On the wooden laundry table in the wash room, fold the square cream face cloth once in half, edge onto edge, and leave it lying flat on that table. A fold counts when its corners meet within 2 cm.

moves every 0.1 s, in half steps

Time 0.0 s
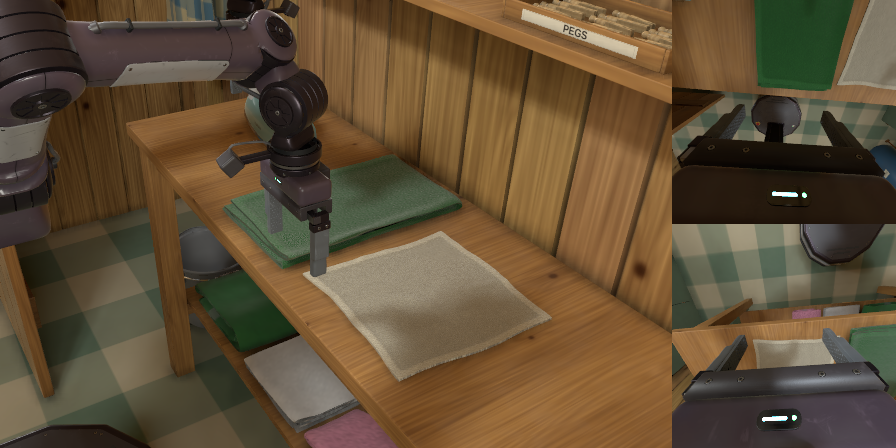C532 R487637452500600500447500585110e428553406 L463622547500600500553500415110e386553559

R497498501500500500460 L496500500500500500460
R511500497500486500460 L508502486499512493460
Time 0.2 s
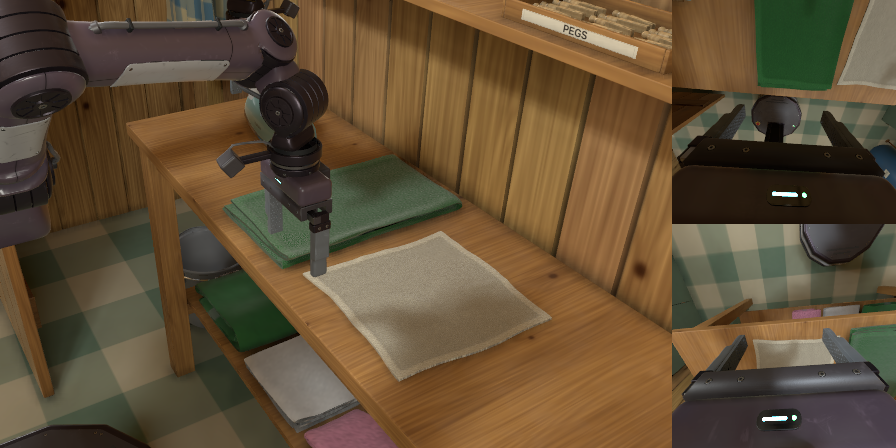C532 R488637452500600500445500584110e428553406 L463622546500600500552500415110e386553559

R535504494500462500460 L525508459499532486460
R549512493500448500500 L535518444497544480460
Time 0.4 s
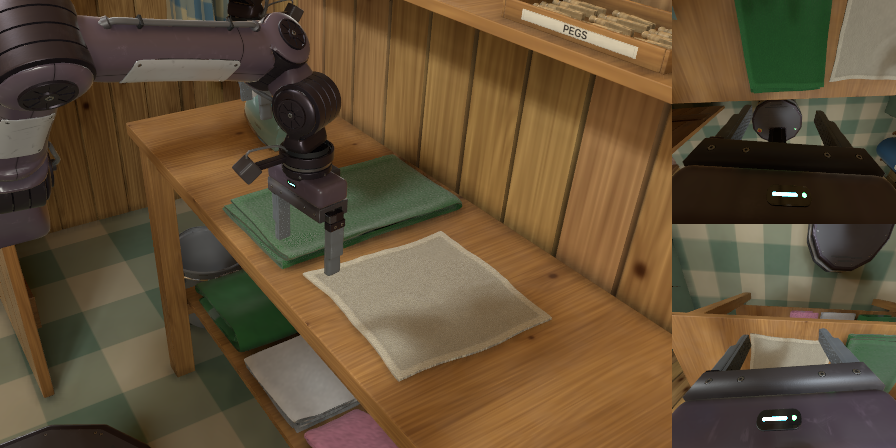C532 R493638451499600500432499573092e429552409 L466624541507600499539496408083e386554560

R553520490501446498460e540510527 L541530438496546477460
R553528490501446498460e545520518 L540536440497546476460
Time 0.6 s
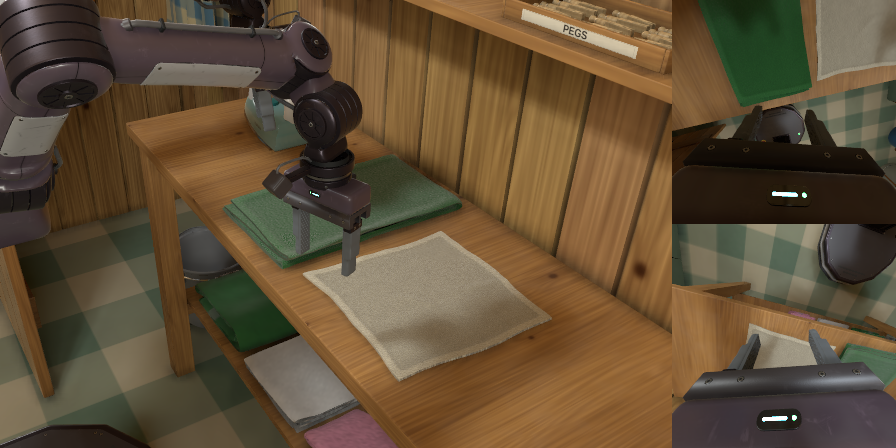C532 R499641450499600501418499557063e433553411 L472628534515599496521493403054e387555562

R551534489499446497460e547526519 L538544439497546476465
R550540491499446497470e546522525 L537554440496546477500
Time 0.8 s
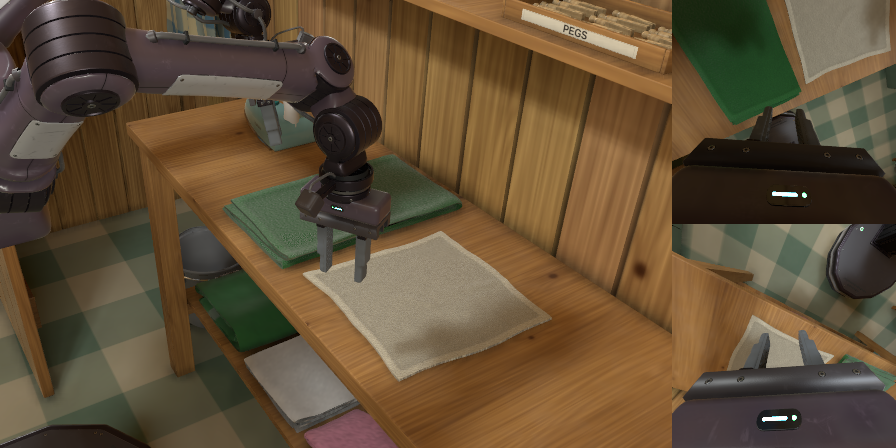C532 R504644449500600500410500544041e438555413 L475632529521598493508491401033e388558563

R549546490500446500500 L535562444496544477500
R548550492500446500500e544526528 L536570447496546477500
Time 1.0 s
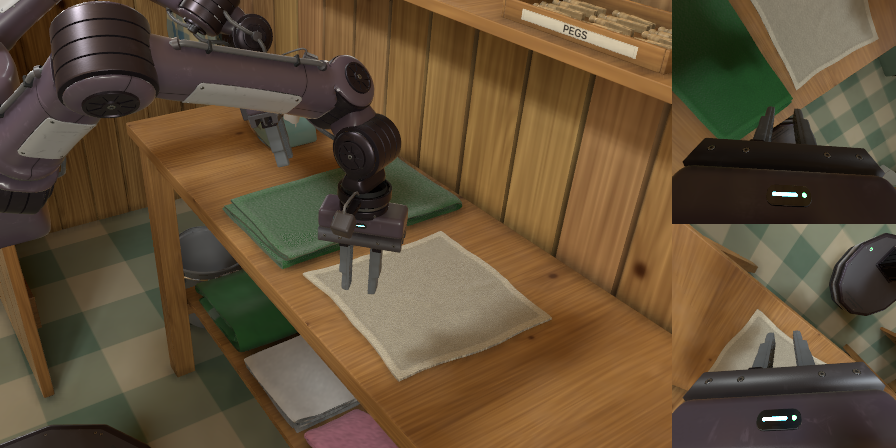C532 R509649448499600500403499524026e442557417 L479639522527596488490490401027e391561565

R545554493501446498500e544534524 L534574450496546477500
R541558493501446498500e540530527 L530578453497546476500
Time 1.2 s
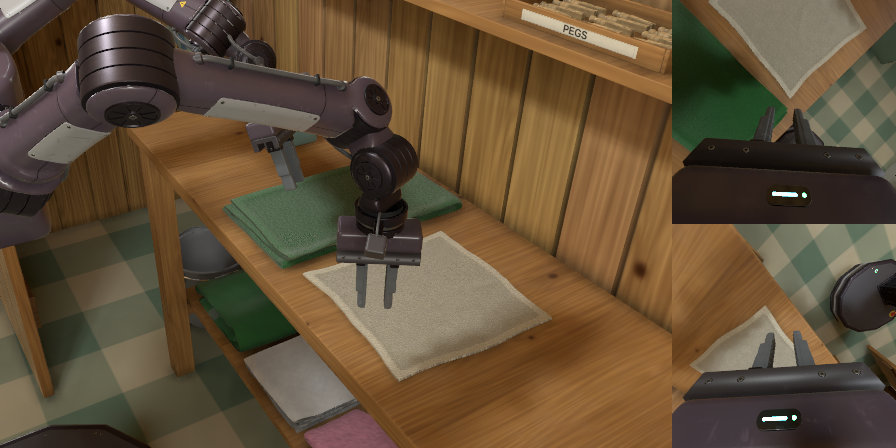C532 R516657447499600500400499498026e447561419 L485649515533592479467491406027e394566565

R536558492499446497500 L527582455497546476500
R532560495499446497500 L524584461498546478500e530554496
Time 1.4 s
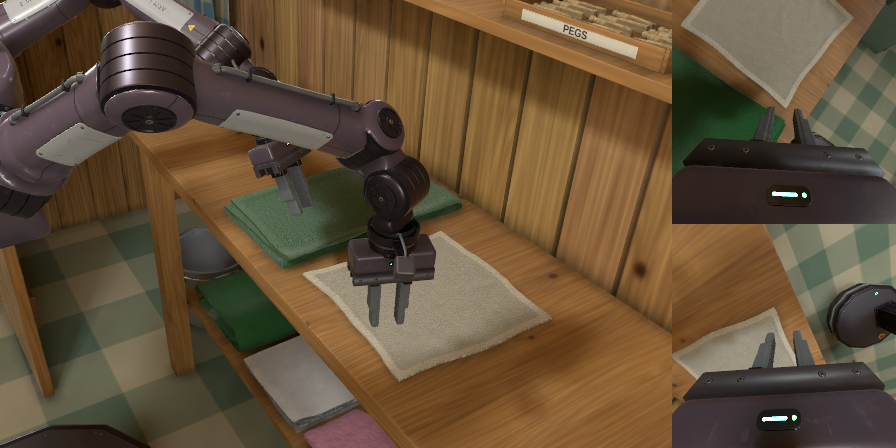C532 R520664446500600500403500477026e451563422 L488658510536589472450493414027e397571566

R528560495501446498500 L521584466498544478500e529556493
R523556495501456498500 L516578475497536480500e527564501
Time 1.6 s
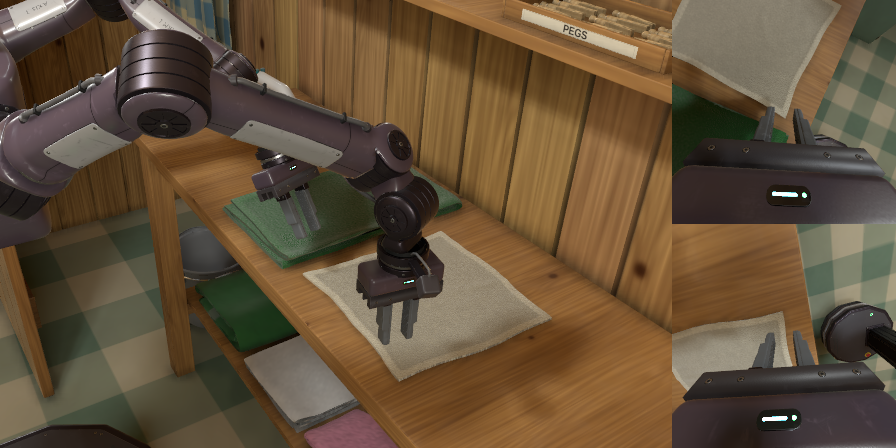C532 R524671446499600500409500458026e454566425 L490668506538586465437497423027e400577566

R515548497501472498500 L510570482498526487500e523566504
R507530499500484500500 L505546491499514493500e517548498
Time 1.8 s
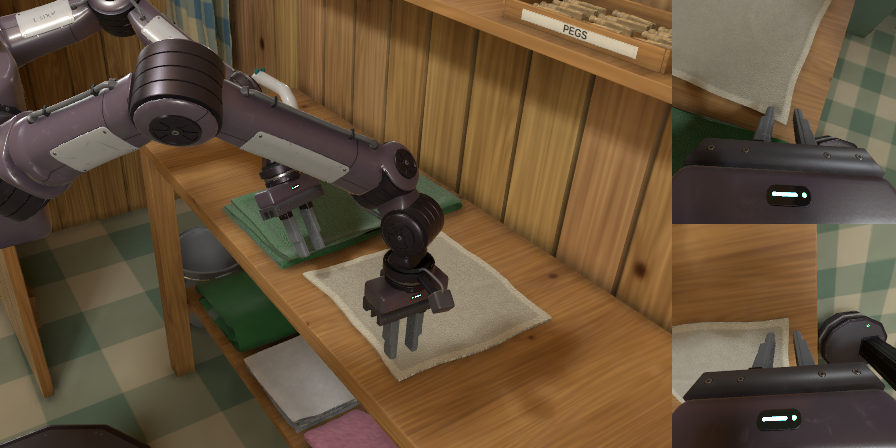C532 R526677445499600500413500450026e457569427 L492675504538584462430499428027e403584566

R500510500 L499518497
hold
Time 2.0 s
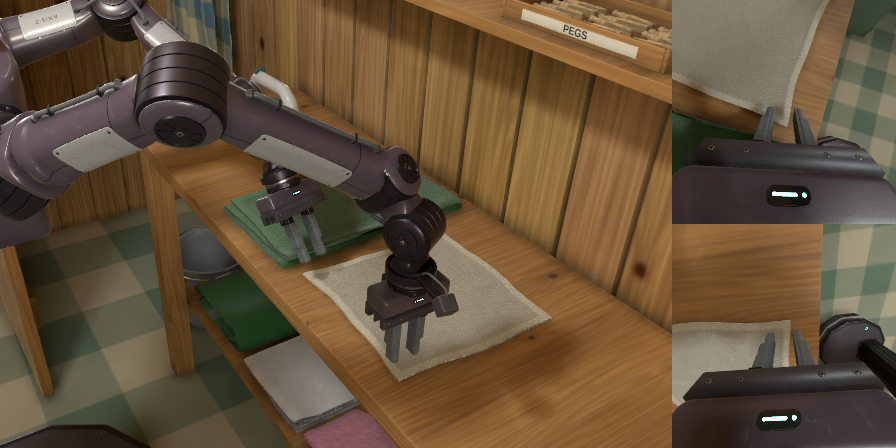C532 R526677445499600500414499449026e458570428 L492676504539584461430500429027e403586566

hold
hold
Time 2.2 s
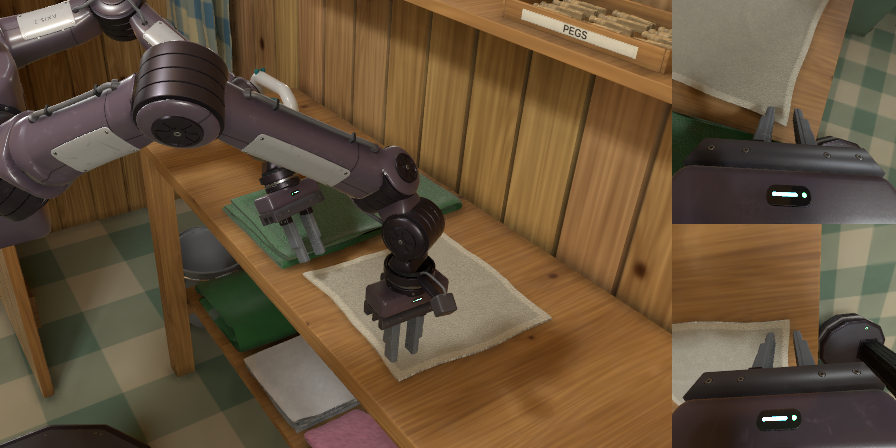C532 R526677445499600500414500449026e458570428 L492676504539584461430500429027e403586566

L499498502
hold
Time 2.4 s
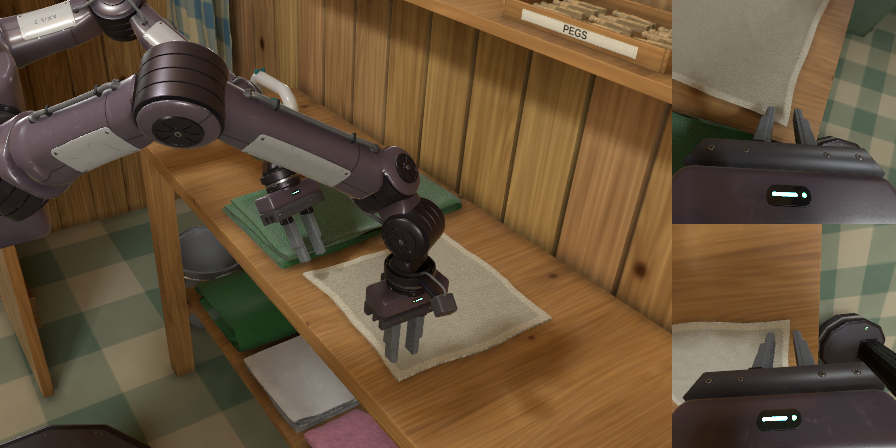C532 R526677445499600500414500449026e458570428 L492676504539584462430500429027e403586566

R496496500
hold
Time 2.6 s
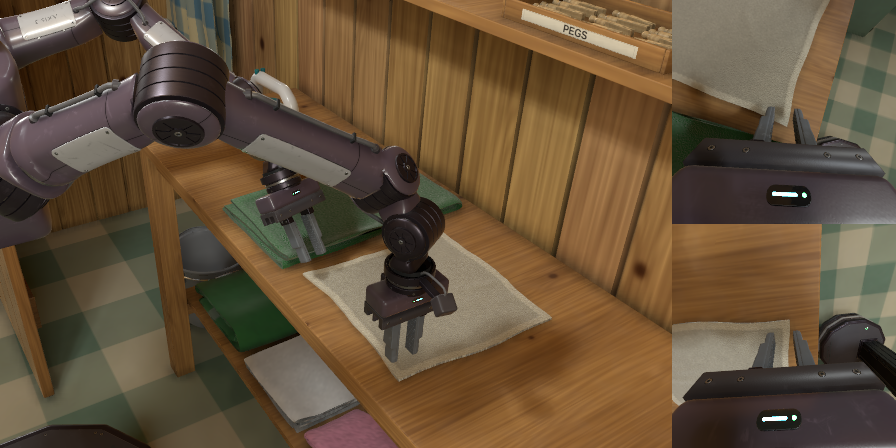C532 R526677445499600500414500449026e457570428 L492676504539584462430500429027e403586566

hold
hold
R497500501 L497500501
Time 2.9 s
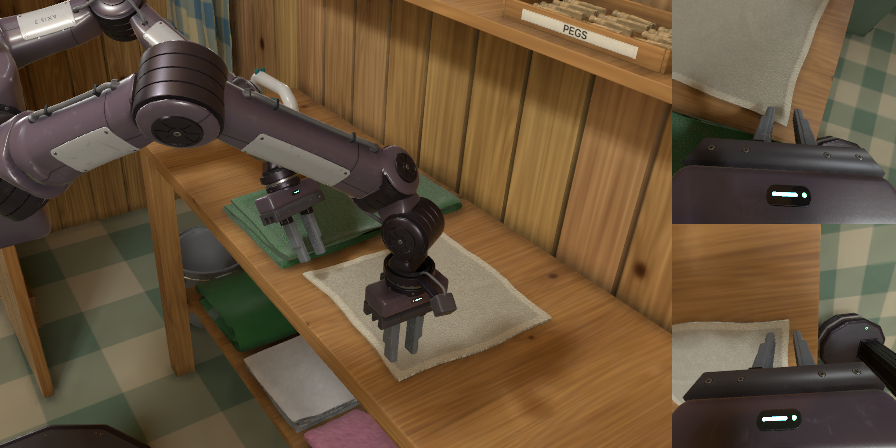C532 R526677445499600500414500449026e457570428 L492676504539584462430500429027e403586566

R499514502 L499516502e507526499
R501530503499500497500 L499532502e508538502
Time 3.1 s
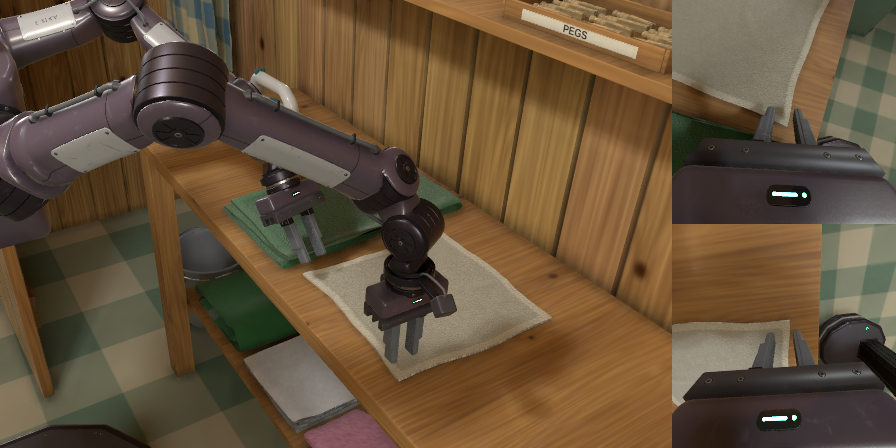C532 R526678445499600500414500449026e458571428 L492677504539584461430500429027e404588567

R501534503 L501534503e509534496
R499528502 L501526503e508526493
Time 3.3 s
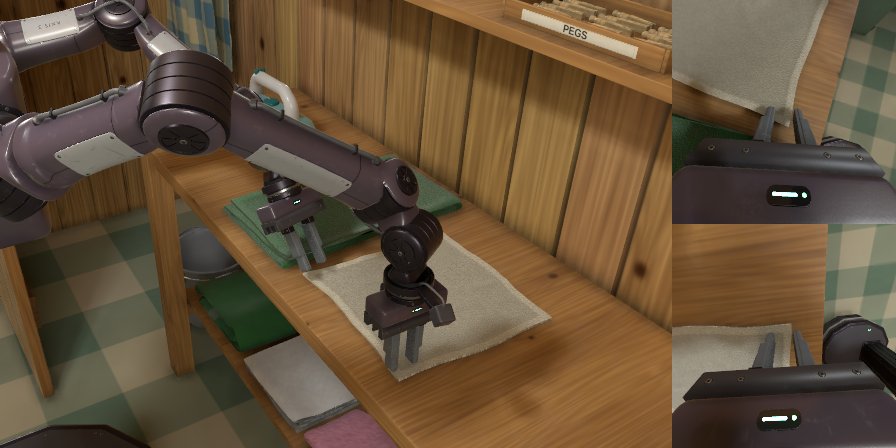C532 R526683446500600500414500449026e459573428 L492682505539584461430500429027e404591567

R499520502 L497522501e507520492
R497516501 L496516500e506520494
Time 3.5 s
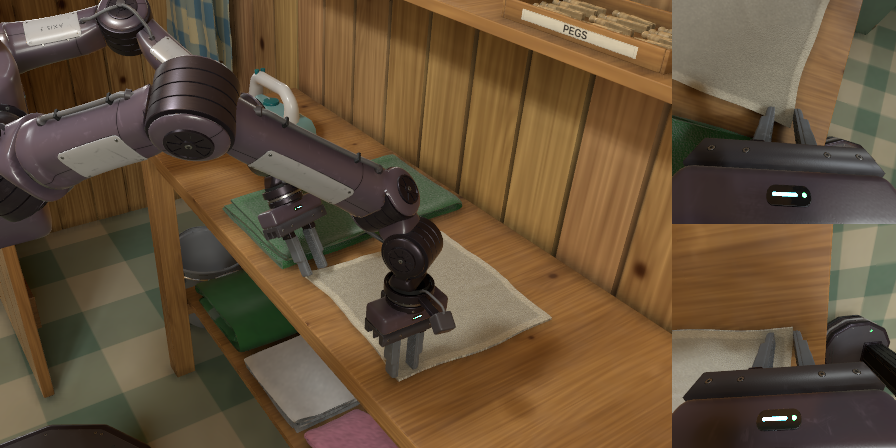C532 R527686446500600500414500449026e460575429 L493684505539584461430500429027e405593566

L496508500
R496502500
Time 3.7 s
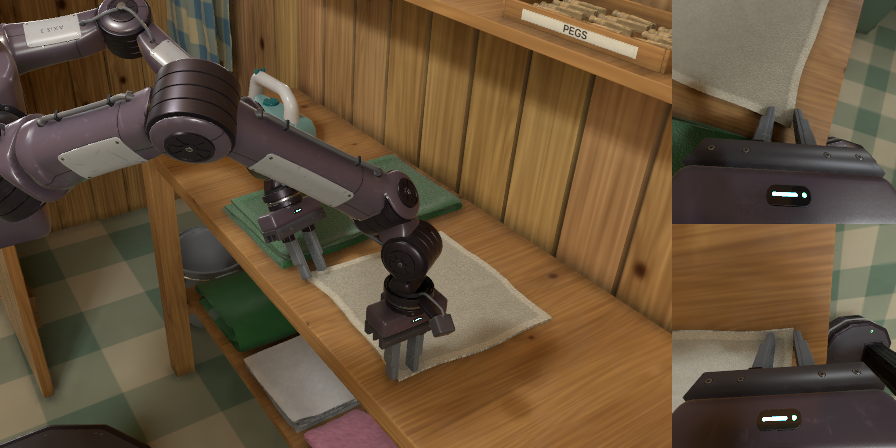C532 R527686446501600500414501449026e460575429 L492685505539584461430500429027e405594567

hold
hold
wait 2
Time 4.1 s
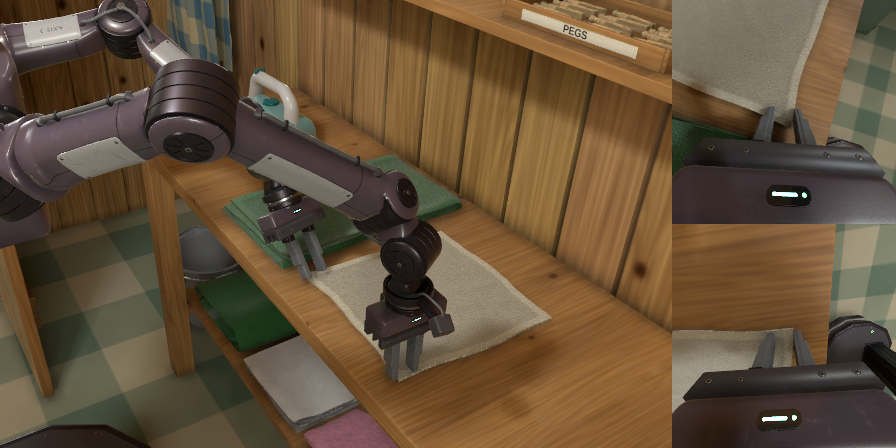C532 R527686446501600500414501449026e460575429 L492685504539584461430500429026e405594567

L497504501
hold
hold
L497506501
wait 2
R496502500499500502490 L496504500502500501490
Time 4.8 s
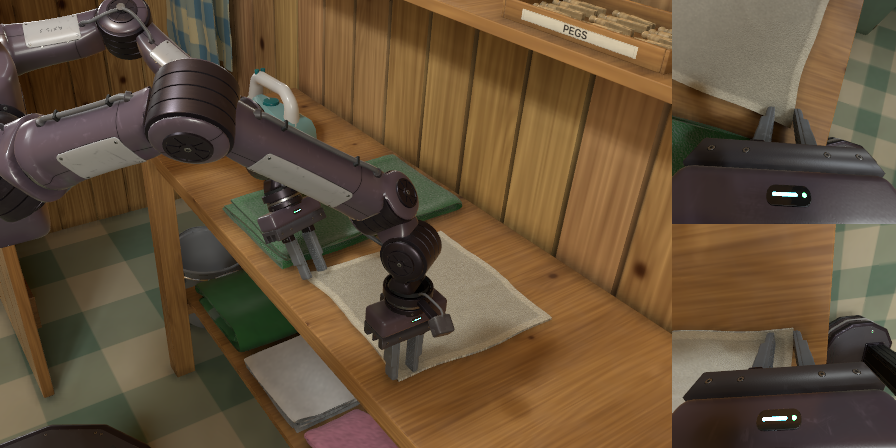C532 R527686446501600500414501449026e460575429 L492685505539583461430500429026e405594567

R496502500499500502490 L496504500502500501490
R494502499500500500490 L496506498500500500490
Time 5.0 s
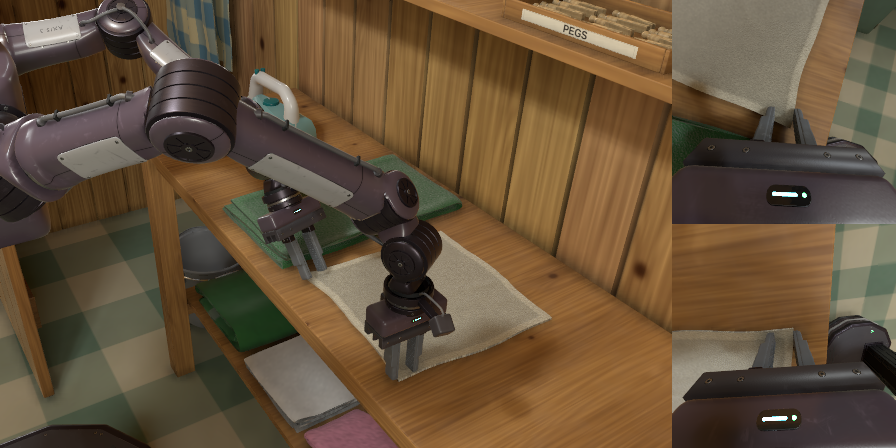C532 R526686446501600500414500449026e461575429 L492685504539584462430500429024e405594566

L495506497
R494502499 L493504496500500500491
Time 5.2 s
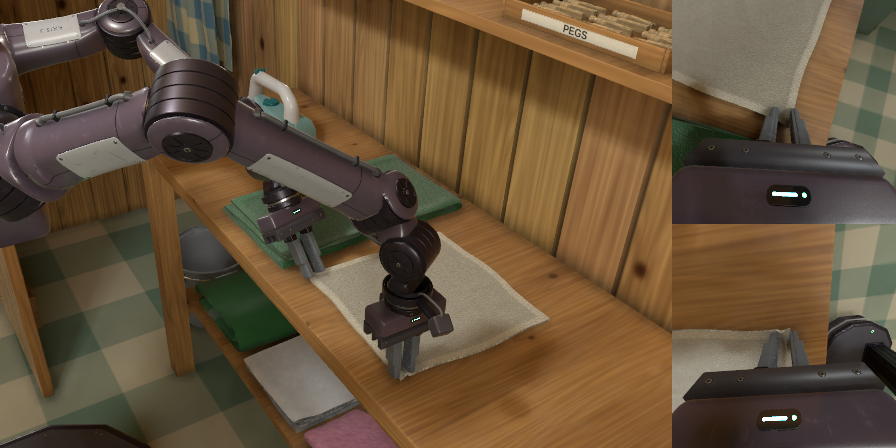C532 R526686446501600500414501449016e460575428 L492685504540583462430501429017e405594567

R492502498499500502492 L493504496501500503492
R492504498499500502492 L494506494501500503492
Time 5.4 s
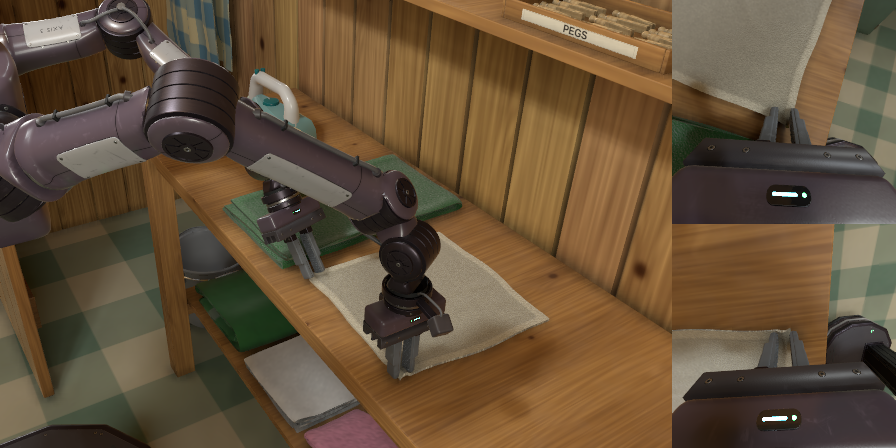C532 R526686446501600500414501449016e460575428 L492685504540584462430501428016e405594566

R492504498500500500492
L493506496500500500495
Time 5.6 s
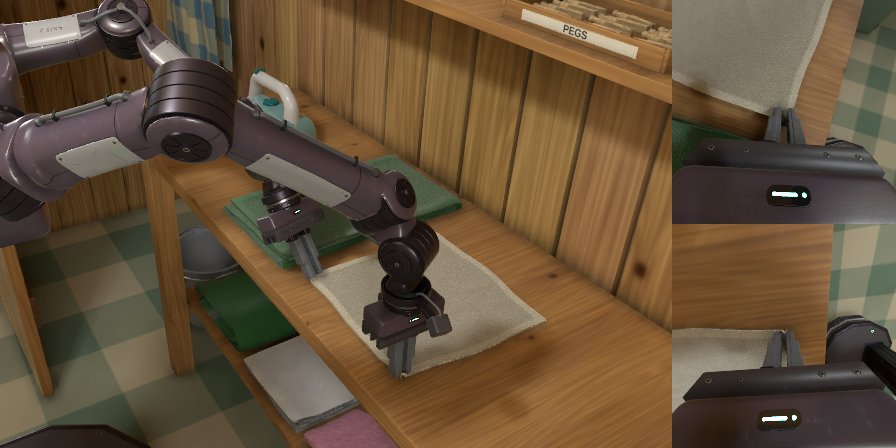C532 R526686446501600500414501449007e460575428 L492685504540584462430501428008e405594566

R495504497499500502495
hold
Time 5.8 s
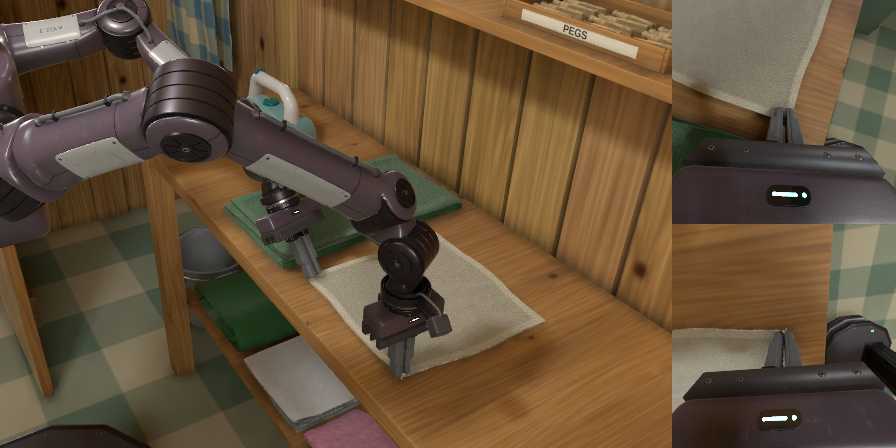C532 R526686446501600500414501449004e460575428 L492685504540583462430501428004e405594566

hold
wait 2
R491482495 L491484495
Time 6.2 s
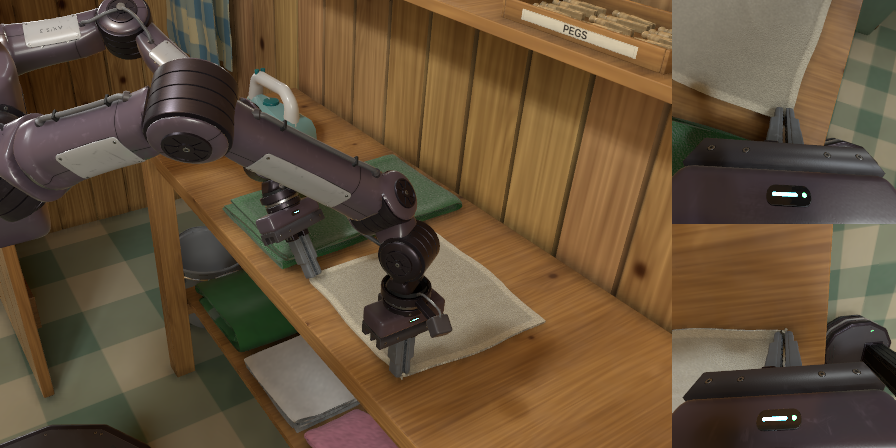C532 R526686446501600500414501449004e460575428 L492685504540583462430501428004e405594566

R485460490 L486462492
R476440485 L477440488
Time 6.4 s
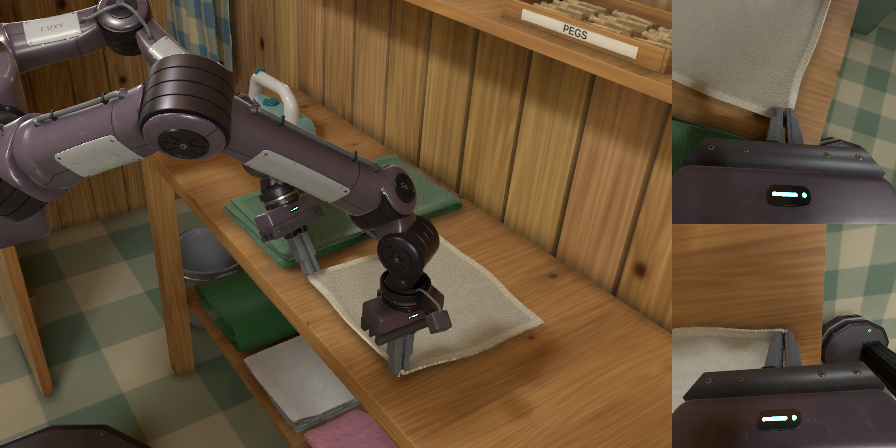C532 R525683445500600500414500449003e458572426 L491682502539584462430501428004e404592567

R466432479 L464432483
R455434473 L454434475e485456506
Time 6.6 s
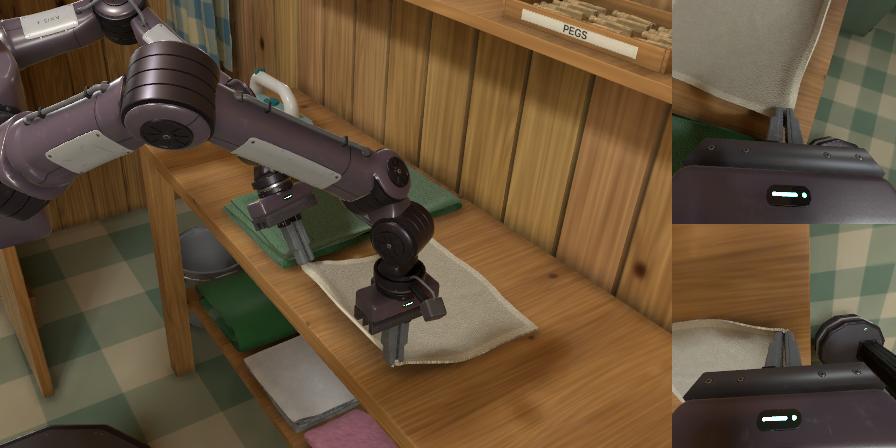C532 R522675443501600500414501449003e454567423 L488674500540584462430501428004e403587569

R447444467 L448444470e486458501
R444454460 L444454465e487466502
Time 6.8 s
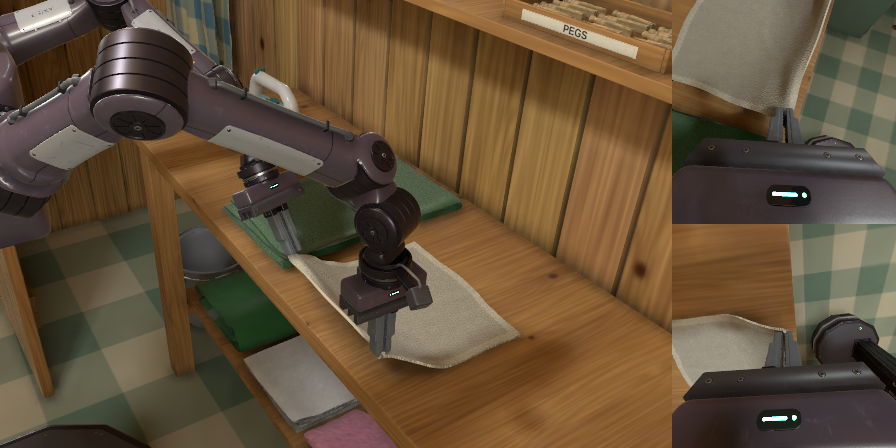C532 R516669439501600500414501449003e448563418 L482668497540584462430501428004e401581570

R443462458 L440462463e487472502
R442470459 L440470465499500502500e490478501
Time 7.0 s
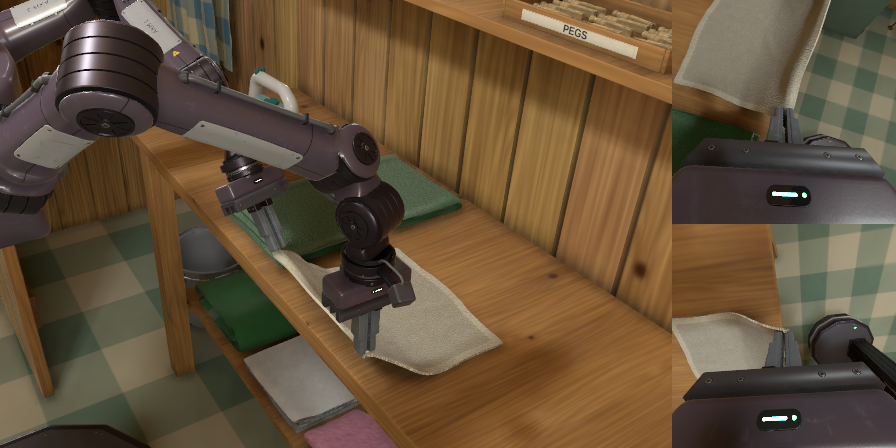C532 R510665434501600500414501449003e442560412 L476664493540584462430501428004e399578570

R445478463 L445478468e494484499
R466486479 L465486481
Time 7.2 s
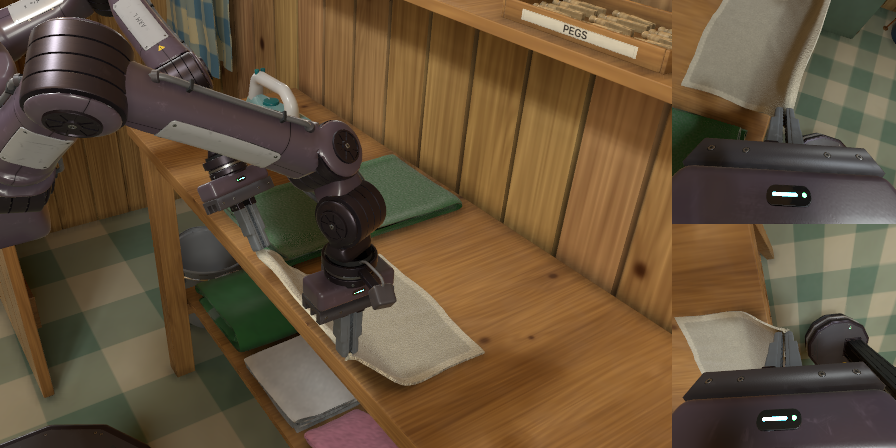C532 R504663430500600501414501449003e437558408 L470661489539584462430500428004e398576571

hold
hold
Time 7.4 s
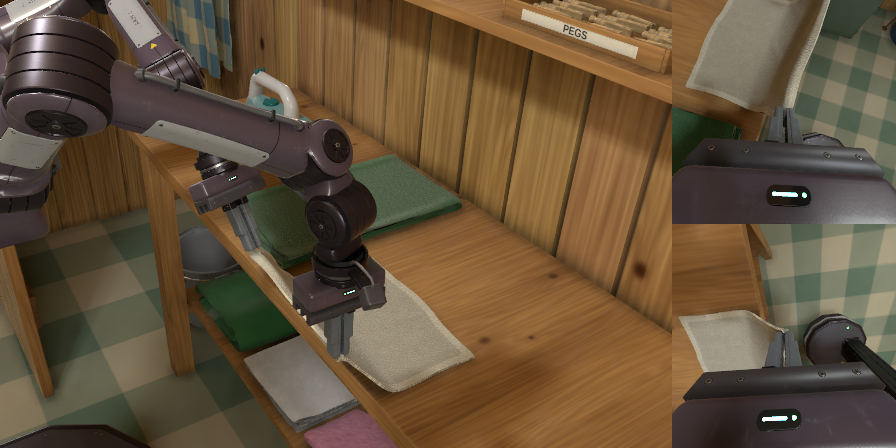C532 R502662429500600500414500449003e436558407 L468661488539584462430500428004e398575571

hold
hold
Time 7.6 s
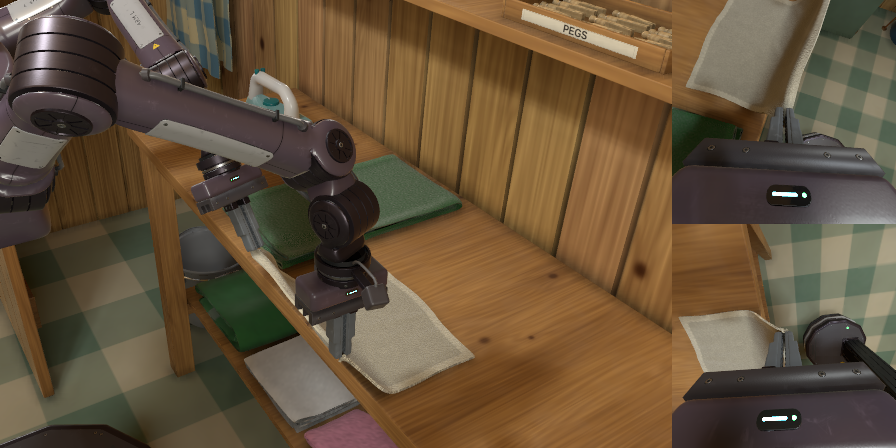C532 R503662430500600500414500449003e436558408 L469661488539584462430500428004e398575571

hold
hold
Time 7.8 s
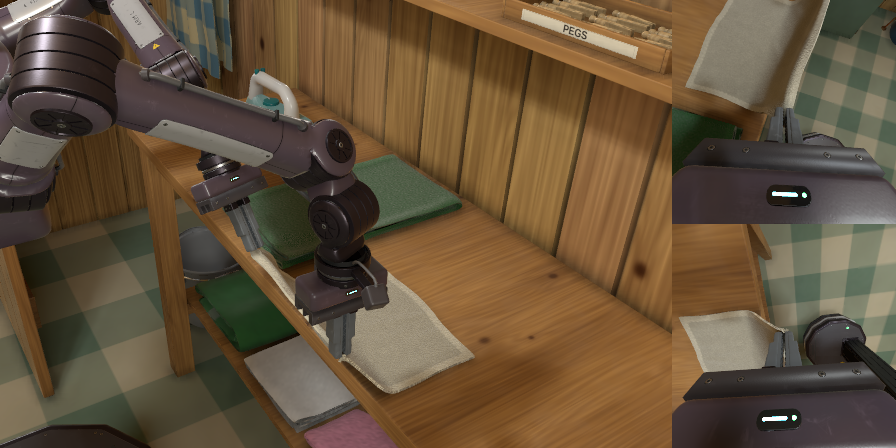C532 R503662430500600500414500449003e436558408 L469661488539584462430500428004e398575571

hold
hold
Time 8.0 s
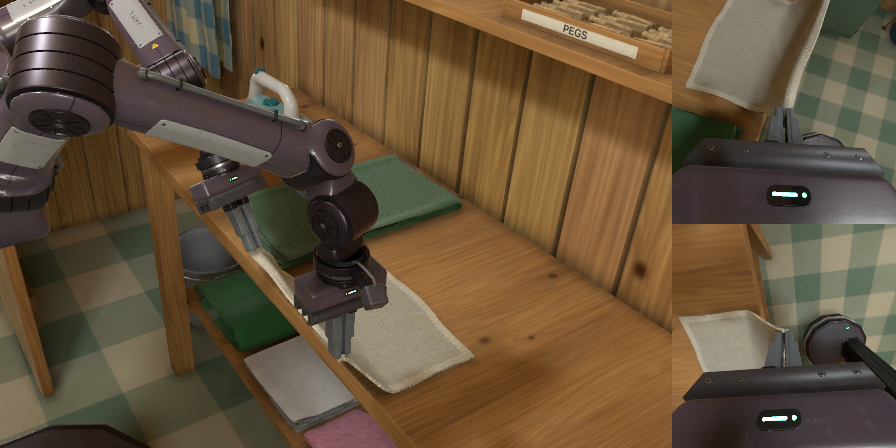C532 R503662429500600500414500449003e436558408 L469661488539584462430500428004e398575571

R532502517503500495500 L532504520502500496500
R567506536505500491500 L566508538505502491500
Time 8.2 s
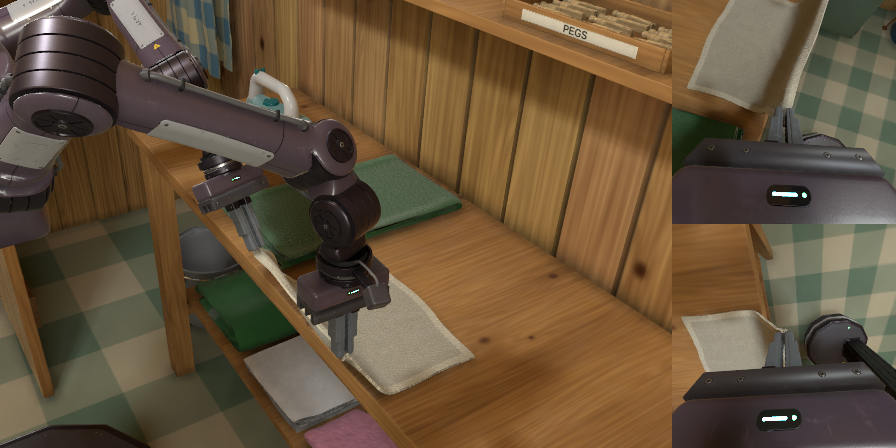C532 R505662431502600501414502449003e438559408 L471661490540584462430501428004e398576570

R581516544503502490500 L581516549508502490500e514518483
R582522545503502490500 L582522550507500492500e517522477
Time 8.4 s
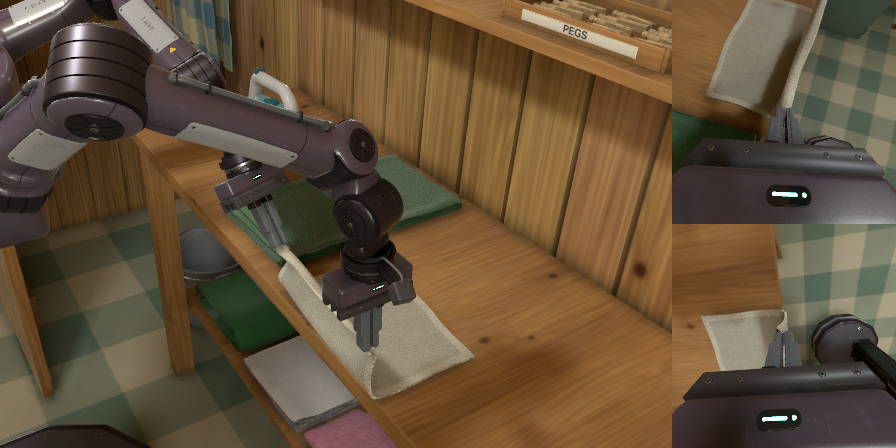C532 R515664436505600502414505450003e444562413 L481663495543583464430505429004e399578569

R582526542506500489500 L582528547505500491500e521534478
R580530541506500489500 L578532545506500489500e522540476
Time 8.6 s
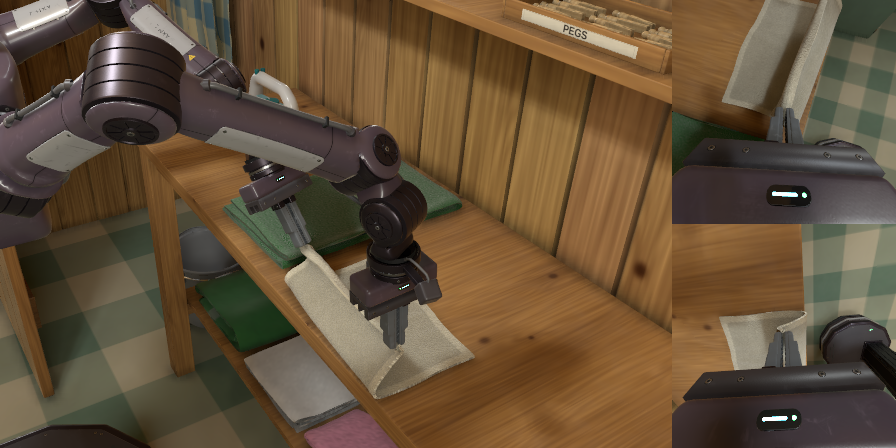C532 R524667441508600504414509450003e450565418 L490666500545582465430508429004e402581567

R575536541506500489500 L575536546506500489500
R574540540504500489500 L574540545506500489500e524564477
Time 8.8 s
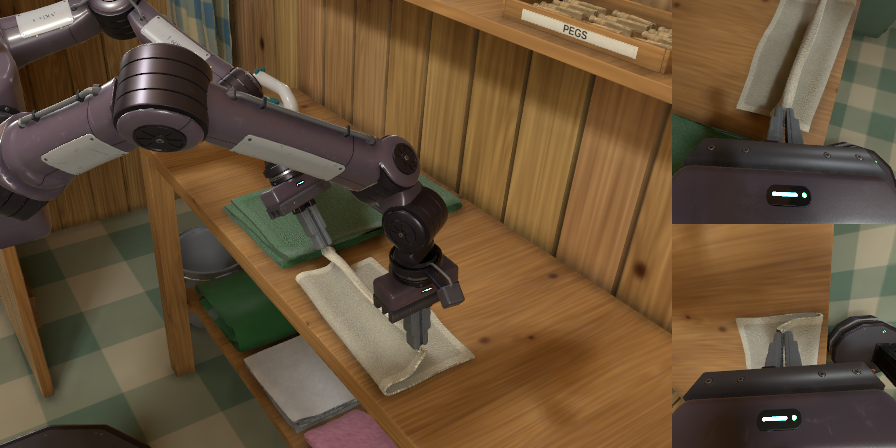C532 R533672445511599506414512450003e455570423 L499670504548581467430512430004e404586564

R565540535504502489500 L565542540505500491500e522570476
R554538530505500491500 L552540533505500491500e519568474
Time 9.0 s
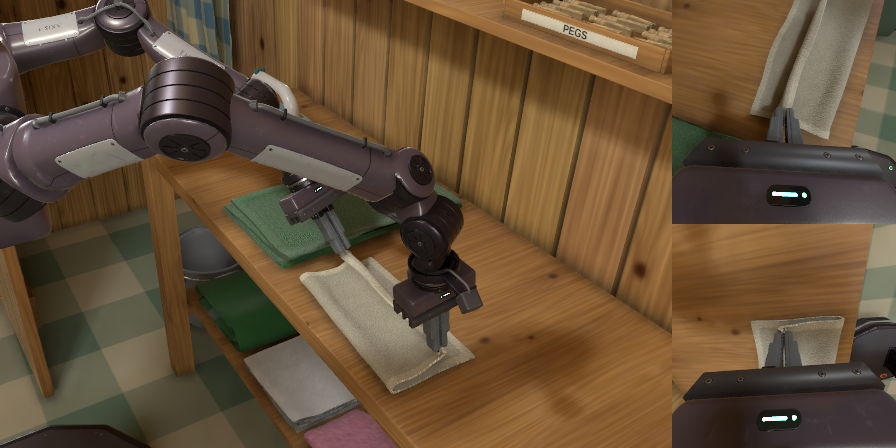C532 R541677450514599508414516451003e460575428 L507675508550580468430515430004e406593562

R540532522505500491500 L538534526507500492500e512556477
R526524514 L526526519e511544476
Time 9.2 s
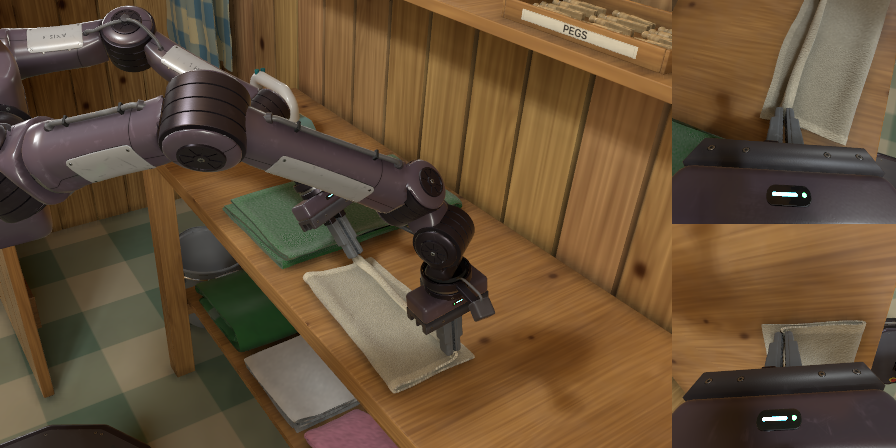C532 R546681452516598510415519451003e463579431 L512680511552580469430519431004e407599560

R512512507 L511512513502500496500
R501500503500500496500
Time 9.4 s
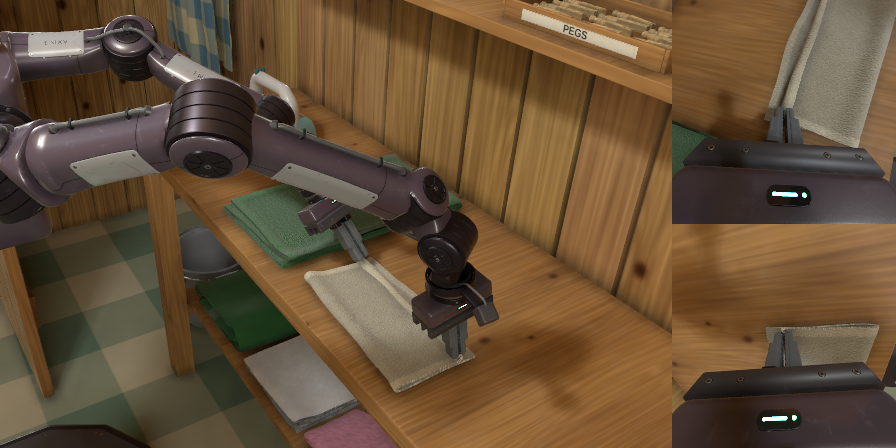C532 R548683453517598510415520451003e464582432 L514681512553579469430519431004e408602559

hold
R496496498
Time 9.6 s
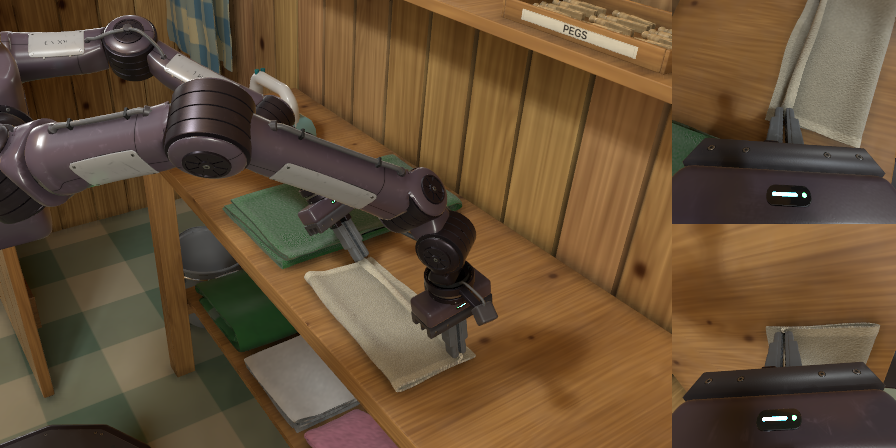C532 R548683453518598510415521451003e463581431 L513681512553579470431520431004e408602559

R499498497500500500500
R498498499500500500531 L496500503500500500531
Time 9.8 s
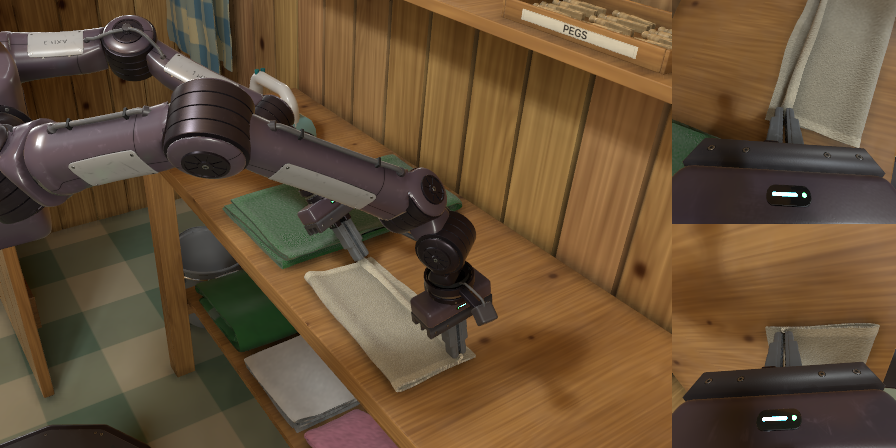C532 R548683453518598510415521451003e464582432 L513681512553579470431520431004e408602559

L496500503
hold
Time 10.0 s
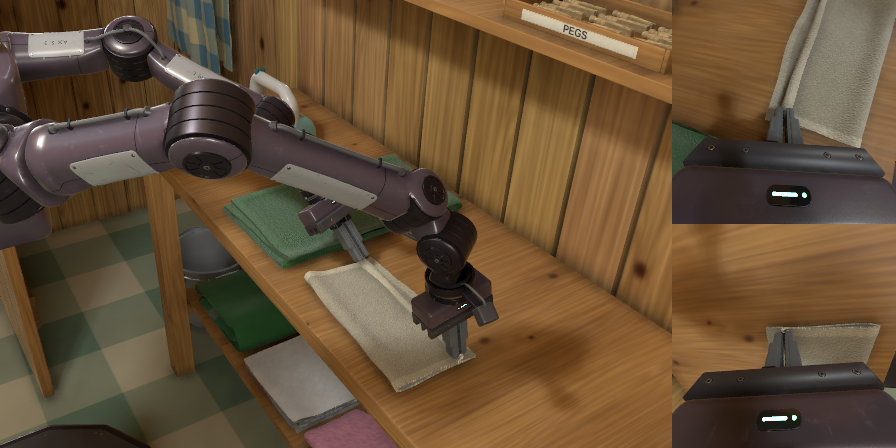C532 R548683453518598510415521451003e464582432 L514682513553579469431520431009e408602559

hold
hold
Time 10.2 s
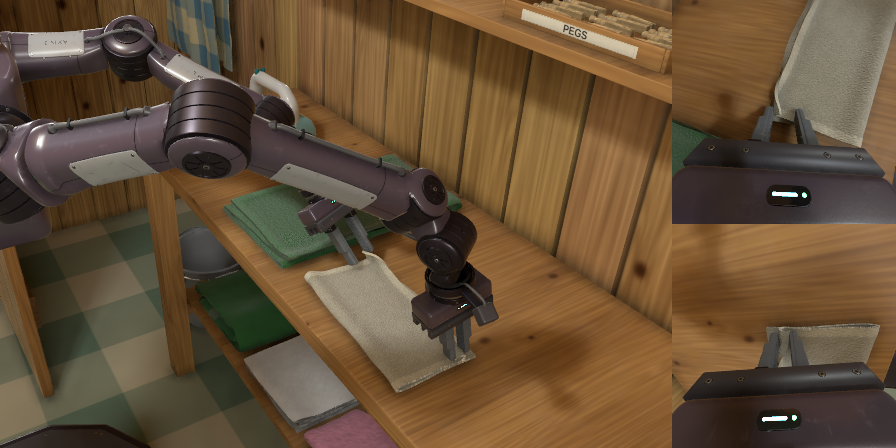C532 R548683453518598510415521451015e464581432 L514682513553579470431520431031e408602559

hold
hold
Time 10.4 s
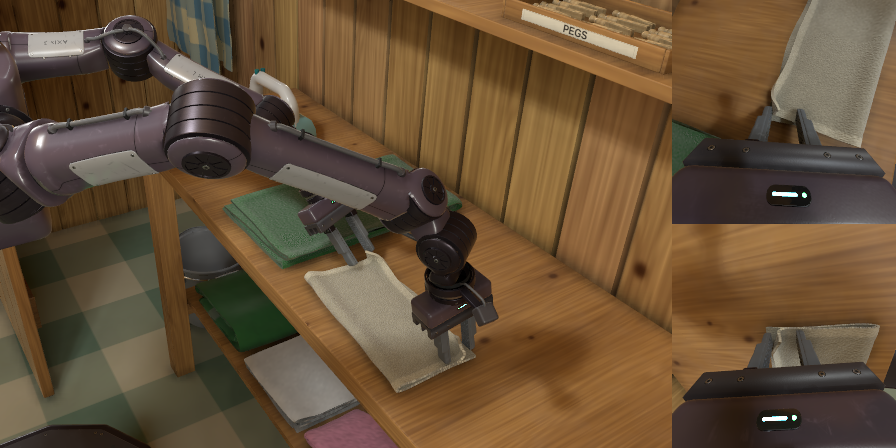C532 R548683453518598510415521451034e464581431 L514682513553579470431520431035e408602559

hold
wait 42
R496484500 L496486500
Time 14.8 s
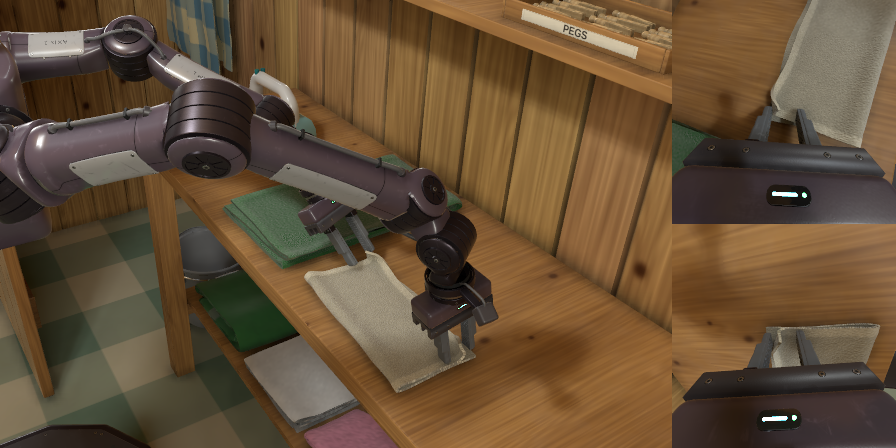C532 R548683453518598510415521451034e464581431 L514682513553579470431520431035e408602559

R494458499 L494460499
R490434497500500500540 L489434499500498500540
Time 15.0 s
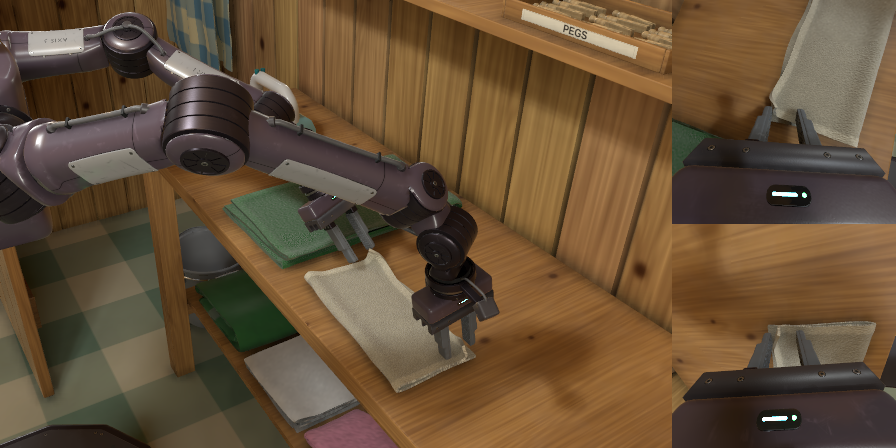C532 R548679453518598510415521451034e462579431 L514678512553579470431520431035e408599560

R483416493500500500540 L482416495
R474410488500500500540 L474410488500500500540
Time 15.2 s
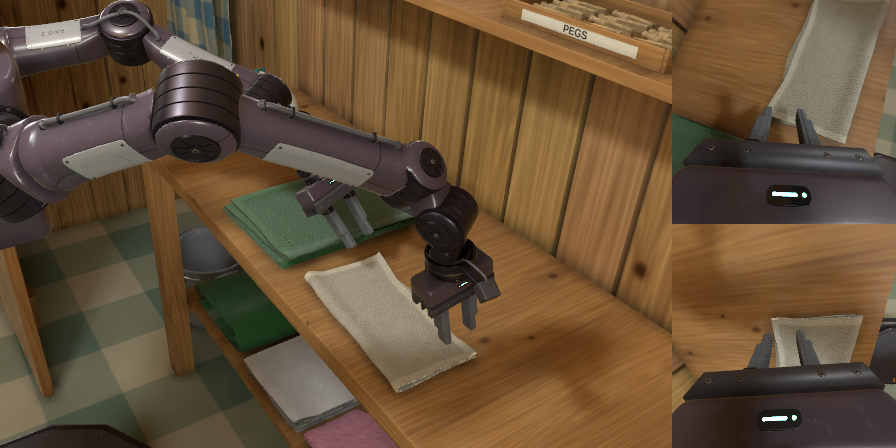C532 R547670452518598510415521451034e460574429 L512669512553579470431520430035e406594562

R466412484500500500540 L467412482500500500540
R468432483500502500540 L469432485500500500540e488456505
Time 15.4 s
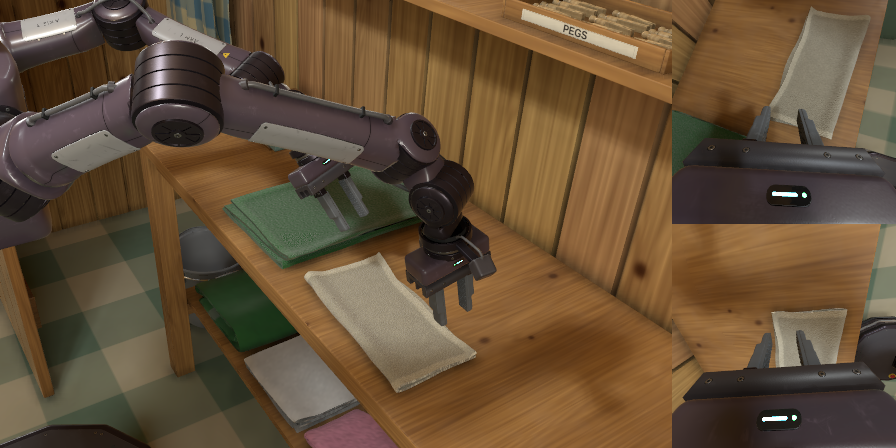C532 R544663451519598510415521451035e456568426 L510661511553579470431520430038e404588564

R482466490500500500540 L481468492500500500540
R495494497499500502540 L495494497500500500540
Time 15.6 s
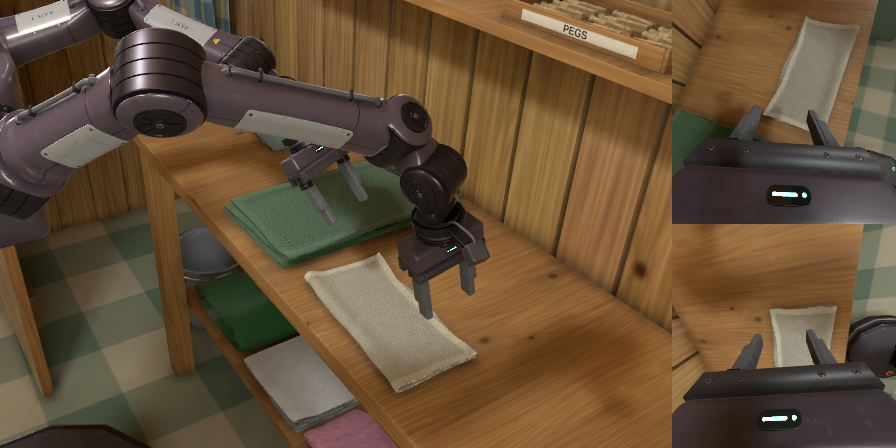C532 R541656449519598511415522451070e453566424 L507655509554579470431520430074e403584565

R500502500499500502540 L500502500500502500536
L499500502
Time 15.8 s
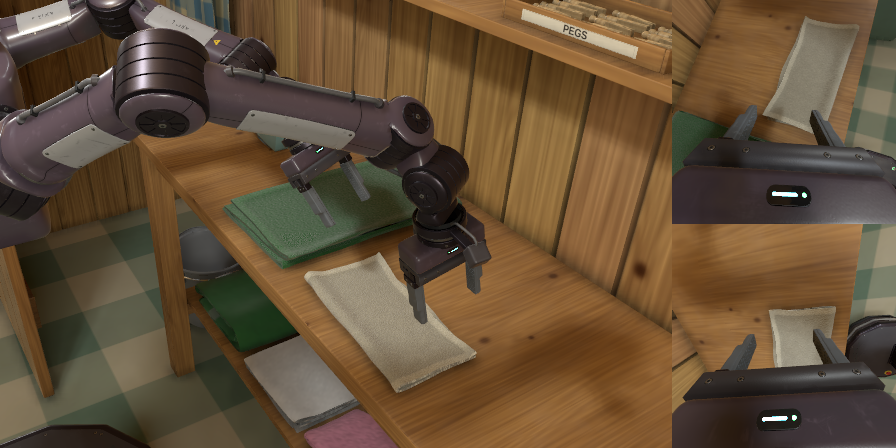C532 R542657449518598510415521451090e454566425 L507655509553579470431520431084e403584565

R495496502 L495498502500500500500
hold
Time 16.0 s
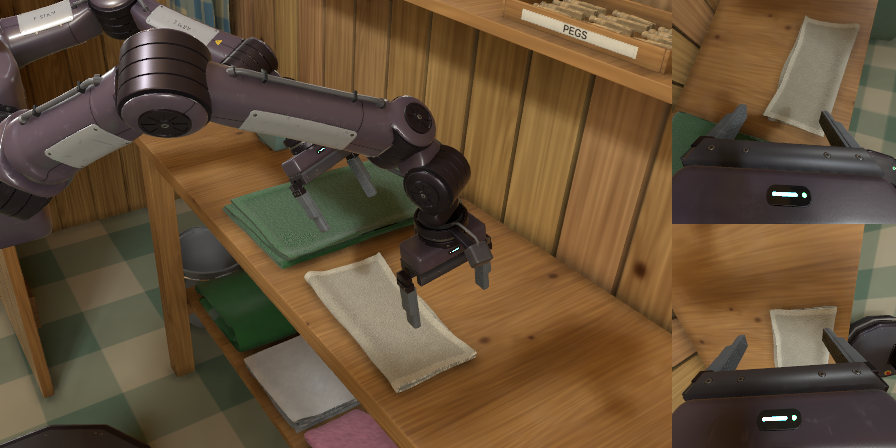C532 R542657449518598510415521451110e454566425 L507655509553579470431520431110e403584565

hold
L497498501
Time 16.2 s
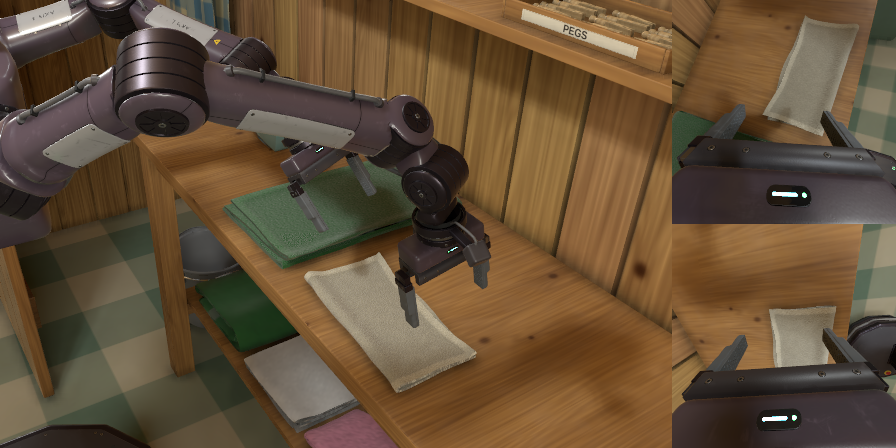C532 R541656449518598510415521451110e454566425 L507655509553579470431520431110e403584565

hold
hold
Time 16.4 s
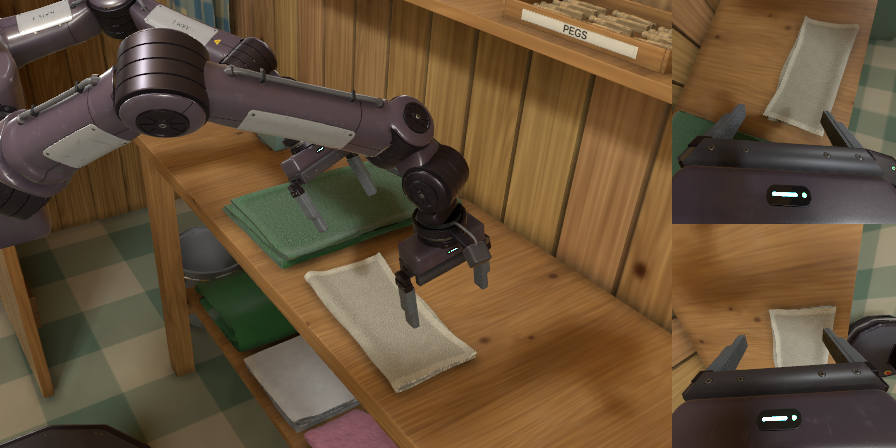C532 R541657449518598510415521451110e454566425 L507655509553579470431520431110e403584565

hold
L495498502
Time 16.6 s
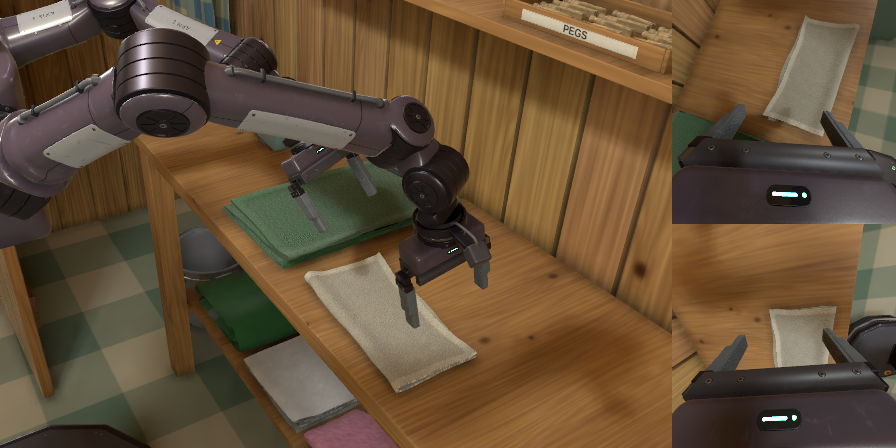C532 R541657449518598510415521451110e454566425 L507655509553579470431520431110e403584565

R496496500 L492496502
hold
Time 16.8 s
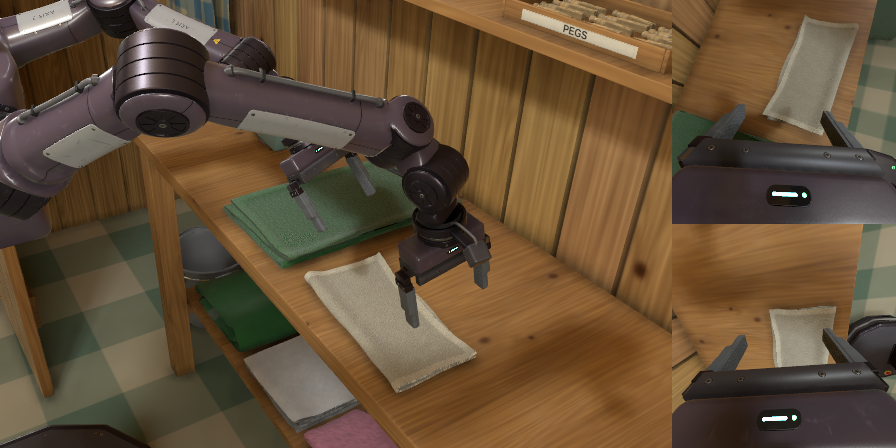C532 R541656449518598510415521451110e454566425 L507655509553579470431520431110e403584565

hold
hold
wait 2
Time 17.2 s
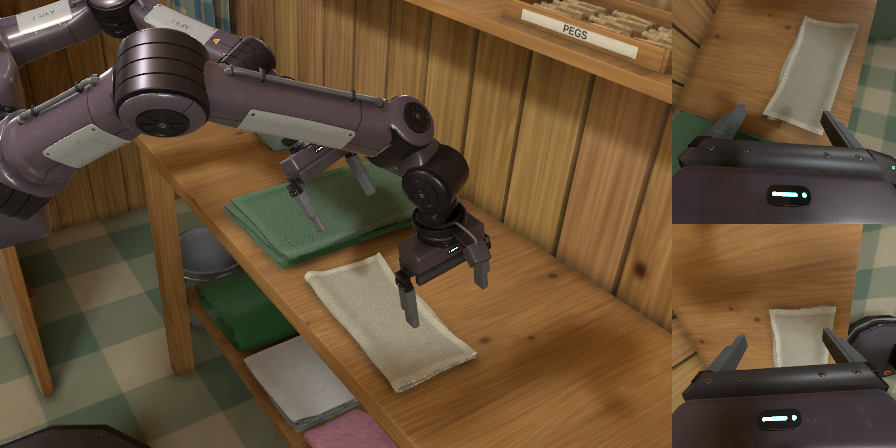C532 R541656449518598510415521451110e454566425 L506655509553579470431520431110e403584565

hold
R496496503
hold
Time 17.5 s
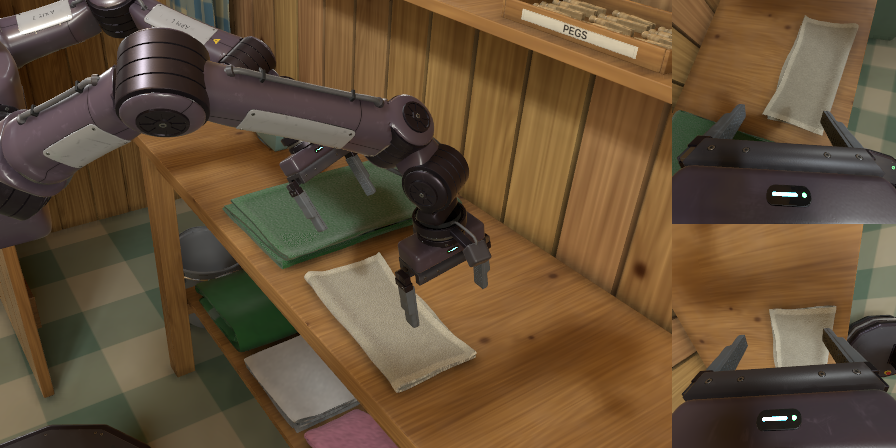C532 R541656449518598510415521451110e454566425 L506655509553579470431520431110e403584565

L497498501
hold
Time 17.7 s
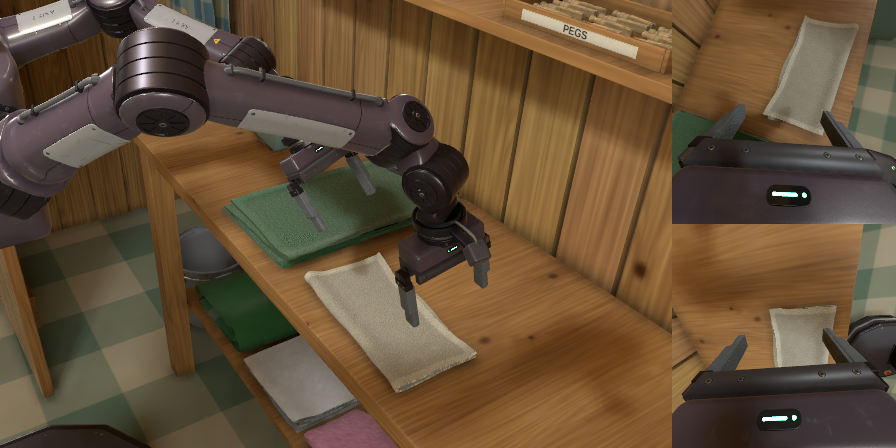C532 R541656450518598510415521451110e454566425 L507655509553579470431520431110e403584565

hold
hold
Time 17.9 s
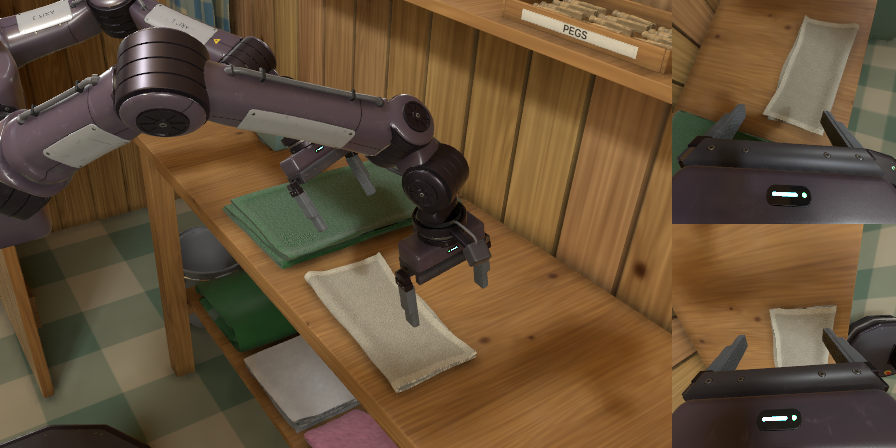C532 R541656449518598510415521451110e454566425 L507655509553579470431520431110e403584565

hold
hold
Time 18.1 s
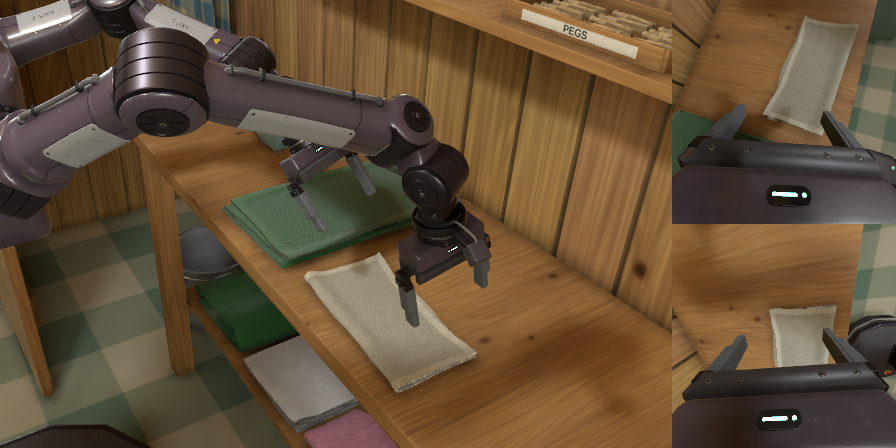C532 R541656449518598510415521451110e454566425 L507655509553579470431520431110e403584565

done
